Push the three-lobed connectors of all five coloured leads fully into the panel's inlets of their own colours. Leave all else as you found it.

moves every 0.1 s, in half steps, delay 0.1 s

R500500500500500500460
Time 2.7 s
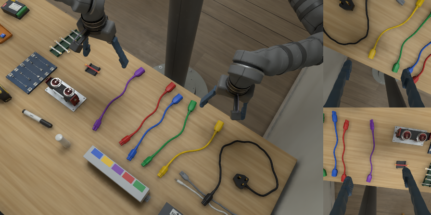C566 R456678371500600500405500531124e389625420 L555695334500600500405500531124e628644372

R504504493500502500460
R511512480499504501460
R522524457499508501500
R533536435496512501500
R542546415494516503460
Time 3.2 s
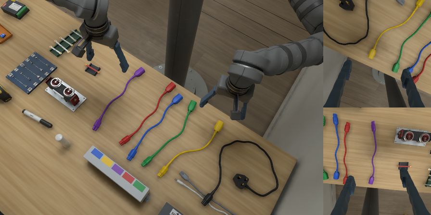C566 R458681367499600500406499534101e391625417 L555695334500600500405500531124e628644372

R549554405493518504460
R552556396493520504460
R554558394492520503472
R554558394492520503500
R554560394490520504500
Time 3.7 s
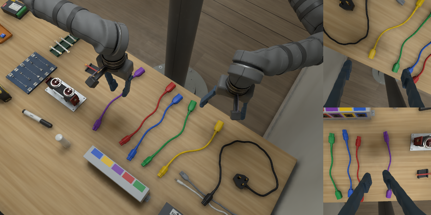C566 R469692346496600496412498547029e403630401 L555695334500600500405500531124e628644372

R554558394490520504500e584538434
R554560394490520504500e590540440
R554558394490520504500e596540443
R553558395490520504500
R553558395492520503500
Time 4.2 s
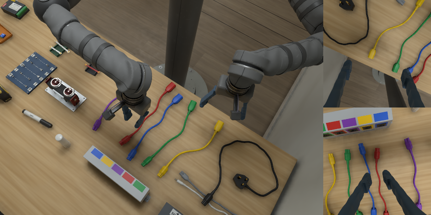C566 R481705323492599493420498560029e423638386 L555695334500600500405500531124e628644372

R552558396492520503500
R547552406492518503500
R540544419492516503500
R531534438492512503500
R522522455494508503500
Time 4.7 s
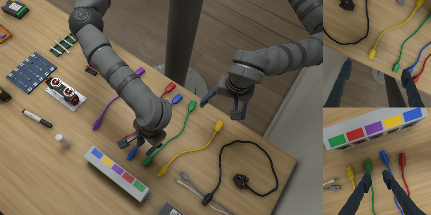C566 R491716304489599490429499570029e447644377 L555695334500600500405500531124e628644372

R514514472
hold
R501502493497500500500
R500500497
hold
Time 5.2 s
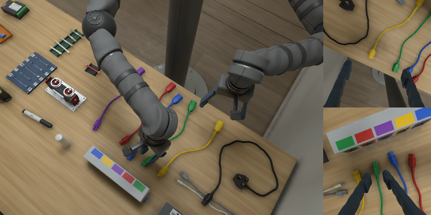C566 R493719299487599489430499572029e456645376 L555695334500600500405500531124e628644372

hold
R500508500
R500522500
R501536499
R501544499
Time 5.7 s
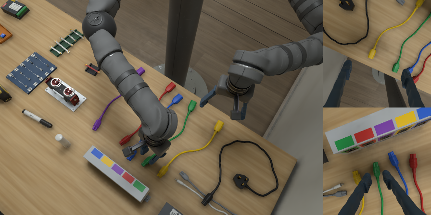C566 R493721299488599488430500572029e456646376 L555695334500600500405500531124e628644372

R501542499
R500538500
R500532500
R500528500
R500520500
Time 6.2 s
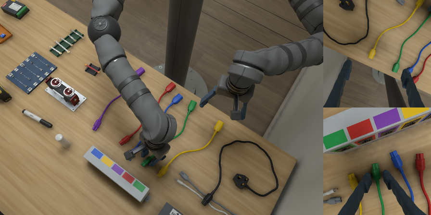C566 R493729298487599488430500572029e459650377 L555695334500600500405500531124e628644372

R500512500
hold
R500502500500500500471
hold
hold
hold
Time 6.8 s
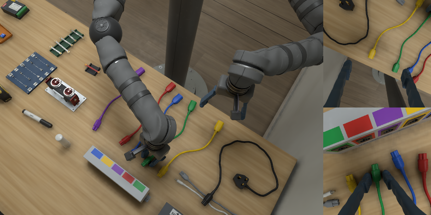C566 R493731298488599488430500572029e460652377 L555695334500600500405500531124e628644372

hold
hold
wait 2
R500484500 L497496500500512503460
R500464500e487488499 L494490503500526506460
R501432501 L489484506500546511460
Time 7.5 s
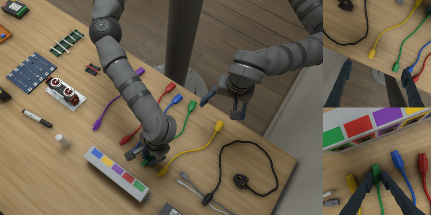C566 R494730298487598488430500572018e460652377 L555694334499600500406499534124e628644372

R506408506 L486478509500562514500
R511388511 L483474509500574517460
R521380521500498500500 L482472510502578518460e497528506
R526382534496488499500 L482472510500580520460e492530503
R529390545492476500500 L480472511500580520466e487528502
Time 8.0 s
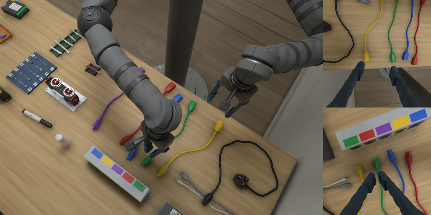C566 R496709301488598487430501571000e454642376 L551689335488599503434490574051e629648373

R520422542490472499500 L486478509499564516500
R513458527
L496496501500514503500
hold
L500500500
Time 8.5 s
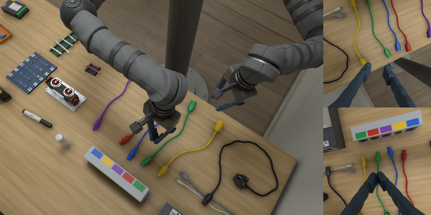C566 R499696307491598480421505561000e444634377 L549686337482598508464486592030e627652374

hold
R500500500500500500534 L500500500500500500500
hold
hold
hold
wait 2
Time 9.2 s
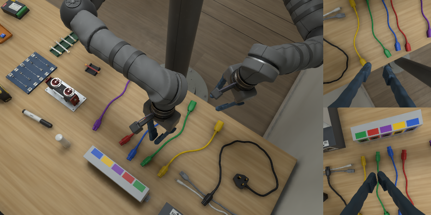C566 R499696307491598480421505561013e444634377 L549686337482598508464486592030e627652373

hold
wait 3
R497510497500502500495
R494524492503504500500
R489546483503508500500
R484562476504512501500
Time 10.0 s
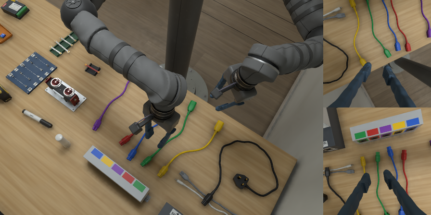C566 R499698306490598481422504562034e445635377 L549686337482598508464486592030e627652373

R479574473504514501500
R477578472506514500500
R479572473504514501500
R481562476504512501500
R489544483501508501500
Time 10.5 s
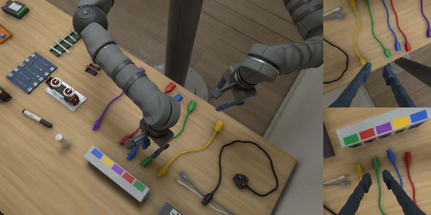C566 R495713301488598486428501569029e452642376 L549686337482598508464486592030e627652373

R491530489500506500500
hold
R497506497
R499502499500500500500
hold
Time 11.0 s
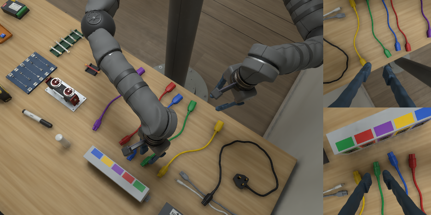C566 R493719299488598488431500572029e456645376 L549686337482598508464486592030e627652373

hold
R500514500
R500528500
R501540501
R503544500
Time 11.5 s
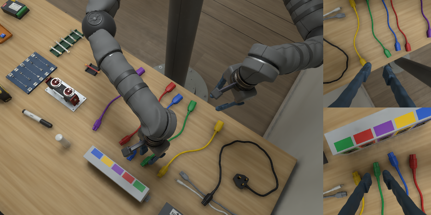C566 R493721298488599488431500572029e456646376 L549686337482598508464486592030e627652373

R500540500
R500536500
R500530500
R500524500
R500516500
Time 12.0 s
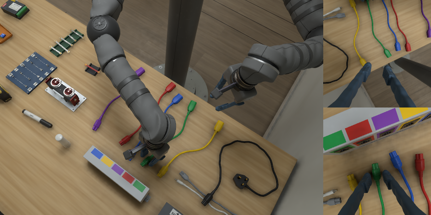C566 R493729299487599488431500572029e459650377 L549686337482598508464486592030e627652373

hold
hold
R500502500500500500471
hold
hold
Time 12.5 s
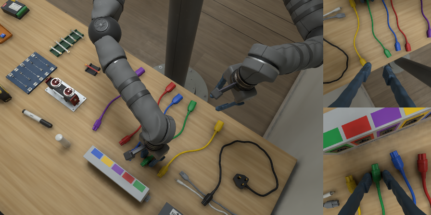C566 R493732299487598488431500572029e459652377 L549686337482598508464486592030e627652373

hold
hold
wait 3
R500484500e496500501 L497496500499512504500
R500464500 L494490503497526509500
R503432500 L489484506493546516500
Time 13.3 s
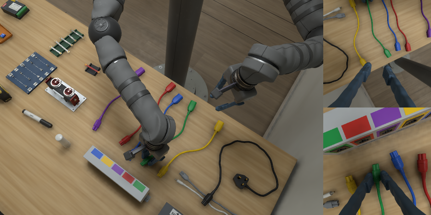C566 R493731299487598488431500572018e459652377 L549686337481598508466486593030e627652374

R506406503 L486476509490562521500
R513388513 L482474510489574523500e484530502
R520380522500498500500 L480472511487580524500e484520499
R526382534497486500500 L480472511486580526500e486512497
R529390545493474499500 L480470511485580527500e493500496
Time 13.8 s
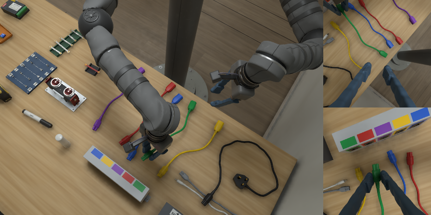C566 R495712300487598487431501572018e453642376 L546681338472595512512491599030e625657374

R527410555487460499500 L482470510483578528500e494502497
R524430561483448497500 L480470511480578531500e496502499
R523446562479442496500 L480470511479576533500e494508500
R522452563477438497500 L480470511478576534500e494506500
R522454563477438497500 L480470511475576534500e490508499
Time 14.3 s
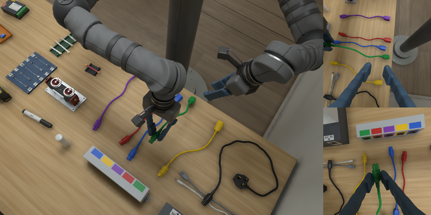C566 R500693311494596473413508548017e438633379 L542675341461590520565511575030e623657374

R523454565477438497500 L482470510475574534500e491504497
R524454563477438497500 L483470511473572536500e490508499
R523456565477438497500 L482470510471570538500e490508499
R523456565477436497500 L480470511468570538500e489514500
R523456565477436497500 L480470511465568541500e489512500
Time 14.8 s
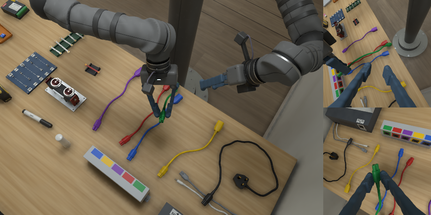C566 R505683325512590457401514503017e421632387 L538668343451583527587542526030e621659373

R523454565477438497500 L480470511465566541500e486514500
R523454565477438497500 L482470510465566541500e489512500
R523454565477438497500 L482470510464564543500e484512499
R523456565477438497500 L482468510462564544500e484510499
R525456566477438497500 L482470510461560546500e483516500
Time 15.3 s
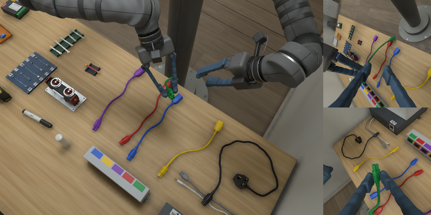C566 R510673339535581453411512455017e409632396 L534661345442575533569566471030e618661373

R523456565477440497500 L482468510456558547500e484518502
R520458559480444497500 L480470511455556548500e480520503
R519464552483450497500e468462536 L480470511455554548500e482518502
R514474539487462499500e473430533 L483472511459550544500e480514500
R509482528491474497500e480412528 L486474509464544540500e476512499
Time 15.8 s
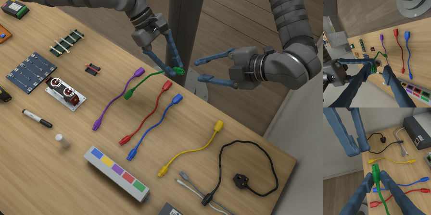C566 R515664353555573460439503421016e400631404 L530655348433564538522566428030e615665373

R503490514e489438520 L490480507472534531500
L493488504482524521500
L494494503489514511500
R500500500
hold
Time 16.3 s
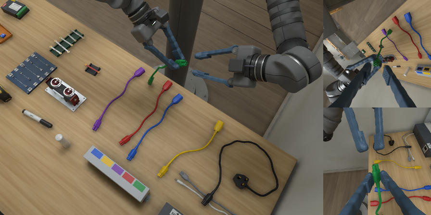C566 R516662356560571464448500415016e398620408 L527651349430557542490551414030e610667373

hold
hold
hold
hold
hold
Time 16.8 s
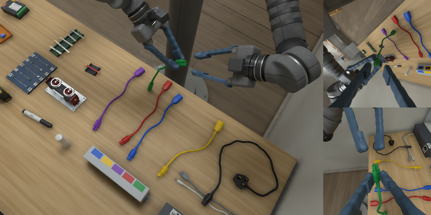C566 R516662356560571463448500415016e398620408 L527651349430557543489550414030e610667373

hold
hold
hold
hold
hold
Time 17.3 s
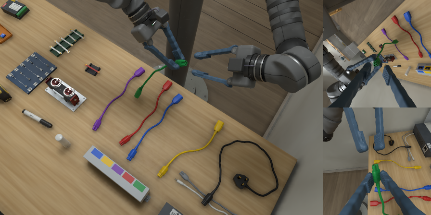C566 R516662356560571463448500415016e398620408 L527651349430557543489550414030e610667373

hold
hold
hold
hold
hold
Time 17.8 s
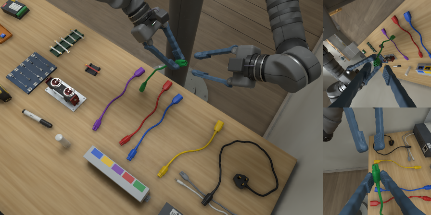C566 R516662356560571463448500415016e398620408 L527651349430557543489550414030e610667373

hold
hold
hold
hold
hold
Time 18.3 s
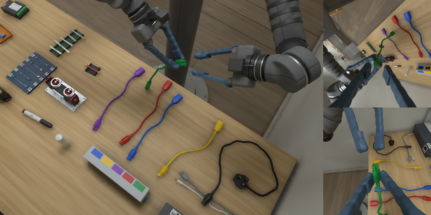C566 R516662356560571463448500415016e398620408 L527651349430557543489550414030e610667373

hold
hold
hold
hold
hold
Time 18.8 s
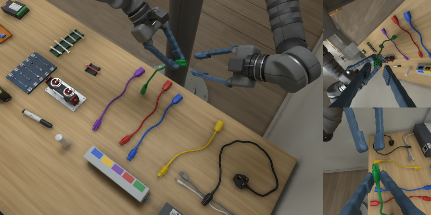C566 R516662356560571463448500415016e398620408 L527651349430557543489550414030e610667373

hold
hold
hold
hold
hold
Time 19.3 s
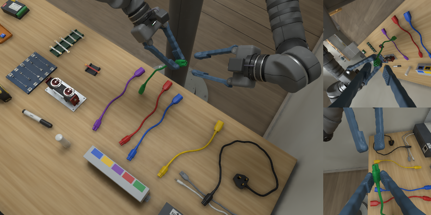C566 R516662356560571463448500415016e398620408 L527651349430557543489550414030e610667373

hold
hold
hold
hold
hold
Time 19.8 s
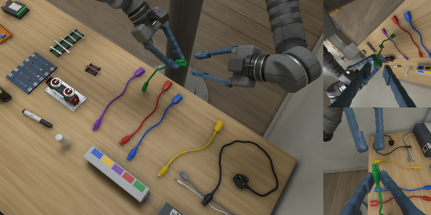C566 R516662356560571463448500415016e398620408 L527651349430557543489550414030e610667373

hold
hold
hold
hold
hold
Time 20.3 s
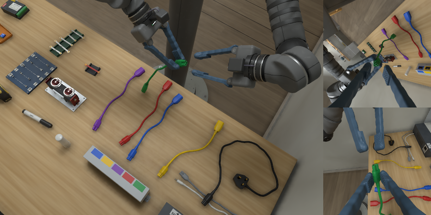C566 R516662356560571463448500415016e398620408 L527651349430557543489550414030e610667373

hold
hold
hold
hold
hold
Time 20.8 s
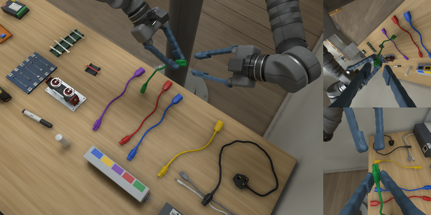C566 R516662356560571463448500415016e398620408 L527651349430557543489550414030e610667373

hold
hold
L493504504504496493500
L485508510506492486500
L475514514508486477500
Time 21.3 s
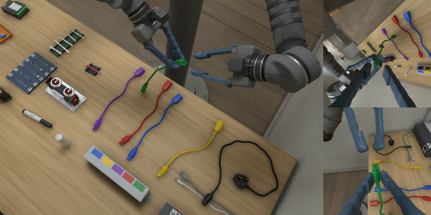C566 R516662356560571463448500415016e398620408 L527651349430558543490551414030e610667373

L469518517508484472500
L469518517507486476500
L472518517506490483500
L479518513
L483516511501498496500
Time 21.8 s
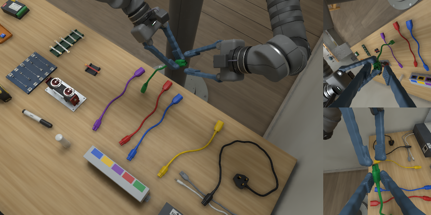C566 R516662356560571463448500415016e398619408 L521654353437567540507556417030e609664371

L489510506
hold
hold
L500500500500500500470
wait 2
L500502500
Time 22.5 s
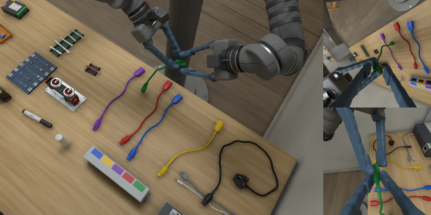C566 R516662356560571463448500415016e398620408 L519656354438568539509556418030e607665372

hold
hold
L500500500
hold
hold
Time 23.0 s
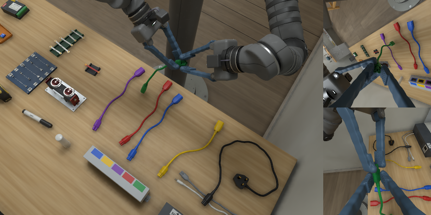C566 R516662356560571463448500415016e398619408 L518656354438568539509556418017e607665372

hold
R500500500500500500524
hold
hold
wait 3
R500500500499500499500 L500500500503498500500
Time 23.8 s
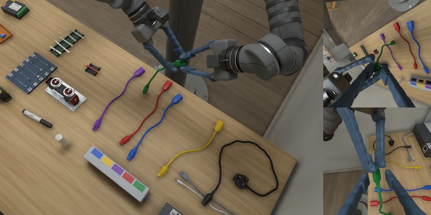C566 R516662356560571463448500415041e398620408 L518656354438568539509556417017e607665372

R500502500494500492500 L500500500510492496500
R500504500490500485500 L501500501521482490500
R501508501484500476500 L501500501537468480500
R500508500481500470500 L501500501551454471500
R500510503481500468500 L503500500562440463500
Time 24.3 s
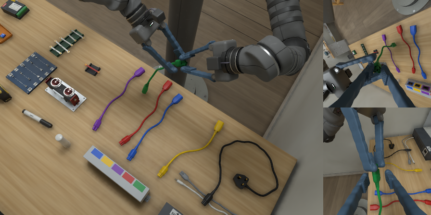C566 R516662356565564460448500415041e395624411 L519657354438567541519564425017e609664371

R499508501480500469500 L503502500572432458500
R500506503483500475500 L503502500576428457500e538470501
R500504503487500482500 L503502500577426456500e537472503
L501500499577426456500
L504502499579426454500
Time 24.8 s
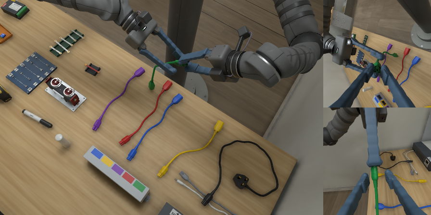C566 R516664356576544453448499415041e389636420 L519657354437564544565575485017e617657371

L504502499579426457500
L504502499577428456500
L501500499572432458500
L501502499566440461500
L501502499556448468500
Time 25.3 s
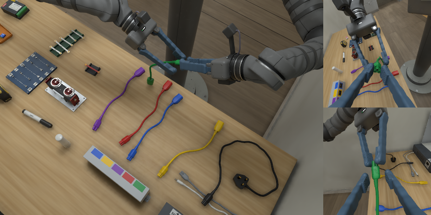C566 R516664357577542453448499415041e389637421 L520657354433559545572537559017e625650372

L501502499544458476500
L500500500531470483500
L500500500521480490500
L500500500511490494500
hold
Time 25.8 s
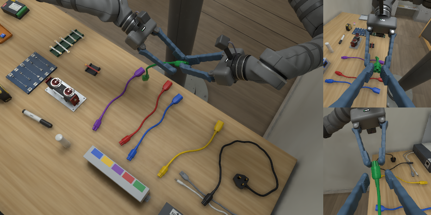C566 R516664357577542453448499415041e389637421 L520658354430558543553502585017e630646373

hold
L500500500
hold
hold
hold
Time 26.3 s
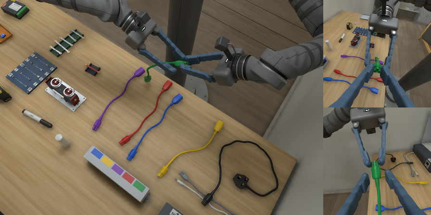C566 R516664357577542453448499415041e389637421 L520658354430557543552500586017e630645373

hold
hold
hold
hold
hold
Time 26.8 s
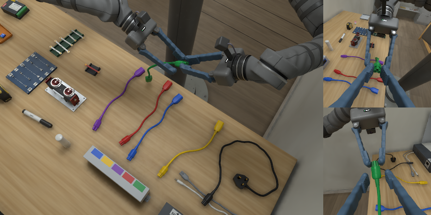C566 R516664357577542453448499415041e389637421 L520658354430557543552500585017e630645373

hold
hold
hold
hold
hold
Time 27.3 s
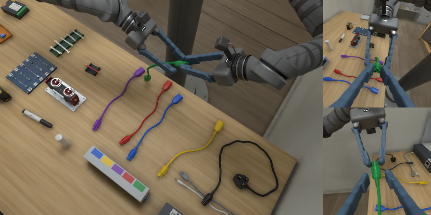C566 R516664357577542453448499415041e389637421 L520658354430557543552500585017e630645373

hold
hold
hold
hold
hold
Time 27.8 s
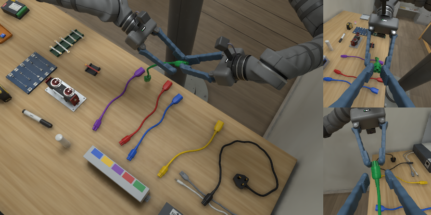C566 R516664357577542453448499415041e389637421 L520658354430557543552500585017e630645373

hold
hold
hold
hold
hold
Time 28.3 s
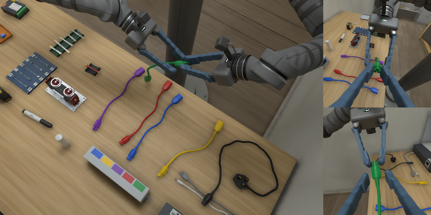C566 R516664357577542453448499415041e389637421 L520658354430557543552500585017e630645373

hold
hold
hold
hold
hold
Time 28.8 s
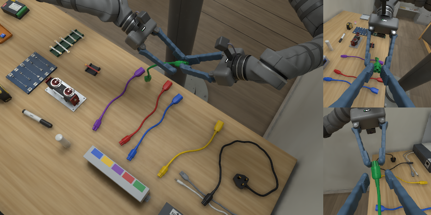C566 R516664357577542453448499415041e389637421 L520658354430557543552500585017e630645373

hold
hold
hold
hold
hold
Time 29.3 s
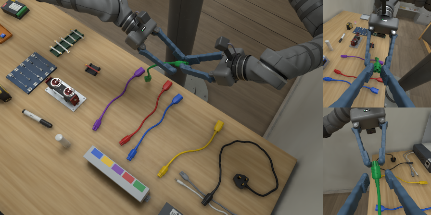C566 R516664357577542453448499415041e389637421 L520658354430557543552500585017e630645373

hold
hold
hold
hold
hold
hold
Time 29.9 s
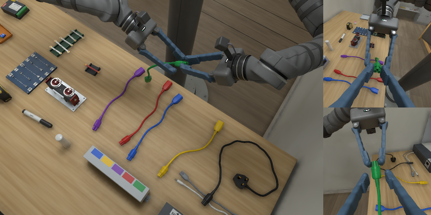C566 R516664357577542453448499415041e389637421 L520658354430557543552500585017e630645373

hold
hold
hold
hold
hold
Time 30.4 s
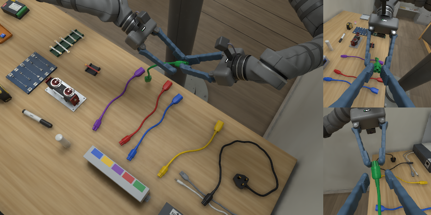C566 R516664357577542453448499415041e389637421 L520658354430557543552500585017e630645373

hold
hold
hold
hold
hold
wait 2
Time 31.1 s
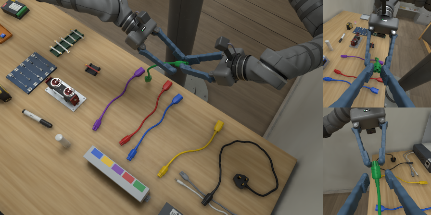C566 R516664357577542453448499415041e389637421 L520658354430557543552500585017e630645373

R500500500501500499460
hold
hold
hold
hold
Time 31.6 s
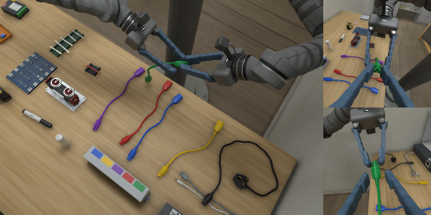C566 R516664357577542453448500415038e389637421 L520658354430557543552500585017e630645373

hold
L500500500500500500513
hold
hold
hold
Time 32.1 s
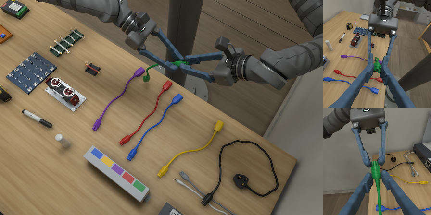C566 R516664357577542453448500415021e389637421 L520658354430557543552500585017e630645373

hold
hold
hold
R493506504 L508494494
R482516510 L520484489
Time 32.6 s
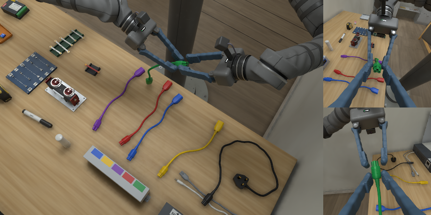C566 R516664357577542453448500415021e389637421 L520658354430557543552500585030e630645373

R472526500504510501500 L532474484
R469532480511526503500 L541470484
R476532454520542506500 L551472500
R484526434524554507500 L557478522
R491520421524560507500 L555486546
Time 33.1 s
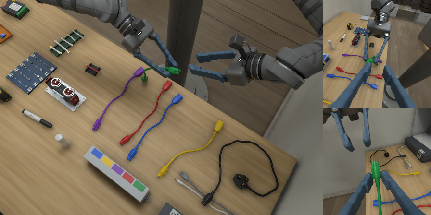C566 R511670353569547445435505424021e388640423 L528652352430557542552500586030e633642375

R494518418525564505500 L551494559
R492516417525564505500 L541498555
R494516418527564507500 L531500542
R495516419527564507500 L520500525
R495516419527564507500
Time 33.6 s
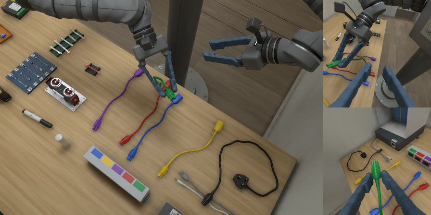C566 R509674335538562431408513462021e402641404 L537651363430558542552500586030e645642382

R495518422527564507500e604440412
R494518424527562507500e607420420
R494518424526562508500e611408430
R494516424526562508500e617410441
R494518424527562507500e623420450
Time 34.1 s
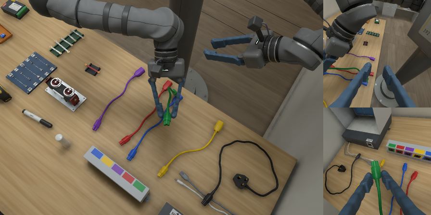C566 R508678318502577436401511510021e424628385 L538651363430558543552500585030e646642383

R491522424527560507500e626442458
R488540424524556504500e620480464
R484564425521548504500e609522470
R480592432514536503500
R476610442509522503500
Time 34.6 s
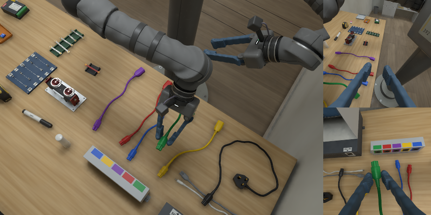C566 R506687302476587457414501551021e450619376 L538651363430558543552500585030e646642383

R474620452
R473624459e520570497
R473620465e514568500
R477610469
R481590476
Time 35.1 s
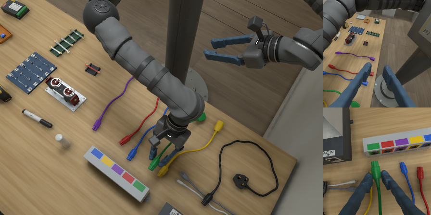C566 R500712292471587461418499557021e460633374 L538651363430558543552500585030e646642383

R486570480
R487546482
R487528482
R489514486
hold
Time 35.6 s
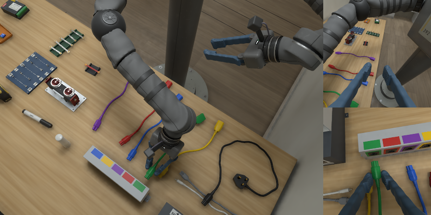C566 R497724287472587460418499557021e464643375 L538651363430558543552500585030e646642383

hold
hold
hold
hold
hold
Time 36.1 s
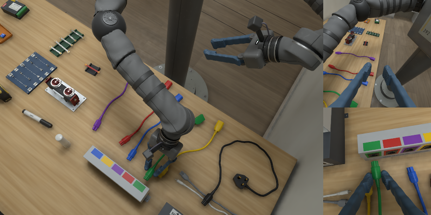C566 R497724287472587460417499556021e464643375 L538651363430557543552500585030e646642383

R496500496501502499500
R491500489504502496500
R490500485506502494500
R489500483504502496500
R491500486503502497500
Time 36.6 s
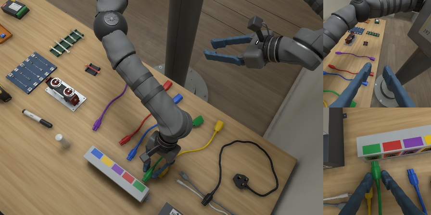C566 R495724285474589463418500557021e465644375 L538651363430557543552500585030e646642383

R493500487
R493500490
R493500490
hold
hold
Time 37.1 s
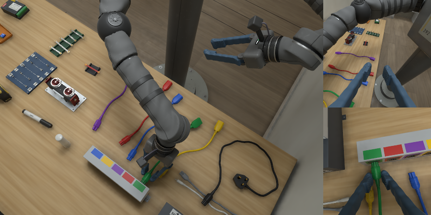C566 R494724283474590464419500558021e467645375 L538651363430557543552500585030e646642383

R496500496
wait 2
R501500501
R504500507
hold
R501502504499498499500
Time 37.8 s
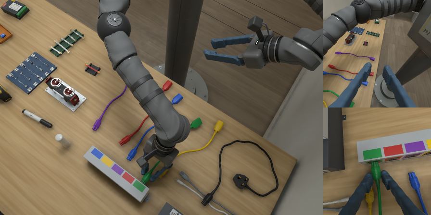C566 R494724283474589463419500558021e467644375 L538651363430557543552500585030e646642383

R497502497
R494502492
R494502492
R493502490
hold
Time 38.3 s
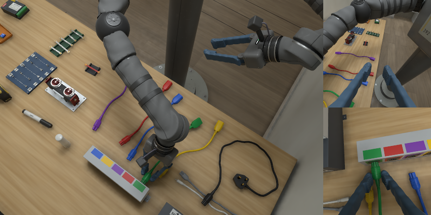C566 R494724283475589463418501557021e466645375 L538651363430557543552500585030e646642383

hold
hold
R499498499
R501498504500500500500
R503498506504498496500
R506500506508498491500
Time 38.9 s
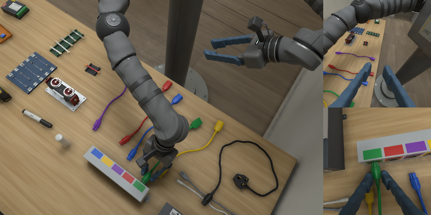C566 R494725283475590463418501557021e466645375 L538651363430557543552500585030e646642383

R501500501508500491500
R499502496
R494502492
R493502490
hold
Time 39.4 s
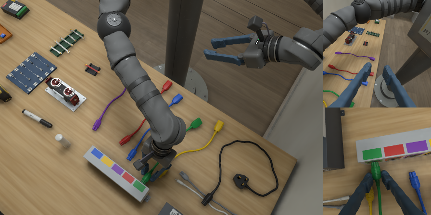C566 R494725283479592467418502557021e467645375 L538651363430557543552500585030e646642383

hold
hold
R499500499
R501500504500498500500
R503498506506498494500
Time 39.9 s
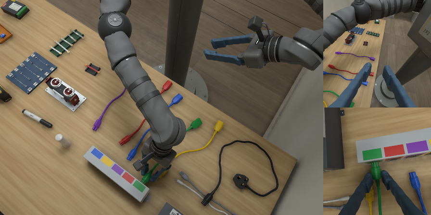C566 R494725283479592467418502557021e468645375 L538651363430557543552500585030e646642383

R503498506510498490500
R500498503510500490500
R497500497
R493502493
R493502490
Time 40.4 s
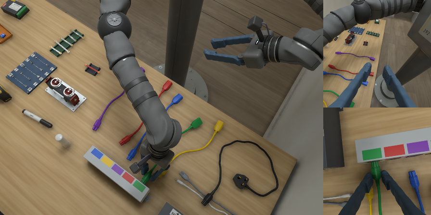C566 R494724283484595472417503556021e468645375 L538651363430557543552500585030e646642383

hold
hold
hold
hold
R497498500
R501498504
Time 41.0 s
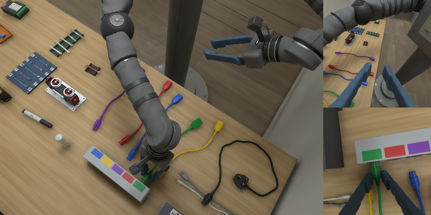C566 R494725283484595472418503557021e470645375 L538651363430557543552500585030e646642383

R504498504504500499500
R504500504510500496500
R503500500511500494500
R500502497
R497502494503500500500
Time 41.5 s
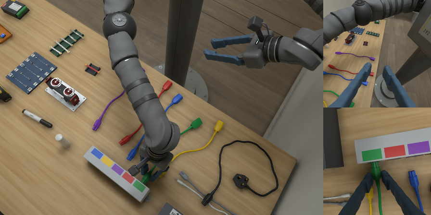C566 R494724283486596476418502556021e472645375 L538651363430557543552500585030e646642383

R496502490 L500500500
hold
hold
R493500490
hold
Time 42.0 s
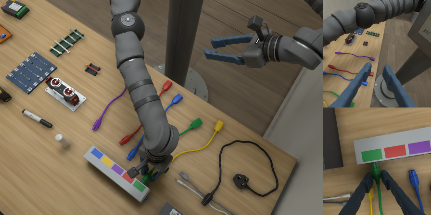C566 R494725283487597478418502558021e477646375 L538651364430558543552500585030e646642383

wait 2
R494500492
hold
Re514488500
Re517484500
Re518480498
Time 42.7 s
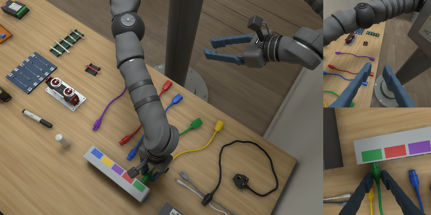C566 R494725283487597478418502558021e477646375 L538651364430558543552500585030e646642383

hold
Re521476498
hold
Re517488500
Re514488500
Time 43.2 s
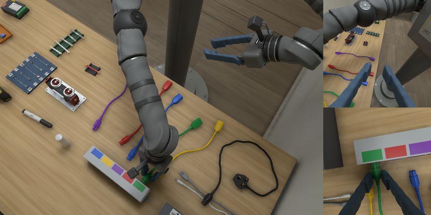C566 R494725283487597478418502557021e479642375 L538651364430558543552500585030e646642383

R499498499
R503496503499498501500
R503494506504498496500
R503494506508498491500
R500498503
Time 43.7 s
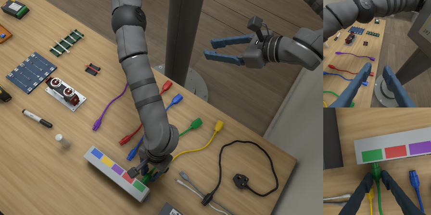C566 R494725283487597478418502557021e479638374 L538651363430557543552500585030e646642383

R497500497504500496500
R496500496
R494500497
R494500497500500500500
hold
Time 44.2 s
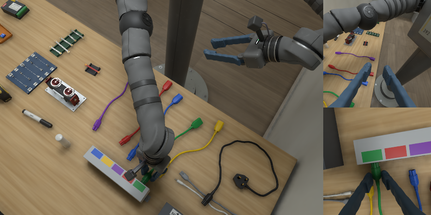C566 R494724283492598481418504557021e484644376 L538651363430557543552500585030e646642383

R494500497
hold
hold
R499500499e520518508
R501502501e535532512
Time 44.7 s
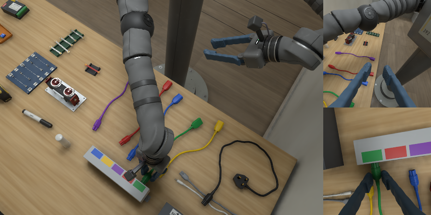C566 R494724283492598481417504556021e484645376 L538651363430557543552500585030e646642383

R503502506503498497500e518518507
R503502508506498491500e487494496
R503502508e473482490
hold
R501500501
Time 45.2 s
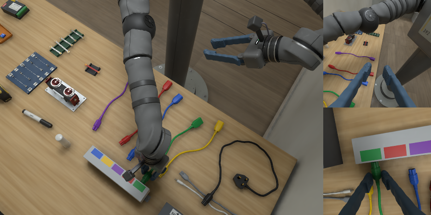C566 R495725284495599483417505556021e485647377 L538651363430557543552500585030e646642383

hold
R500500500
hold
hold
hold
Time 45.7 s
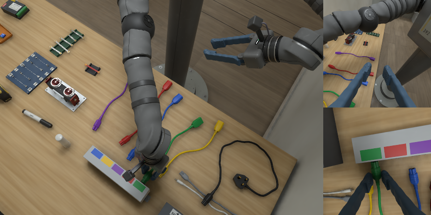C566 R495725284496599484417506556021e485646376 L538651363430557543552500585030e646642383

R504500507e456458488
R509502517e431434482
R510502527503500500500e424430484
R505510544506500500500e438454492
R499516550510502501500e450476496
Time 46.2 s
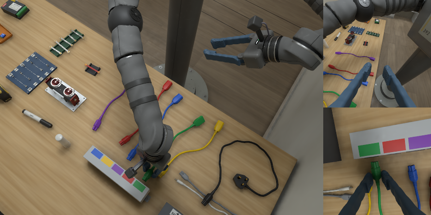C566 R496725287495599484417505556021e476638374 L538651363430557543552500585030e646642383

R492524545511502503500e467496499
R492524531509502503500e483510500
R494524517
R499522507501502501510
R500516503
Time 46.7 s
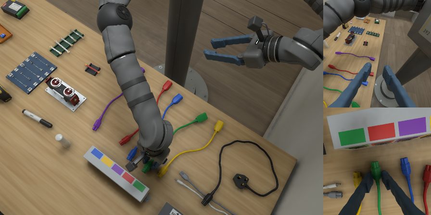C566 R495730295493599490418500557021e469636374 L538651363430557543552500585030e646642383

R501508501500500500500
R500502500
hold
hold
hold
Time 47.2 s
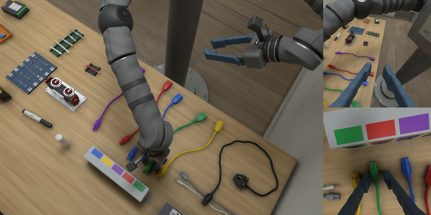C566 R495731295493599490418500557031e469638374 L538651363430557543552500585030e646642383

R499496493500502500497
R498494487499506501500
R497498486
R497506489499506501500
R497508492
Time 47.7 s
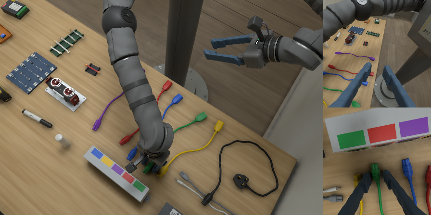C566 R494731293492599490420500559031e472639374 L538651363430557543552500585030e646642383

R499506496499502501500
hold
R500502500499500501472
hold
hold
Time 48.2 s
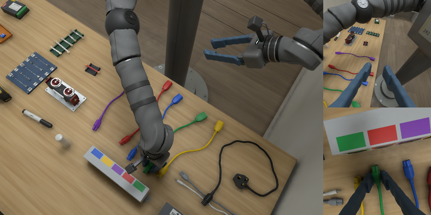C566 R494732292491599489420500560018e474641374 L538651363430557543552500585030e646642383

hold
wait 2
R499484499 L497500494507494496500
R500462500 L493500484517486491500
R501426501 L486500472530474481500
R506400508 L478500459541464476500
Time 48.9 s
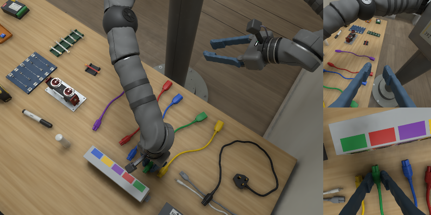C566 R494728292491599488420500560017e473638374 L537651362430557543548493588030e646642383

R511380517501498499500 L476500451548458471500e477464478
R517374528501496499500 L473500448552454470500
R524378544496484499500 L477500452548458471500
R529390559489470497500e415386526 L478500459541464476500e474482480
R527412569482454496500 L486500469530472481500e480492486
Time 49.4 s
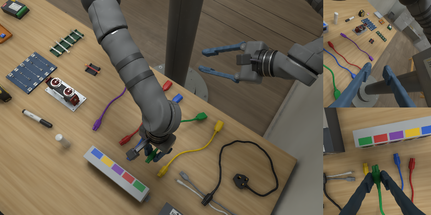C566 R498703297492599486417502556017e463617374 L532651352429557542515455588030e640635378

R529430573479444493500 L490500479520480489500e486498492
R529444576477438495500 L494500489510488493500e493500496
R529450576476436493500
R529452576476434493500 L499500499
R529452576476434493500
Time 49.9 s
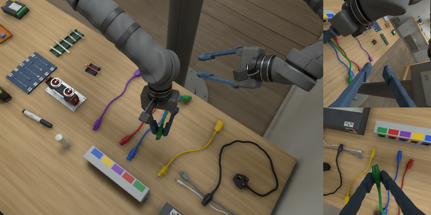C566 R503689313505594467402511516017e442598383 L530651348429557540501444583030e638634376

R530450578475434495500
R530450578475436495500
R527450578475436495500
R527452578475436495500
R527452578475436495500
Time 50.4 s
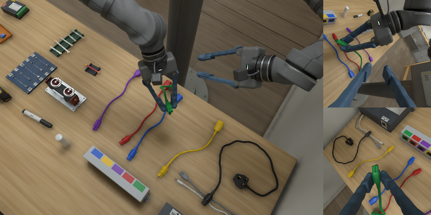C566 R510678330528586457407513466017e424592394 L530651348428557540501444583030e638634376

R529452579475436495500
R527452578475436495500
R527452578476436493500
R526456571477442495500
R522462561480450494500
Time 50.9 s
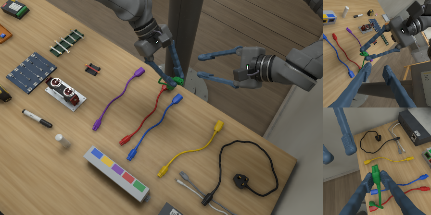C566 R515668347551576460434505425017e410593404 L530651348428557540501444583030e638634376

R517472545486462497500
R512482531491474497500
R506490517496486499500
hold
hold
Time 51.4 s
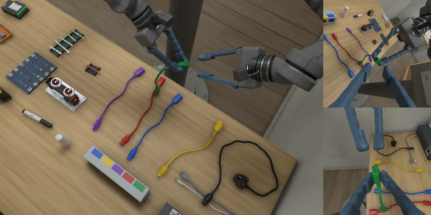C566 R518663355561571466453499412017e404595409 L530651348429557540501444583030e638634376

R500500500
hold
L499500501
L492504506500498494500
L482508510497496486500
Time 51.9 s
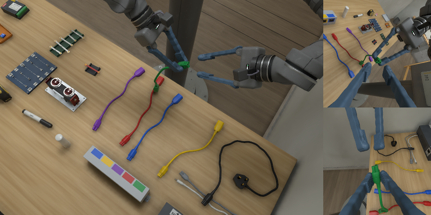C566 R518663355561571466453499412017e404595409 L530651348429557540501444583030e638634376

L469514514496494476500
L462516519494492472500
L463520520496492476500
L469518517497494483500
L477518511499496490500
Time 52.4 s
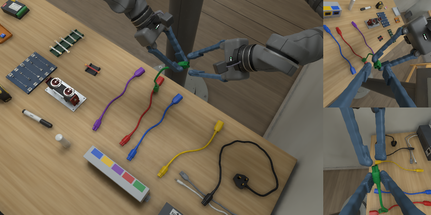C566 R518663355561571466453499412017e404595409 L523654352437569535488447584030e633629373

L483516509
L489512506
hold
L499502501
L500500500500500500470
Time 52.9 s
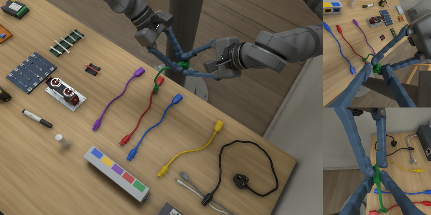C566 R518663355561571466453499412017e404595409 L520657353439572534486448584030e631629372

hold
L500500500
hold
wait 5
R500500500500500500524
hold
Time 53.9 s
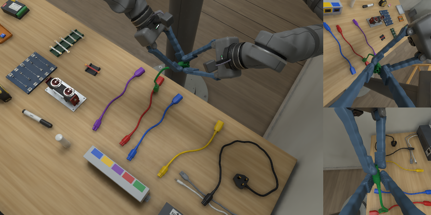C566 R518663355561571466453499412016e404595409 L520657353439572534486448584017e631629372

hold
hold
hold
hold
R500500500497500497500 L500500500496504504500
R500502500494500489500 L500500500490510510500
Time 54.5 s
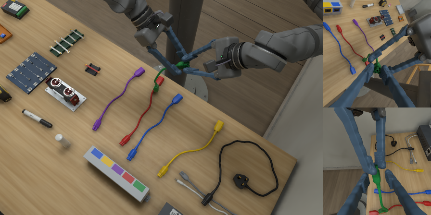C566 R518663355561571466453499412041e404595409 L521657353439572534486448584017e631629372

R500504500489500480500 L501502499480522520500
R500506500486502472500 L501504499471536530500
R500506500484502468500 L500504497461548540500
R500506500483502466500 L500504497455554546500
R500504500483500469500 L503502497455554546500
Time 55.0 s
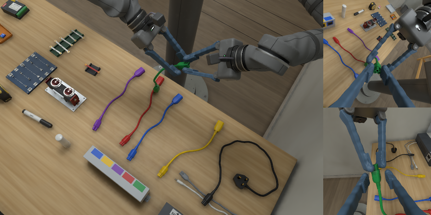C566 R518663355570559461452499412041e398604412 L521658353435567535510462592017e632636373

R499504501486500475500 L503502497461548540500
R497502500491500483500 L501502499469538531500
L501502499479526524500
L500502500487516516500
hold
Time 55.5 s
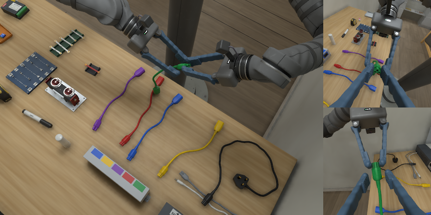C566 R518664355579543456451500413041e392619416 L521658352429559540546496589017e631647374

L500500500
hold
hold
hold
hold
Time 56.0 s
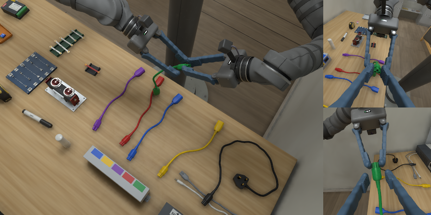C566 R518664354579543456451500413041e392620416 L521658352429557541549499587017e630648374

hold
hold
R500500500500500500460
hold
hold
hold
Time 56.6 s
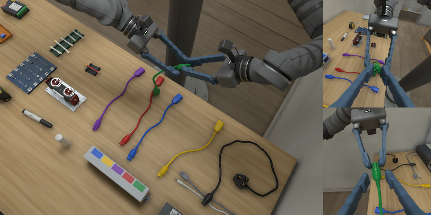C566 R518664354579543456451500413041e392620416 L521658352429557541549499587017e630648374

hold
hold
L500500500500500500513
hold
hold
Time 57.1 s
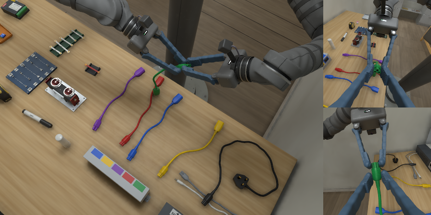C566 R518664354579543456452500413022e392620416 L521658352429557541549500587017e630648374

hold
L500498500
R490508507 L508492494
R479518510500502500500 L520482489
R469528497507516501500 L535474484
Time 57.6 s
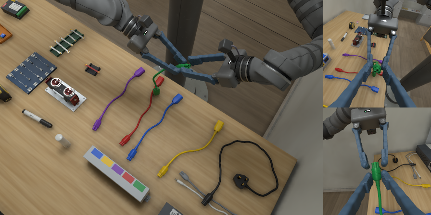C566 R518664355579543456451500413022e391620417 L521658352429557541549500587030e630648374

R469532475516532504500 L545468486
R474530449523548505500e517526472 L554472505
R483524432527556507500e535512445 L557480528e554482528
R487518422528560505500e550496426 L556490549
R491516421530562507500 L551494559
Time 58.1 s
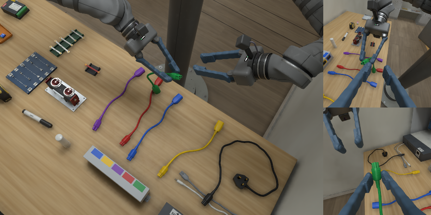C566 R512670349566550444433507427022e392625415 L531652352429557540549500587030e637644377

R491516421530564507500 L540498553
R490516422530564507500 L529500539
R490516422530564507500 L517500523
R491516424531562508500
R492516425530562510500
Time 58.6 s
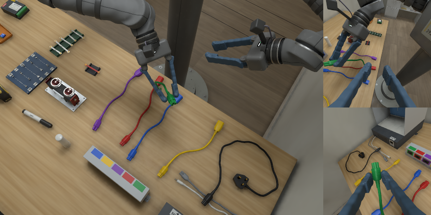C566 R510674332535566434407516467022e407621398 L539652362429557540549500587030e647644384

R491516427530562510500
R491516427530562510500
R490516428530562507500
R491518427530562507500
R490524428528560508500
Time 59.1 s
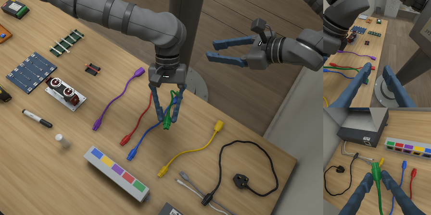C566 R508678315501582443402512516022e430613383 L539652362429557541549499587030e647644384

R487544425527556507500
R481566425523550505500
R475592431516536504500
R471608441509522503500
R469620449
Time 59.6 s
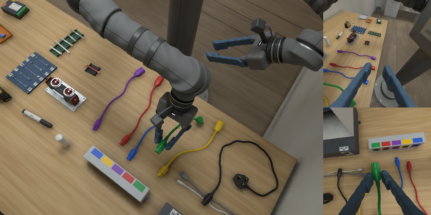C566 R505689299478591465416501554022e455617375 L539652362429557541549499587030e647644384

R469624455
R471620461e518590498
R476610468
R481590473
R483568477
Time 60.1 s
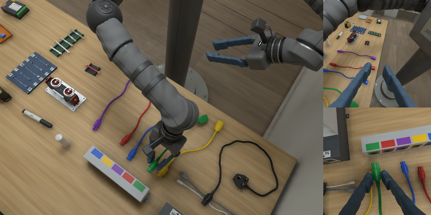C566 R499714290476592468419499558022e463635374 L539652362429557541549500587030e647644384

R484544479
R486526480
R491512486
R494504492
hold
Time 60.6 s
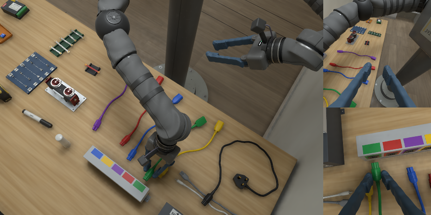C566 R496724286476591467418499558022e467643374 L539652362429557541549500587030e647644384

hold
hold
hold
R496500496504500499500
R493502490508500497500
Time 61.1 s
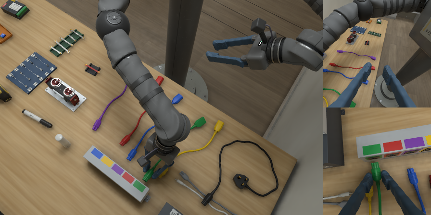C566 R495724285476591467418500557022e467643374 L539652362429557541549500587030e647644384

R491502489510500496500
R494500489508500497500
R491500489
R493500490
R493500490
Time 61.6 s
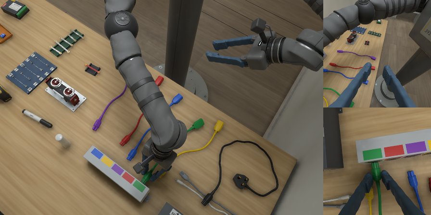C566 R494724283478594472418498557022e473644375 L539652362429557541549500587030e647644384

R493500490
hold
hold
hold
hold
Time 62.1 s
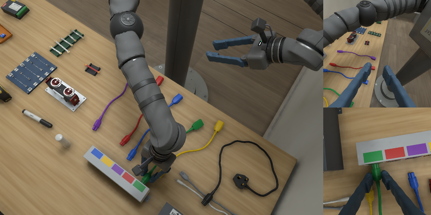C566 R493724282479594473418498558022e476645375 L539652362429557541549500587030e647644384

R491500492
R490498490
R489498489
R487498487
hold
hold
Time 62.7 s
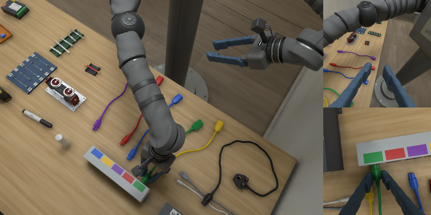C566 R493724282479594473418498558022e478645375 L539652362429557541549500587030e647644384

hold
hold
R487498490
hold
R487498493
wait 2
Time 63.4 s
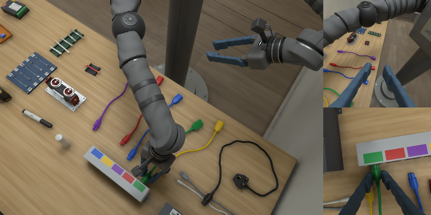C566 R493724282479594473418498558021e478645375 L539652362429557541549500587030e647644384

hold
hold
R487498490
R486498489
R484498487
R483498489
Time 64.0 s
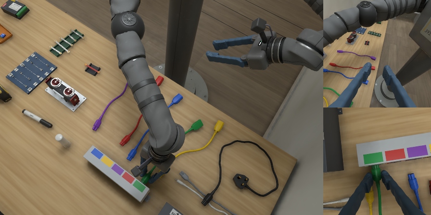C566 R493724282479594473418498557021e477645375 L539652362429557541549500587030e647644384

hold
hold
hold
R484498490
hold
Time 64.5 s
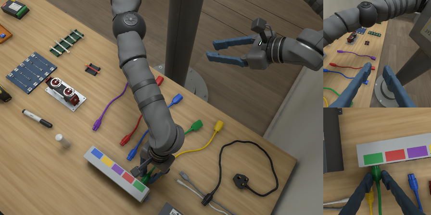C566 R493724281479594473418498557021e478645375 L539652362429557541549500587030e647644384

hold
R490498493
R497500497497500503510
R500500500499500501506
hold
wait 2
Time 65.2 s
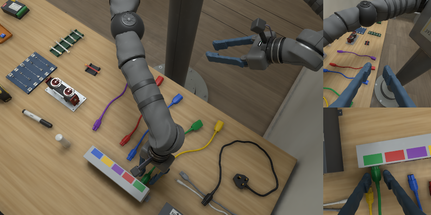C566 R492724281478594473418498557032e477645375 L539652362429557541549500587030e647644384

L500500500
hold
R503500503496500501500
R506500508490500504500
R510502515484502507500
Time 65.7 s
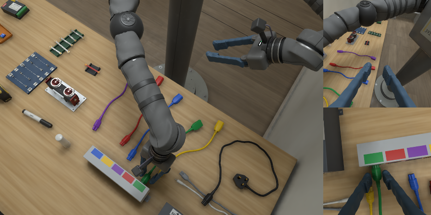C566 R493724282478593472418498557028e476645375 L539652362429557541549500587030e647644384

R513504521480502511500
R516504521482500510500
R513502518484500507500
R509502511490500504500
hold
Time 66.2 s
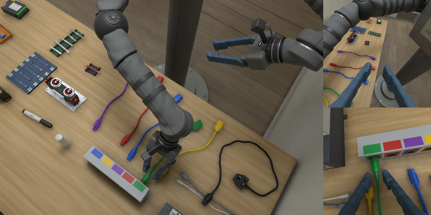C566 R496724286472587460418500558028e466642374 L539652362429557541549500587030e647644384

hold
R500500500500500500473
hold
hold
hold
hold
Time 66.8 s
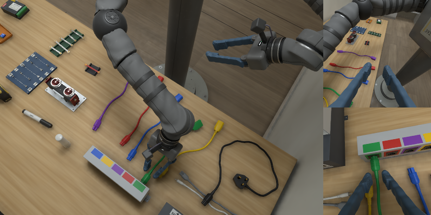C566 R496724286471587459418500558016e465642374 L539652362429557541549500587030e647644384

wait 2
R497500497
R493498493
R489498489
R484496485
R479496482
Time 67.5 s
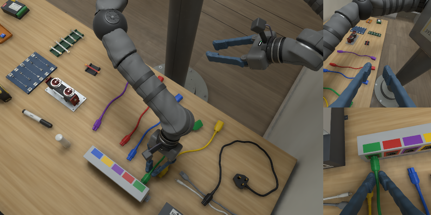C566 R496724286472587459418500558008e465642374 L539652362429557541549500587030e647644384

R474496478
R472498475
R470500473
R470500473
hold
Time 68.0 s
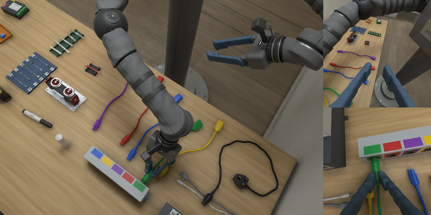C566 R496723285473588460418501558007e465642374 L539652363429557541549500587030e647644384

hold
hold
R466500472
R464502471
R462502471
hold
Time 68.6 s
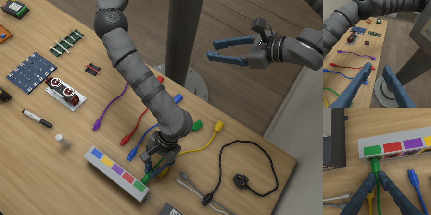C566 R495723285473588461418501558007e465642374 L539652363429557541549500587030e647644384

R462504473
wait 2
R472502480
R483502489
R493502496
R500500500499502504511
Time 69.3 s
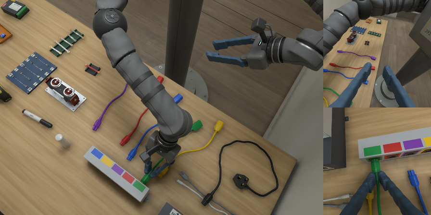C566 R495723285473587460418501557007e465642374 L539652362429557541549500587030e647644384

R500500503
hold
hold
hold
L500500500
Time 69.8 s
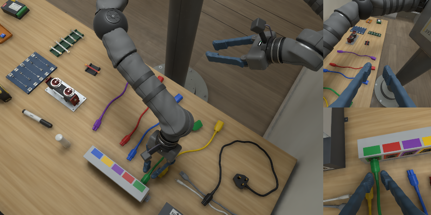C566 R495723285471587460419500558018e465641374 L539652362429557541549500587030e647644384

hold
R501504501
R503510503
hold
hold
hold
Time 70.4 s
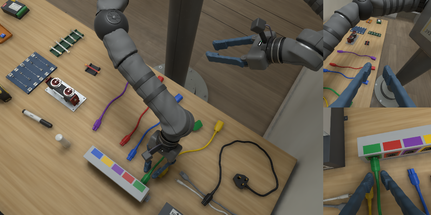C566 R496724285471587460419500558018e466642374 L539652362429557541549500587030e647644384

hold
R500500500500500500482
R499500499
R494500494
R490500493
R487500490
R486498489
R480498483
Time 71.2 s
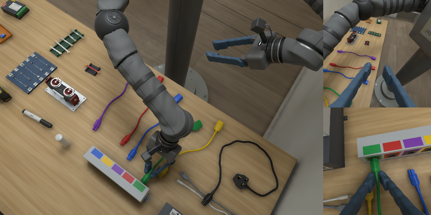C566 R495724285471587460419500558009e466642374 L539652362429557541549500587030e647644384

R476498479
R472498475
R469498475
R467496473
R464496471
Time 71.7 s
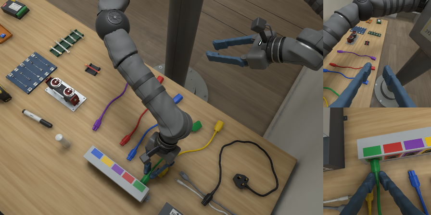C566 R495724284472588461418500558009e466643374 L539652363429557541549500587030e647644384

hold
hold
hold
R470498476
R476498482
R484498487
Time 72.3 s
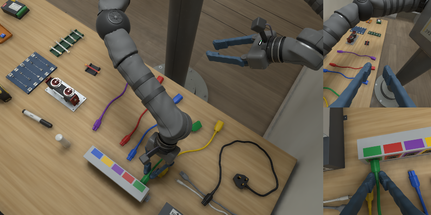C566 R495724284472588461418500558009e467643374 L539652363429557541549500587030e647644384

R491500494
R499500499
R503500503
R504500504
hold
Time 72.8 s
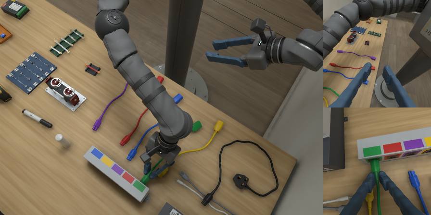C566 R495724284471587460419500558009e466642374 L539652362429557541549500587030e647644384

hold
hold
R501500501500500500517
R500500500
hold
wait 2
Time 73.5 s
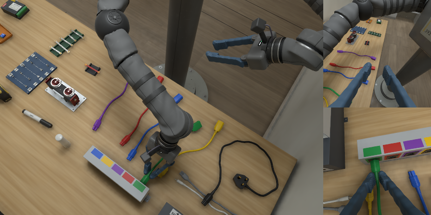C566 R495724284471587459419500558013e466642374 L539652362429557541549500587030e647644384

hold
hold
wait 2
R500484503
R499466504500500500505
R493438510501500499500
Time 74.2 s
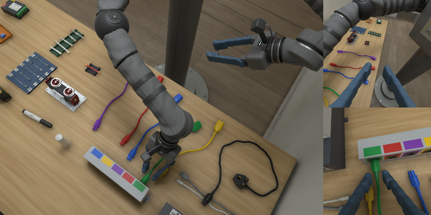C566 R495723284471587459419500558026e466642374 L539652362429557541549500587030e647644384

R483422523503500497500e445448499
R464436551506502494500
R443464578510504493500
R430488597513506490500
R426500604514506491500
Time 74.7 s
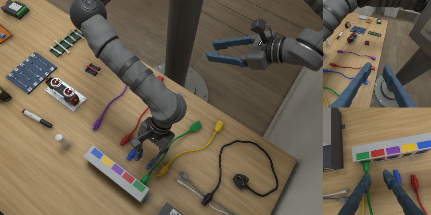C566 R488711294473589462419501559031e452632375 L539652362429557541549500587030e647644384

R426504607515506490500
R430508602514506491500
R443522584513506493500
R459538561510504496500
R476544536507502496500
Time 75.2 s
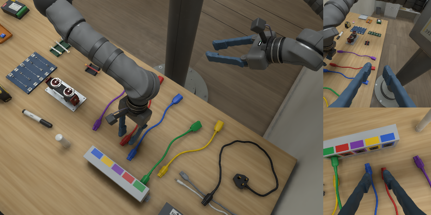C566 R473713314478593471422501562031e427628383 L539652362429557541549500587030e647644384

R486538520
R494522509
R499512504
hold
hold
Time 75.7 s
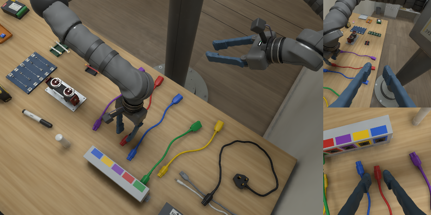C566 R471719318479594473422500563031e423631385 L539652362429557541549500587030e647644384

hold
R501514499
R501528499
R503540500
R501542501
R501540501500502500500
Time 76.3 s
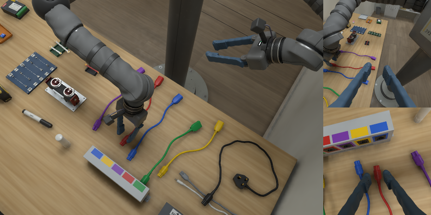C566 R471723318479594473422500563031e424634385 L539652362429557541549500587030e647644384

R500536500e506528500
R500530500e506526500
R500526500
R499516499
R500508500
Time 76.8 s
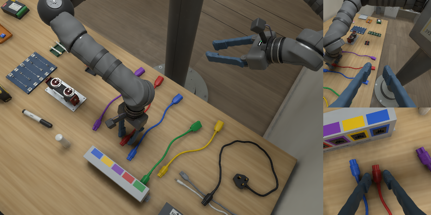C566 R471730318478594474423500563031e426639385 L539652362429557541549500587030e647644384

hold
R500502500500498500469
hold
R500504500
hold
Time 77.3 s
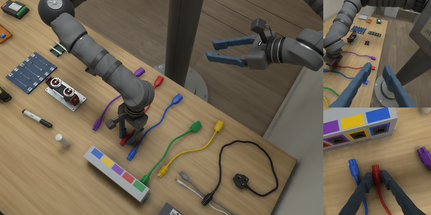C566 R471731318479594474422500563021e426639385 L539652362429557541549500587030e647644384

hold
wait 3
R500486500
R503470497
R515454476
R531450452500498500500
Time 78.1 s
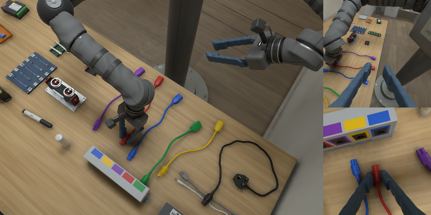C566 R472728317479594473422500563020e425638385 L539652362429557541549500587030e647644384

R550462423500494500500
R562478409500492500500
R562490409500492500500
R555494416
R538496433497496500500
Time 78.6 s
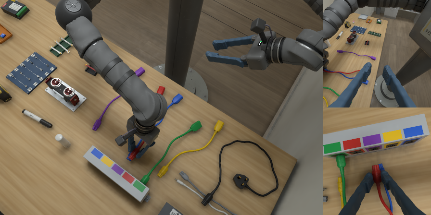C566 R483722301480594474420499560020e440636378 L539652362429557541549499587030e647644384

R522498449497496500500
R504500465
R493500473
hold
R494500492
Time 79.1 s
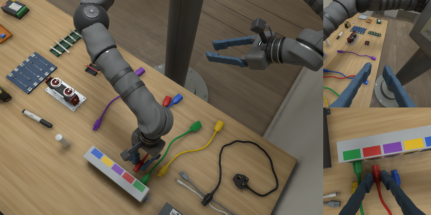C566 R486722291480594472419500558020e452638375 L539652362429557541549500587030e647644384

hold
hold
hold
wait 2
R496500496501500499500
R491500489500500497500
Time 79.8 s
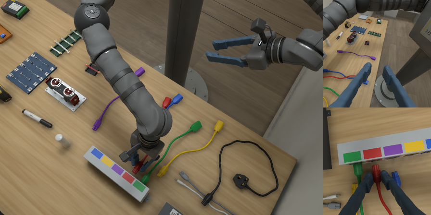C566 R485722291480594472418500558020e453639375 L539652362429557541549500587030e647644384

R489500486
R491500486
R491500489
R494500489
hold
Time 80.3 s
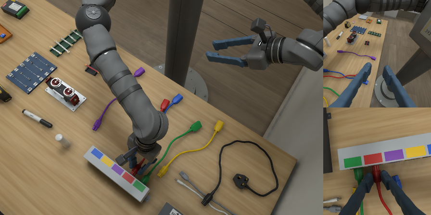C566 R483722288482594472418501558020e453639375 L539652362429557541549500587030e647644384

hold
hold
R493498493
R489498489
R486496486
R484496485
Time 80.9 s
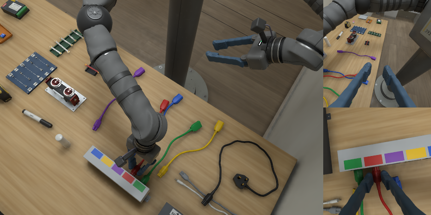C566 R483722287482594473418501558020e454640375 L539652362429557541549500587030e647644384

R486496486
hold
hold
hold
R494498494
R499500499497502503510
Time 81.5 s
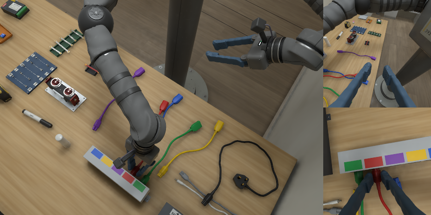C566 R482722287482595473418501558020e455640375 L539652362429557541549500587030e647644384

R500500500499502501507
hold
hold
hold
R500500500
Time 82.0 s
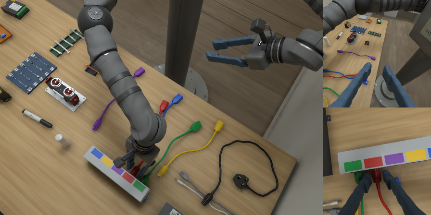C566 R482722287482594473419501558030e455640375 L539652362429557541549500587030e647644384

R501500501
R504502507
R511506514
R516510521
R520514525501498501500
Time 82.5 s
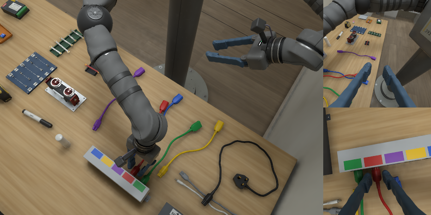C566 R483722288482594473419501558027e454640375 L539652362429557541549500587030e647644384

R517512525
R514510520
hold
hold
hold
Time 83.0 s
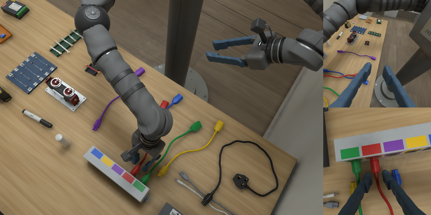C566 R486724292481594473418500558027e453640375 L539652362429557541549500587030e647644384

R500500500500500500473
hold
hold
hold
hold
hold
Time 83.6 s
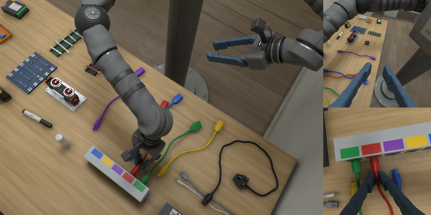C566 R486725292481594473418500558008e453640376 L539652362429557541549500587030e647644384

hold
R497500497
R494500494
R490500490
R486498486
R480498483
R477496480
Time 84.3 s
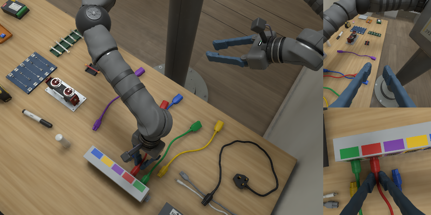C566 R486725292482595474418500558007e453640375 L539652362429557541549500587030e647644384

R474496478
R473496476
R473496476497502503500
R470496473
hold
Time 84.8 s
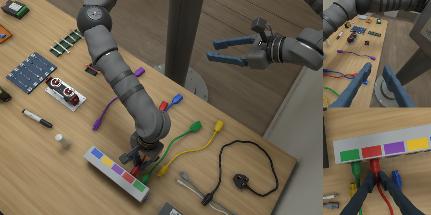C566 R486725291482595475418500558007e454640375 L539652363429557541549500587030e647644384

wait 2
R476498479
R482498485
R487498490
R494500494
R500500500
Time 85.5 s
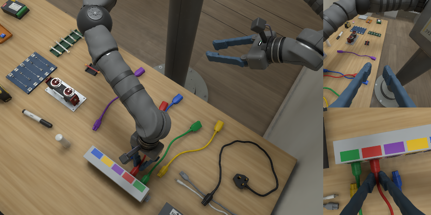C566 R486725291482595474418500558007e454640375 L539652362429557541549500587030e647644384

R503500503
R504500504
hold
hold
hold
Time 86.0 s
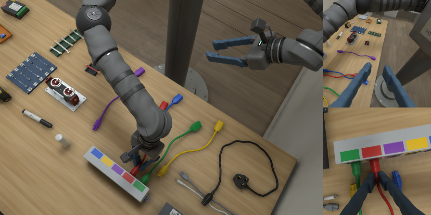C566 R486725291481594473419500558007e453640375 L539652362429557541549500587030e647644384

R503500503500500500519
R500500500
hold
hold
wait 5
R501486501
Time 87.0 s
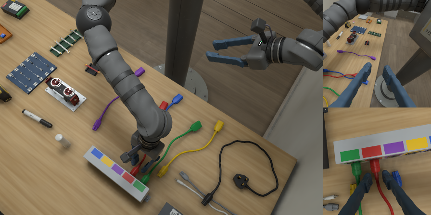C566 R486725291481594473419500558026e454640375 L539652362429557541549500587030e647644384

R500470503500500500505e489488500
R499444507503498497500
R493432516508498494500
R485438530518496490500
R479458544527492484500
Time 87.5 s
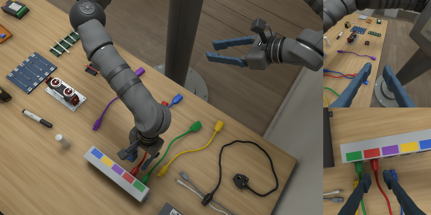C566 R485715293483595475418500557031e450636376 L539652362429557541549500587030e647644384

R475484554531490480500
R474504555532490479500
R478524548530492481500
R483540537523494486500
R490544524514496491500
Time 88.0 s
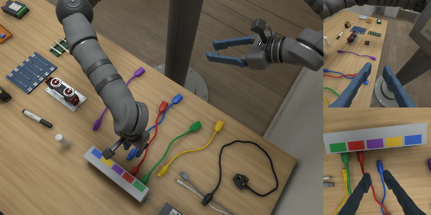C566 R480714303497600495414500552031e442633378 L539652362429557541549500587030e647644384

R494536514507498496500
R497520506
hold
hold
hold
R500514500
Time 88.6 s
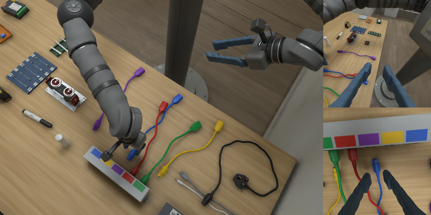C566 R479720306500600500414500550031e441637378 L539652362429557541549500587030e647644384

R500528500
R500542500
R500544500
R501542501
R500536500
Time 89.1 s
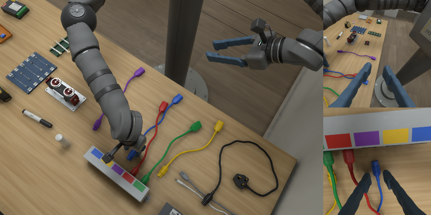C566 R479726306500600500414500550031e442640378 L539652362429557541549500587030e647644384

R500532500
R500526500
hold
R500508500
hold
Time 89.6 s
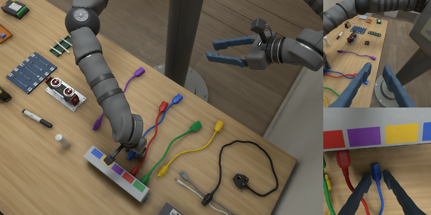C566 R479732306500600500414500550031e444644378 L539652362429557541549500587030e647644384

R500502500500500500490
R500504500500500500490
R500504500500500500490
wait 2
R500502500500500500490
R500502500500500500490
R500502500500500500490
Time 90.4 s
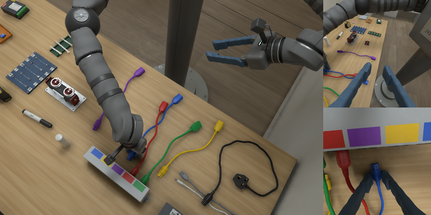C566 R479732306500600500414500550022e444644378 L539652362429557541549500587030e647644384

hold
hold
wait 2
R500490500
R497476503
R486456509500502500500
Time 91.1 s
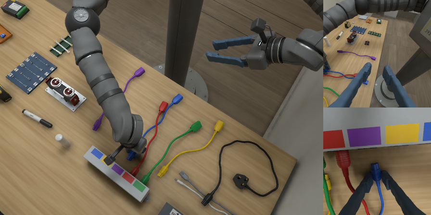C566 R479732306500600500414500550022e444644378 L539652362429557541549500587030e647644384

R468448519501504499500
R445456530501508499500
R427474543501510499500
R425488544503510500500
R435496540503510500500
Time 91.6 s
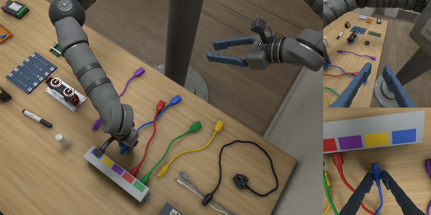C566 R471723310500600499416500554022e432638382 L539652362429557541549500587030e647644384

R451498524
R463498509
R475498495500502500500
R482498487
hold
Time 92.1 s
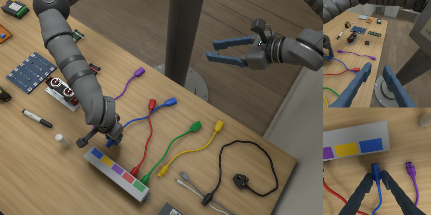C566 R461723315500600500418500558022e423637386 L539652362429557541549500587030e647644384

hold
hold
hold
hold
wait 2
R496500493501500501500
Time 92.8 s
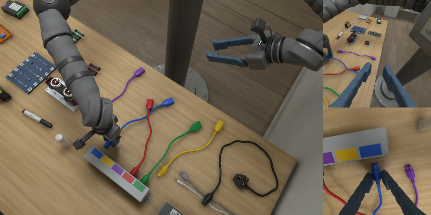C566 R459723314500600500418500558022e423637386 L539652362429557541549500587030e647644384

R491500489
R489500483
R489500483501500501500
R490500485
R490500487
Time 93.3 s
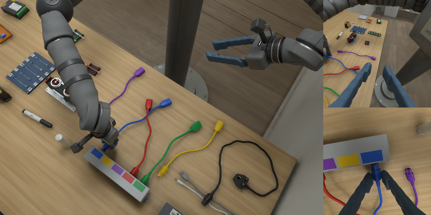C566 R457723311499600501419499558021e425637385 L539652362429557541549500587030e647644384

R493500490
R494500492
R496500493
hold
R497500497
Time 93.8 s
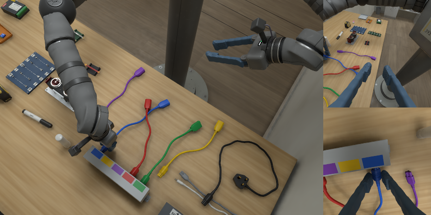C566 R456723309499600502419498558021e427637384 L539652362429557541549500587030e647644384

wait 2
R496500496
R493500493
R493498490
R491498489500500500510
R490500487499500501506
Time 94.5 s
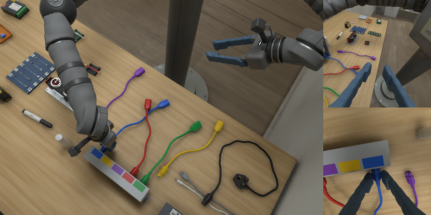C566 R456723309499600502419498558021e428637383 L539652362429557541549500587030e647644384

hold
R494500494
hold
hold
R501500501
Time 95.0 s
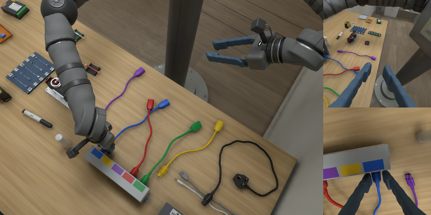C566 R455723308499600501419498558028e429637383 L539652362429557541549500587030e647644384

R506502506
R511506514
R516508521499500499500e480510511
R517510525
R516510524499500496500
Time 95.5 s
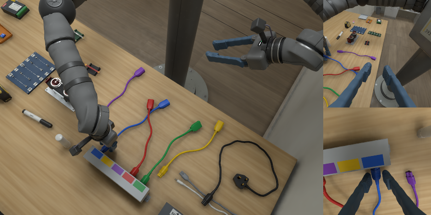C566 R457724310499600501419499558028e427638384 L539652362429557541549500587030e647644384

R513508518
R507504510
hold
hold
R500500500500500500473
hold
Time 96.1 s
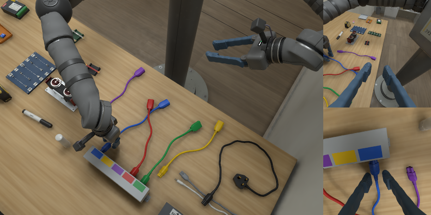C566 R459725313501600500419500558028e424639386 L539652362429557541549500587030e647644384

hold
hold
hold
R497498497
hold
R494498494
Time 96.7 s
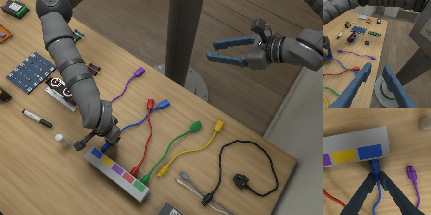C566 R459725313501600501419500558008e424639386 L539652362429557541549500587030e647644384

R490498490
R487498487
R484498482
R481498479
R479498476
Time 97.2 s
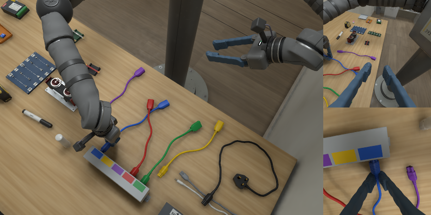C566 R459725313501600502419500558007e424639386 L539652362429557541549500587030e647644384

R474498472
R471498469
hold
hold
hold
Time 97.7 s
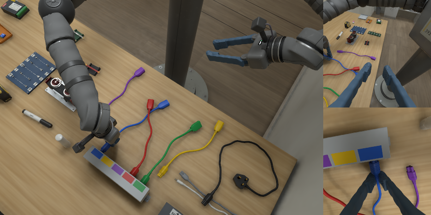C566 R459725313502600503418500558007e426639385 L539651363429557541549500587030e647644384

R470498468
R469498466
hold
hold
hold
R467498465
R466498463
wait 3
R472498472493500504500
R480498480497500503500
R489498489499500501500
R496498496501500499500
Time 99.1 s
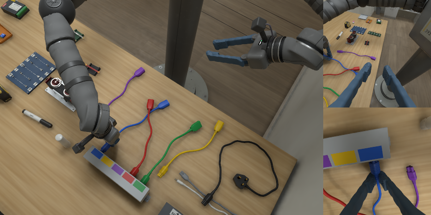C566 R459725313503600504418500558007e426639385 L539652363429557541549500587030e647644384

R497496497507500496500
R497492497511500491500
R497492497514500491500
R494492497511500491500
R491494494508500494500
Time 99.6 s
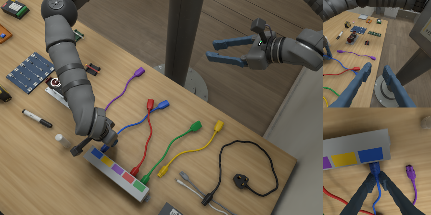C566 R459724313507599510418500558007e428639383 L539652362429557541549500587030e647644384

R487496490
R486498486
R484498485
hold
R484498487
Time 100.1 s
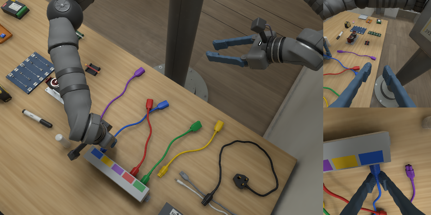C566 R459723313510598515418500558007e432640382 L539652362429557541549500587030e647644384

hold
hold
R482498485
R479498482
R477498480
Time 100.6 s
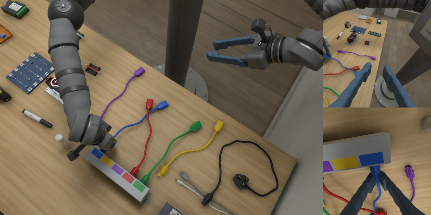C566 R458723312510598515418500558007e433640381 L539652362429557541549500587030e647644384

R476498482
R473498479
R472496478
hold
hold
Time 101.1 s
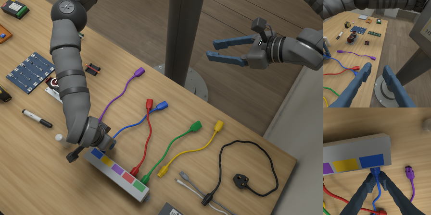C566 R458723312511598516418500557007e435640381 L539652363429557541549500587030e647644384

hold
R477496480
R483498486
R487498490
R494500494
R499500499
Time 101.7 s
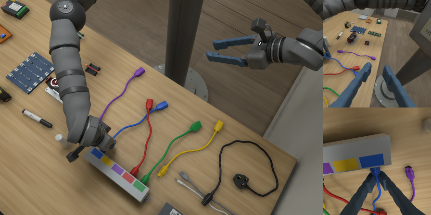C566 R458724312510598515418500558007e434640381 L539652362429557541549500587030e647644384

R503500503
hold
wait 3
R501500501500500500519
R500500500
hold
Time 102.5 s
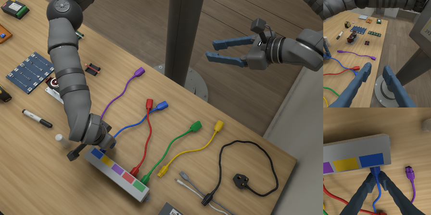C566 R458724312509599513418500558007e432640382 L539652362429557541549500587030e647644384

hold
hold
hold
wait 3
R500486500
R500468503500500500503
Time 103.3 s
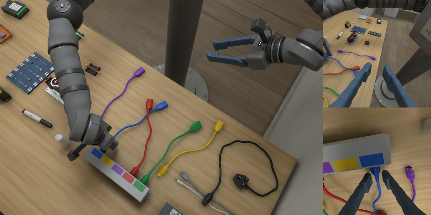C566 R458724312509599513418500558026e432640382 L539652362429557541549500587030e647644384

R493442513499498501500
R483430526496494501500
R464442551490484504500
R450468577487478507500
R440492592485474510500
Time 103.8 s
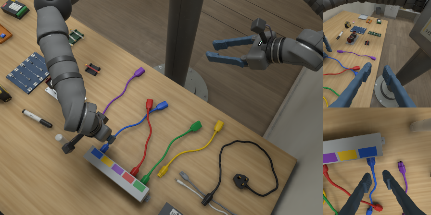C566 R455713315507599511416500555029e423633386 L539652362429557541549500587030e647644384

R443506592484474507500
R455524574489478506500
R469540551493486504500
R485544527497492503500
R492538514
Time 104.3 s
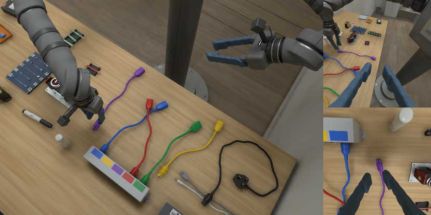C566 R444715332500600500408500540029e402630402 L539652362429557541549500587030e647644384

R497522506
hold
hold
hold
R500514500
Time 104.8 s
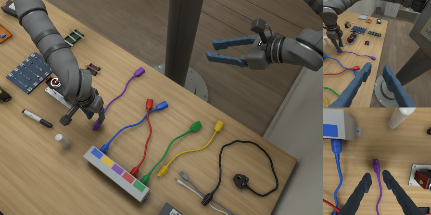C566 R443720334500600500408500538029e401633403 L539652362429557541549500587030e647644384

R500528500
R500540500
R500544500
R499542501
R499536501
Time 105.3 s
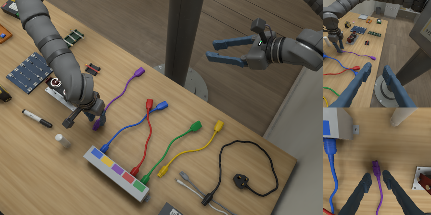C566 R443727334500600501408500538029e402636402 L539652362429557541549500587030e647644384

R500530500
R500524500
R500516500
R500508500
hold
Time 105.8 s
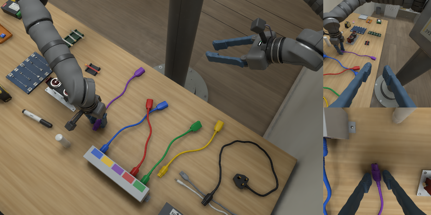C566 R443732334500600500408500538029e403639402 L539652362429557541549500587030e647644384

R500502500500500500471
hold
hold
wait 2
R500502500
hold
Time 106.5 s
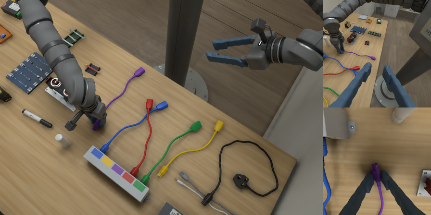C566 R443732334500600500408500538018e403639402 L539652362429557541549500587030e647644384

hold
R500486500 L497498497507492493500
R500466500 L491496494517484486500
R501434501 L486492492531472474500
R503408506 L480488489544462467500
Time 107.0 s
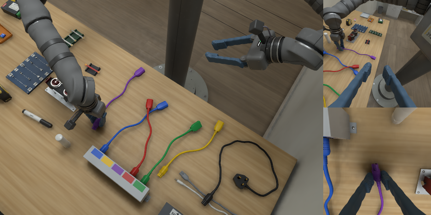C566 R443729334500600500408500538018e403638402 L538651362429558540544492589030e647643384

R506388514 L477486486551454460500
R513380524499498499500 L476486485553450457500
R526380531494490497500 L476486485552450456500
R541386532490482496500 L476486485552448456500
R561402529482470493500 L476484485552446456500
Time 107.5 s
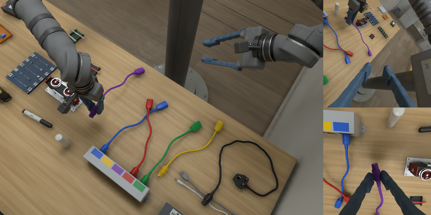C566 R446705338501600497407502535018e398627406 L533649359434564540504450587030e643632379

R578418523473460490500 L474484483551444457500
R586430521466452489500 L474486483549444456500e469454483
R591434519465448488500 L476486485548442457500e466464483
R591436519462448488500 L476486485546442459500e466470483
R593438519463448486500 L476486485545440457500e466470483
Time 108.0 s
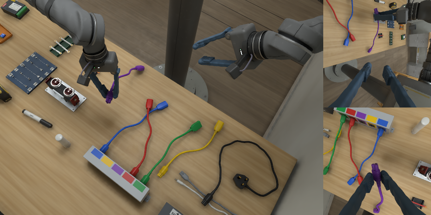C566 R463688343511597477401512503018e394621413 L528645355440570539454430554030e636621375

R593438519463448486500 L474486483544440459500e465470485
R593438519463446486500 L474486483544438459500e463470486
R592438521462446488500 L474486483542436460500e465470488
R592436521462448488500 L476486485541436462500e466470489
R593436522462448488500 L477486486537440463500e467472490
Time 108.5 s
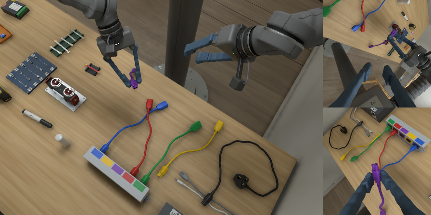C566 R483674348532585459409515461018e391621417 L523642352445575536420440501030e628614372

R593436522463448486500 L482488487532446467500e469478492
R591438522463448486500 L486492489525458474500e474486492
R586442521465452488500 L490494493517470483500e483492494
R575448518469458489500 L494496494508484491500
R562456517474464492500
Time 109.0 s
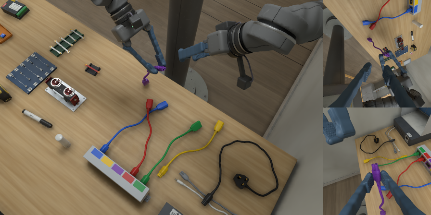C566 R503661352556569454432507427018e391622418 L519640349449579534416461463030e622610370

R544468512482474493500
R531480508489482494500
R518488504493490496500
hold
hold
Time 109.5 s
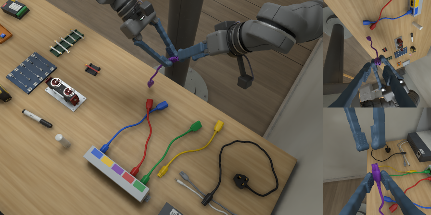C566 R511655355566562457445500417018e392623416 L519640349448579534416462461030e621610370

hold
hold
hold
hold
hold
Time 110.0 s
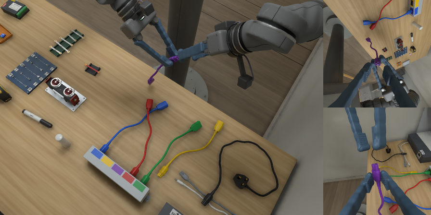C566 R511655355566561457445500417018e391623416 L519640349448579534416462461030e621610370

hold
hold
hold
hold
hold
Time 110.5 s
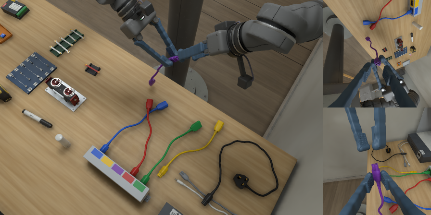C566 R511655355566561456445500417018e391623416 L519640349448579534416462461030e621610370

hold
L493508504499502499500
L486516509499504499500
L479526513496506499500
L477532514494508497500
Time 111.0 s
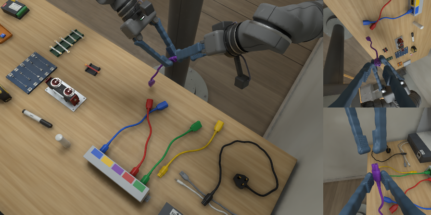C566 R511655355566561456445500417018e391623416 L518642350449579534415462463030e621610370

L479530513
L480526511496504499500
L485522510
L489518509
hold
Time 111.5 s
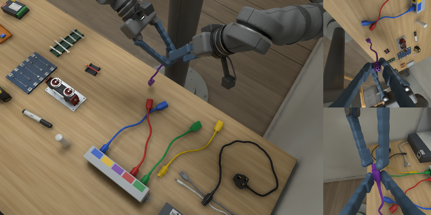C566 R511655355566561456445500417018e391623416 L513648353452581533414462467030e618612368

hold
hold
L500500500500500500470
hold
L500502500
hold
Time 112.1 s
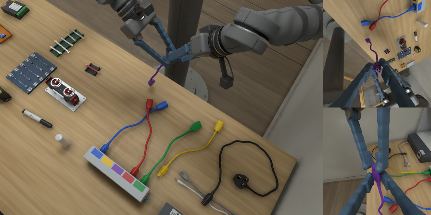C566 R511655355566561456445500417018e391623416 L513648353451581533414462467017e618613368

hold
hold
hold
hold
hold
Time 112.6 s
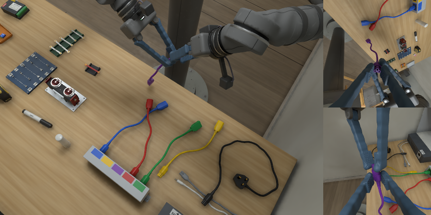C566 R511655355566561457445500417018e392623416 L513649353451581533414462467017e618613368

R500500500500500500523
hold
hold
hold
hold
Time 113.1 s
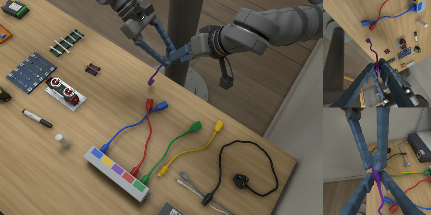C566 R511656355566561457445500417018e392623416 L513649353451581533414462467017e618613368

hold
hold
hold
L500498500500502500500
R501500499496500493500 L500498500496510504500
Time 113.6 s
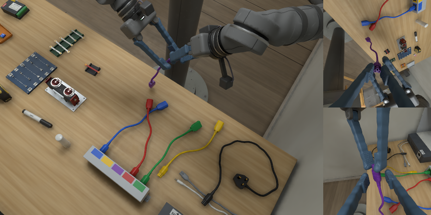C566 R511655355566561457445500417041e392623416 L513649353452581533414462467017e618613368

R503500497491500486500 L500500500487522510500
R504502496486500477500 L500500500476542519500
R506502497483500472500 L500500500463560526500
R506500497484502473500 L500500500454578533500
R504500499487500479500 L499500501447588537500
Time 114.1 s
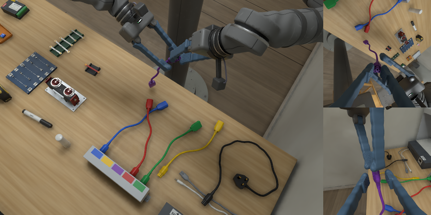C566 R512656354573549452445501417041e389629420 L513649353451581533414449498017e617617367

L500500500444594540500
R500500500496500493500 L500500500444598540500
L500500500441598540500
L500500500441598540500
R500500500500500500500 L500500500441598540500e472558495
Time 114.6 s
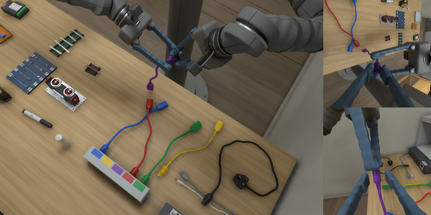C566 R512656354576540450444501417041e387634423 L513649353451581534457444571017e614628365

L499500499441598540500
L499500499445594539500
L500500500448586536500
L500500500456574530500
L500500500463560526500
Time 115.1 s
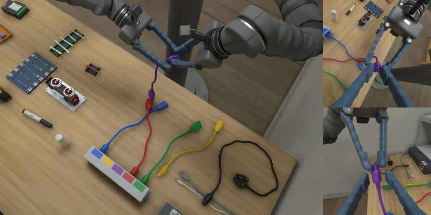C566 R512656354576541450444501417041e387634423 L513649353451581533530479593017e608639365

L499500501473544519500
L499500501482530513500
hold
hold
hold
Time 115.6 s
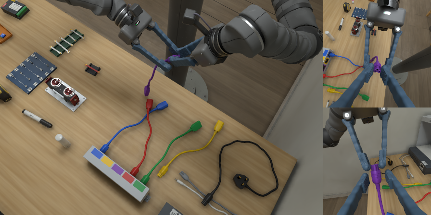C566 R512656354576541450444501417041e387634423 L513649353451581533555499583017e604644365

hold
hold
hold
hold
hold
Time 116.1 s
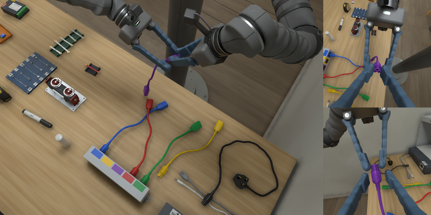C566 R512656354576541450444501417041e387634423 L513649353451581533555499583017e604644365

hold
R500500500500500500460
hold
hold
hold
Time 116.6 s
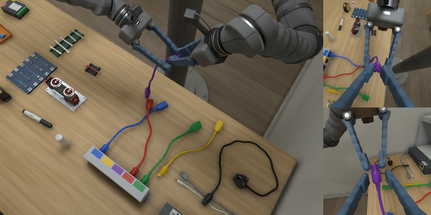C566 R512656354576541450444501417040e387634423 L513649353451581533555499583017e604644365

hold
hold
L501502499500502500513
Le494506500
hold
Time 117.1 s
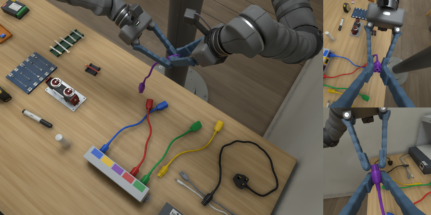C566 R512656354576541450444501417016e387634423 L513649353451581534556499583017e604644365

hold
hold
hold
hold
R496508504 L504492499
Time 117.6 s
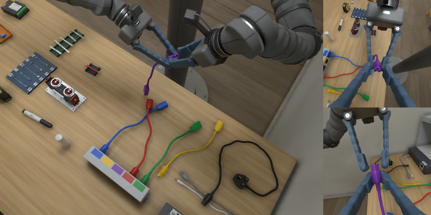C566 R512656354576541450444501417016e387634423 L513649353452581534556499583030e604645365

R487522510 L513478493
R476536504507510501500 L521464490
R467546488517524503500 L528454491
R464544468527538507500 L530458513
R467538451534548508500 L526468545
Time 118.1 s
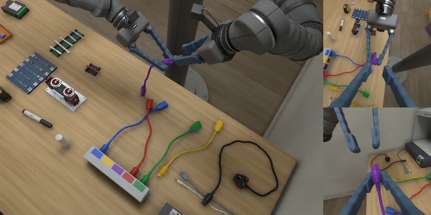C566 R508662353572544446438505422016e386636426 L517643352452581534556499583030e606640364

R468530444538554510500 L517482573e534502508
R471528441538558510500 L513492583e531512508
R471528441538558510500 L509498573e524514507
R471528441538558510500 L507500558e517510506
R470530442541558510500 L503502537
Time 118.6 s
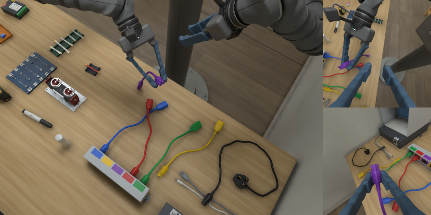C566 R501669341545564438413518455016e393635414 L520639366451581533556500583030e613639366

R470528442541558510500
R471528444541558510500
R471528446538556510500
R473526448538556510500
R473528448538556510500
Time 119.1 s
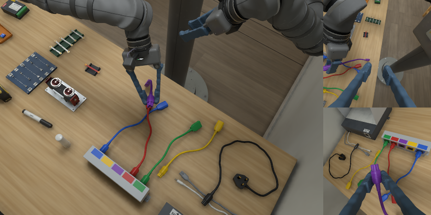C566 R495675329516584448402519501016e407628397 L520640369452581534556499583030e614640366

R473528445540556508500
R471534446540556508500
R468546444537554508500
R466568441533548507500
R463590438524538507500e569540464
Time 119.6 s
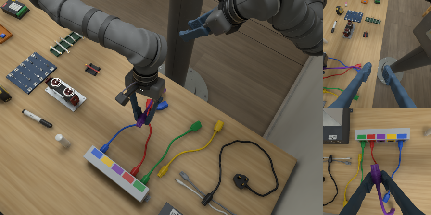C566 R489683317493596473411506545016e424622385 L520640369452581534556499583030e614640366

R463606441516524504500
R464618448
R464624451
R467622456497500500500
R471616463
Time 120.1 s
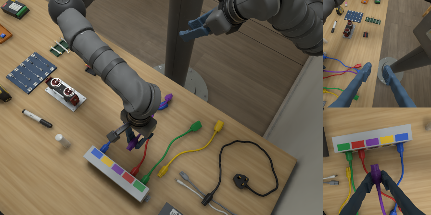C566 R481706305487598485418498558016e436633379 L520640369452581534556499583030e614640366

R479596470
R483576477
R484550479
R486530480
R489514483
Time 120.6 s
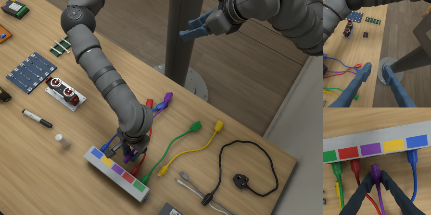C566 R477724299488598484418499558016e441644379 L520640369452581534556499583030e614640366

hold
hold
hold
hold
R496502496503502503500
R494504492504504504500
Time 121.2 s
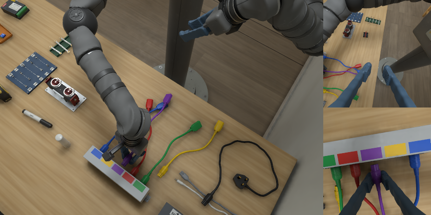C566 R476725298488598483418499557016e442645379 L520640369452581534556499583030e614640366

R494504489503504506500
R493502490
R493500490
R493500490
R494500492500500500500
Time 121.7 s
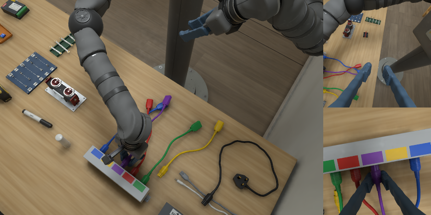C566 R475726296485598485419496559016e446645378 L520640369452581534556499583030e614640366

L500500500
hold
hold
R493500493
R489500489
R486498486
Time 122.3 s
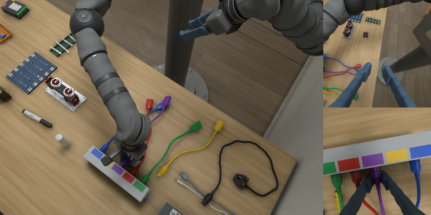C566 R474726295485598485419496559016e447645378 L520640369452581534556499583030e614640366

R484498485
hold
hold
hold
R490498493
R494500494
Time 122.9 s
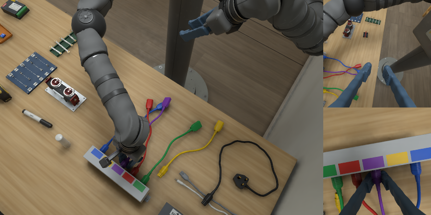C566 R473726294485598486419496559016e448645377 L520640369452581534556499583030e614640366

R497500497
R500500500499500501511
hold
hold
hold
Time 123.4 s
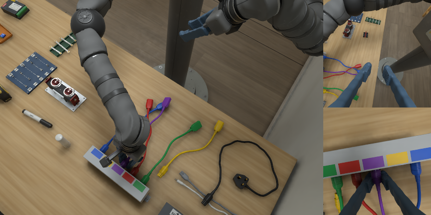C566 R473726294485598485419496559016e448645377 L520640369452581534556499583030e614640366

hold
hold
R501500501
R509498511499500499500
R516496521499498496500e468506510
R520496528497498494500
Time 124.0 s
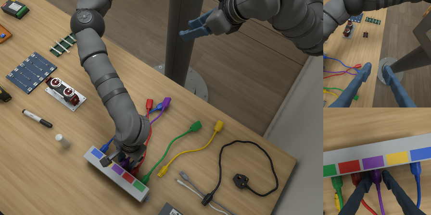C566 R474726294485598485419496559027e447645377 L520640369452581534556499583030e614640366

R519496527497498494500
R513498518
hold
hold
R500500500500500500473
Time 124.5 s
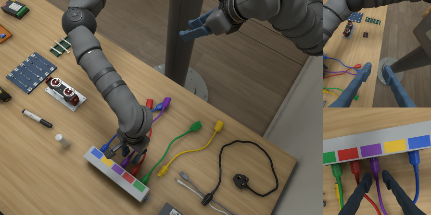C566 R477725299488598483418500558027e441646379 L520640369452581534556499583030e614640366

R500500500
hold
hold
hold
hold
hold
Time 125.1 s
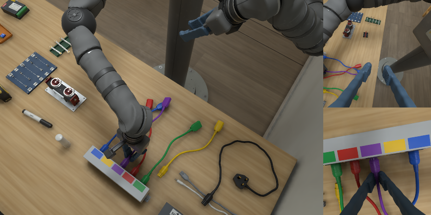C566 R477725299488598483418500558006e441646379 L520640369452581534556499583030e614640366

hold
hold
R497500497
R493500493
R490500490
R484498487
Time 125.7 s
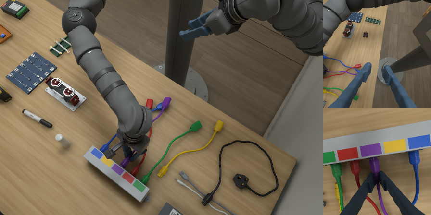C566 R477725299488598483418500558006e441646379 L520640369452581534556499583030e614640366

R482498485
R477496480
R476494479
R473494476
R469494472
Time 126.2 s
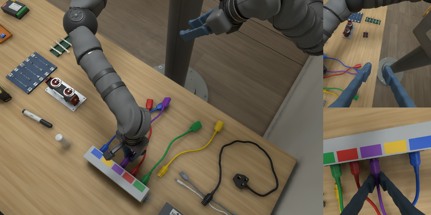C566 R477725299489598484418500557002e442646379 L520639370452581534556499583030e614640366

R467492471
hold
hold
hold
R477492480
R483494486
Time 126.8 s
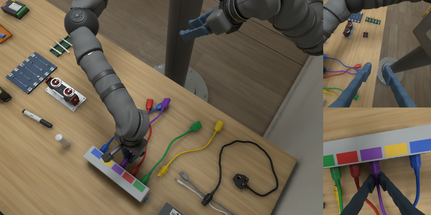C566 R476726298489598485418500557002e443646379 L520639370452581534556499583030e614640366

R489496492
R494498497
R499500501
R504500504
hold
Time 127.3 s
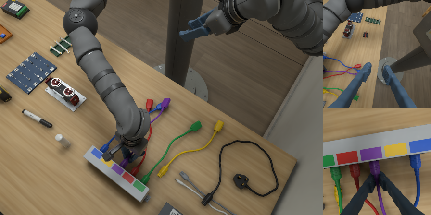C566 R476726298488598483418500557002e442646379 L520640369452581534556499583030e614640366

hold
hold
R501500504501500499520
R501498501
hold
hold
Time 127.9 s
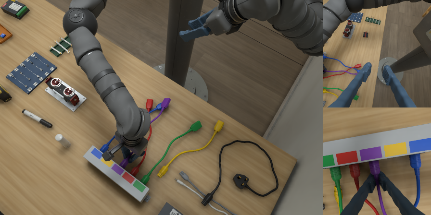C566 R476726298488598483418500558001e442646379 L520640369452581534556499583030e614640366

hold
hold
hold
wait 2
R499486501
R501470501500500500503
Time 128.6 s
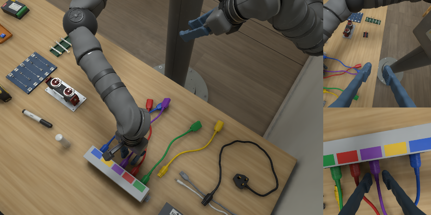C566 R476726298488598483418500558026e442646379 L520640369452581534556499583030e614640366

R506442500
R516426496499502501500
R544430484496502504500
R575452475493504507500
R600478467492506509500
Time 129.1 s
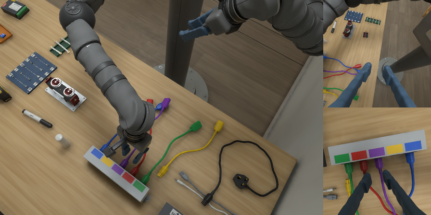C566 R480713297487597482419500558029e442639378 L520640369452581534556499583030e614640366

R610492465489506509500
R610500465489506509500e627510485
R604506468489506509500
R583522475492504506500
R556536483493502504500
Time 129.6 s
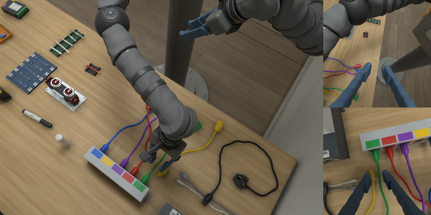C566 R503712290480595476422499562029e467639374 L520640369452581534556499583030e614640366

R530542490
R517536494
R508520497497500500500
hold
hold
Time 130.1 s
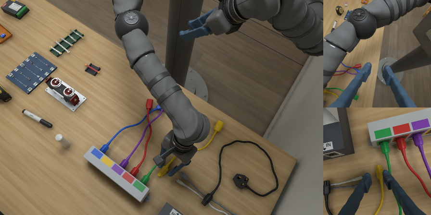C566 R509719288479594474422500563029e480644375 L520640369452581534556499583030e614640366

hold
hold
R500514500
R500530500
R497542503
R492542506
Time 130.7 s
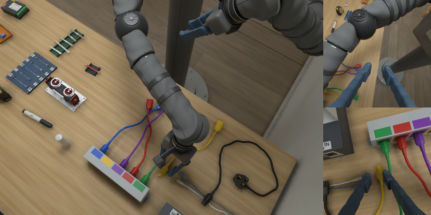C566 R509721288479594474422500563029e480645376 L520640369452581534556499583030e614640366

R492540506
R494536503
R499530501
R499526501
R499518501
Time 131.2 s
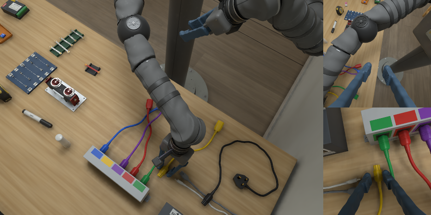C566 R508729289479594474422500563029e482649377 L520640369452581534556499583030e614640366

R500510500
hold
R500504500500500500490
R500504500500500500490
R500504500500500500490
hold
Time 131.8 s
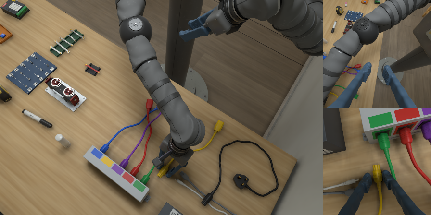C566 R508731289478594474422500563029e483650377 L520640369452581534556499583030e614640366

hold
R499504499500500500490
R499504499500500500490
R499504499500500500490
hold
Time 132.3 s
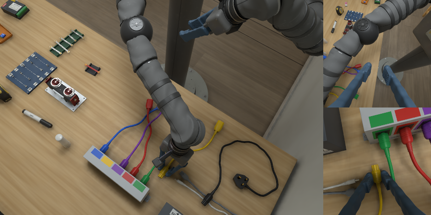C566 R508731289479594474422500563020e483651377 L520640369452581534556499583030e614640366

hold
R499486501
R497464500
R497428500
R490402504
R465406521e401446487
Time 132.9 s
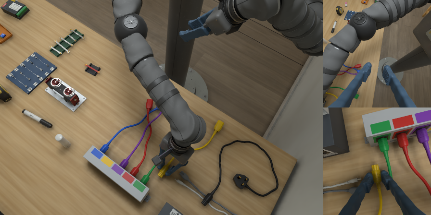C566 R508724289478594473422500563020e479647376 L520640369452581534556499583030e614640366

R432428540501498499500
R401460554501496499500
R386482562503494500500
R377494567
R379502566504496499500e356496543
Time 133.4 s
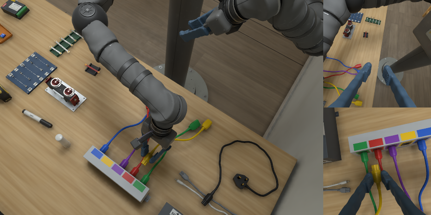C566 R491712298479594472420501560020e451638376 L520640369451581534556499583030e614640366

R384514557504496499500e374506548
R397530545
R425546522503496500500
R453552499
R476544485
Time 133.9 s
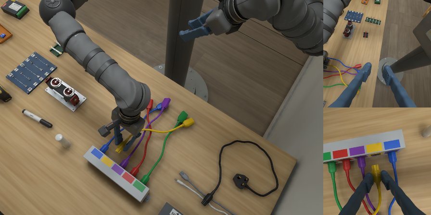C566 R469717307481594473419500558020e426640384 L520640369451581534556499583030e614640366

R484528482499500501500
R490512487
hold
hold
hold
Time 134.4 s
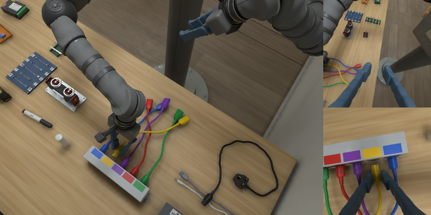C566 R467722304480594473418500558020e427643385 L520640369452581534556499583030e614640366

hold
hold
hold
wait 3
R496500493501502499500
R491502486503504497500
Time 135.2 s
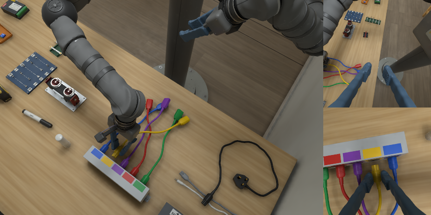C566 R467722304480594472419500558020e427643385 L520640369452581534556499583030e614640366

R490502485503504497500
R489502486
R490500487
R491500489
hold
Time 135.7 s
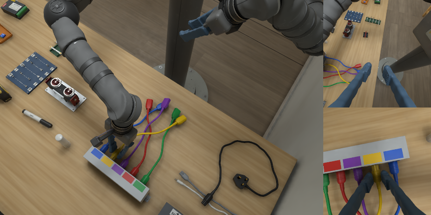C566 R465722302481595474420500560020e428643384 L520640369452581534556499583030e614640366

hold
hold
R491500492
R489498489
R486498483
R484498482
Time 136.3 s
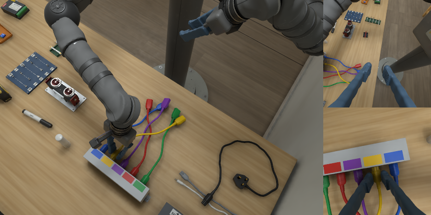C566 R464722301482595475420500559020e429643384 L520640369452581534556499583030e614640366

R486500486
hold
hold
hold
R491500492
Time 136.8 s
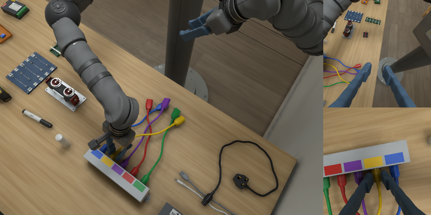C566 R464722300482595475419500559020e429643384 L520640369452581534556499583030e614640366

R494500494
R497500497
R499500499499502501510
R500500500499502501507
hold
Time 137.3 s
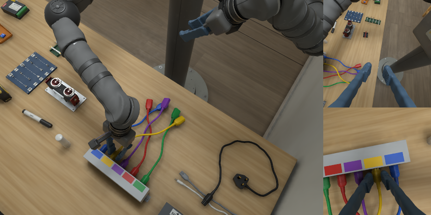C566 R464722300482595475420500560020e429643384 L520640369452581534556499583030e614640366

hold
R500500500500500500500
hold
R501502501
R504504507500498500500
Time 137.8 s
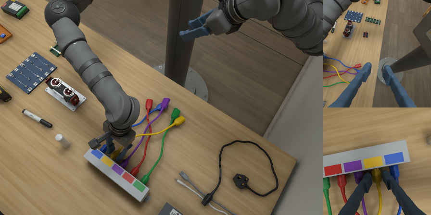C566 R464722300481595474420500560027e429643384 L520640369452581534556499583030e614640366

R510508515
R516510521
R517512525500498500500
R517512523
R513510518500498500500
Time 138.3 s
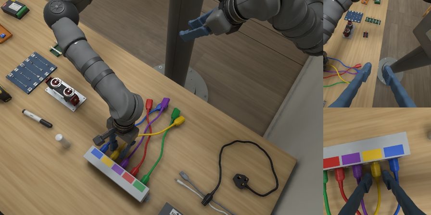C566 R466724304481595474419500559027e428644384 L520640369452581534556499583030e614640366

hold
R503502506
hold
R500500500501498501473
hold
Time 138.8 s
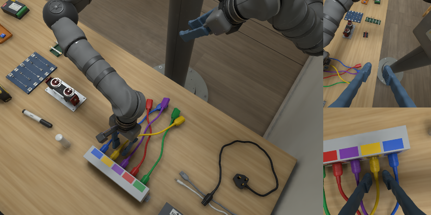C566 R468725306482595474419500558027e427644385 L520640369452581534556499583030e614640366

R501500499500500500500
hold
hold
hold
hold
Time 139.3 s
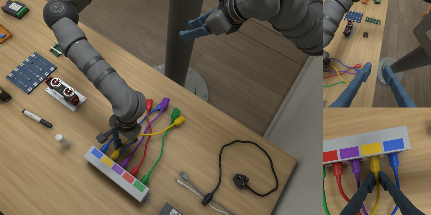C566 R468725306482595474419500558006e427644385 L520640369452581534556499583030e614640366

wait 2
R497498497
R493498493
R490498490
R486498486
R483496483
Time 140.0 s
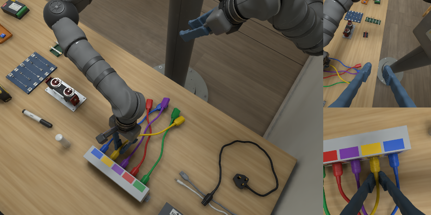C566 R468725305482595475418500558003e427644385 L520640369452581534556499583030e614640366

R480490480
R476490476
R473488473
R470488471
R467488468
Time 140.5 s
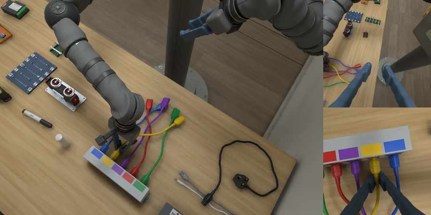C566 R467726305483596476418500558002e428645384 L520639370451581534556499583030e614640366

hold
hold
L499500499
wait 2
R472480472
R469480469
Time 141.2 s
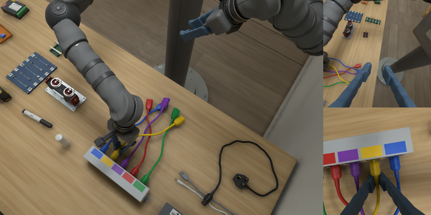C566 R467726304483596476418500557000e428645384 L520639369452581534556499583030e614640366

hold
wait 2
R473484473
R479486479
R486490486
R493494493
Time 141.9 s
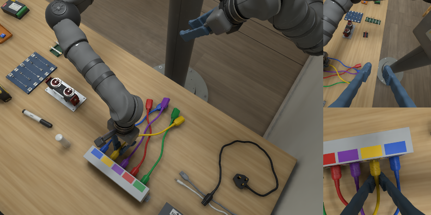C566 R467726304483595476418500557000e428645384 L520639369452581534556499583030e614640366

R497498497
R501500501496500501514e497508503
R500500503499500501500
hold
hold
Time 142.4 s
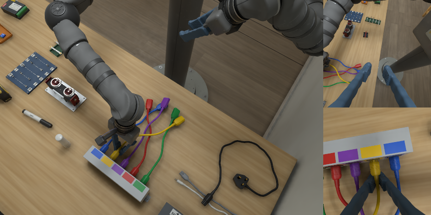C566 R467727304481595474418500558000e428646385 L520640369452581534556499583030e614640366

hold
hold
R501498501
R504492504
R506486508
R504486507
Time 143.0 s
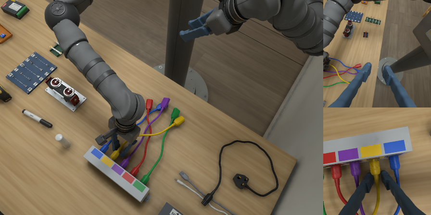C566 R467726305481595474418500558020e428645385 L520640369452581534556499583030e614640366

hold
hold
hold
R501500499507500493500
R501502499514500489500
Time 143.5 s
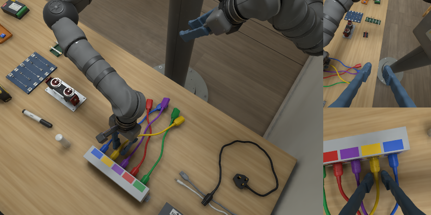C566 R467724306481595474418500558020e427644385 L520640369452581534556499583030e614640366

R500502500523500483500
R500502500528500480500
R500500500527500481500
R501500501520500486500
R501500501511500491500
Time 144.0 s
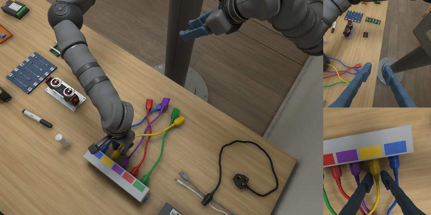C566 R467725305493599491418500558020e431644383 L520640369452581534556499583030e614640366

hold
hold
R499500499500500500480
hold
hold
hold
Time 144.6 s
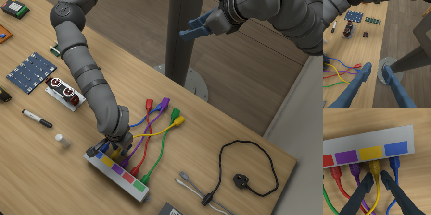C566 R468725306496600495419500558020e433644382 L520640369452581534556499583030e614640366

hold
hold
hold
R494498494
R491498492
R487498487
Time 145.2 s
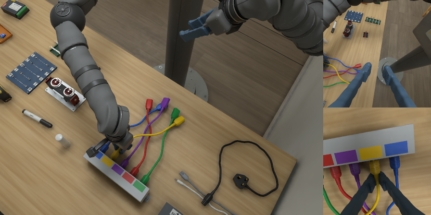C566 R468725306496600495418500558003e433644382 L520640369452581534556499583030e614640366

R483496483
R479496479
R474496475
R472494472
R470494471
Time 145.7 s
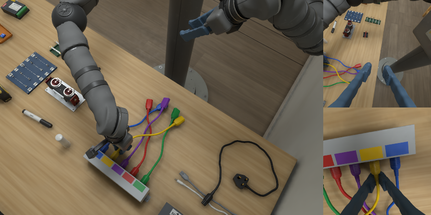C566 R468725305497600496418500558002e434645382 L521639370452581534556499583030e614640366

R472492475
hold
hold
R479492479
R484494485
R490496490
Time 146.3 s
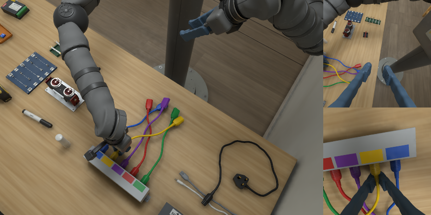C566 R467725305498600497418500558002e435645381 L520639370452581534556499583030e614640366

R496498496
R500500500
R503500503
R504500504
hold
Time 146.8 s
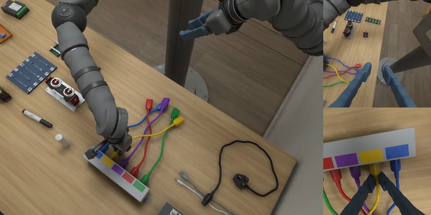C566 R467725305496600495418500558002e434645382 L520640369452581534556499583030e614640366

hold
hold
R503500503
R500498500500500500520
hold
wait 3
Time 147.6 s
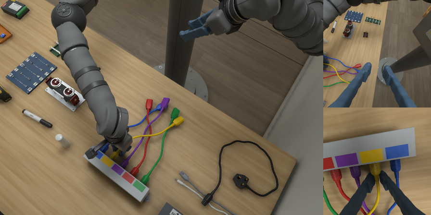C566 R467725304496600494418500558023e433644382 L520640369452581534556499583030e614640366

hold
R500498500
R501486501
R503468503
R504442507
R509418511
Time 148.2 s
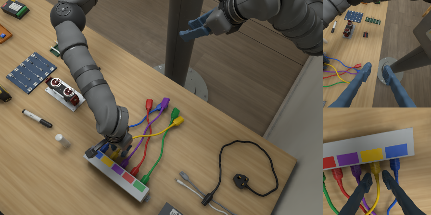C566 R467723305496600494419500558026e433643382 L520640369452581534556499583030e614640366

R517402525
R529396537e472446509
R534398548e473448510
R537402551e479450510
R531414545
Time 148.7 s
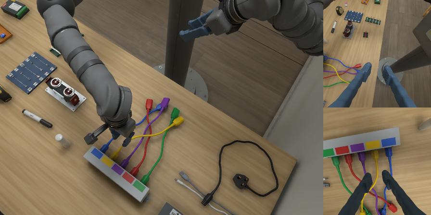C566 R471703310496600493419501558026e427632384 L520640369452581534556499583030e614640366

R527430538
R520450528
R514466520
R507482513
hold
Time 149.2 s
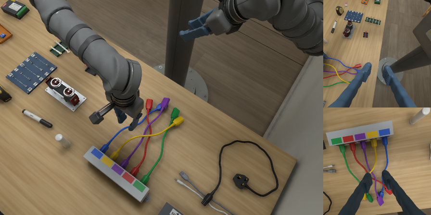C566 R477689318496600494419500558026e424624385 L520640369452581534556499583030e614640366

R501498501
hold
hold
R500500500
hold
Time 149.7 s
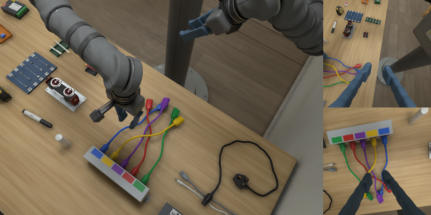C566 R477688319496600494419500558026e424624385 L520640369452581534556499583030e614640366

hold
hold
hold
hold
hold
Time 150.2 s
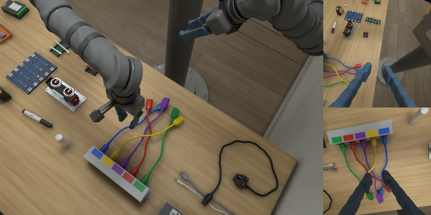C566 R477688319496600494419500558026e424624385 L520640369452581534556499583030e614640366

hold
hold
hold
hold
hold
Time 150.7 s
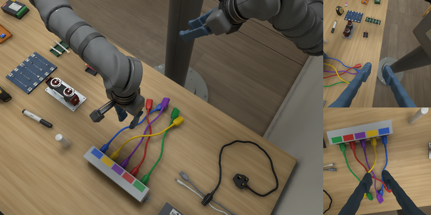C566 R477688319496600494419500558026e424624385 L520640369452581534556499583030e614640366

done
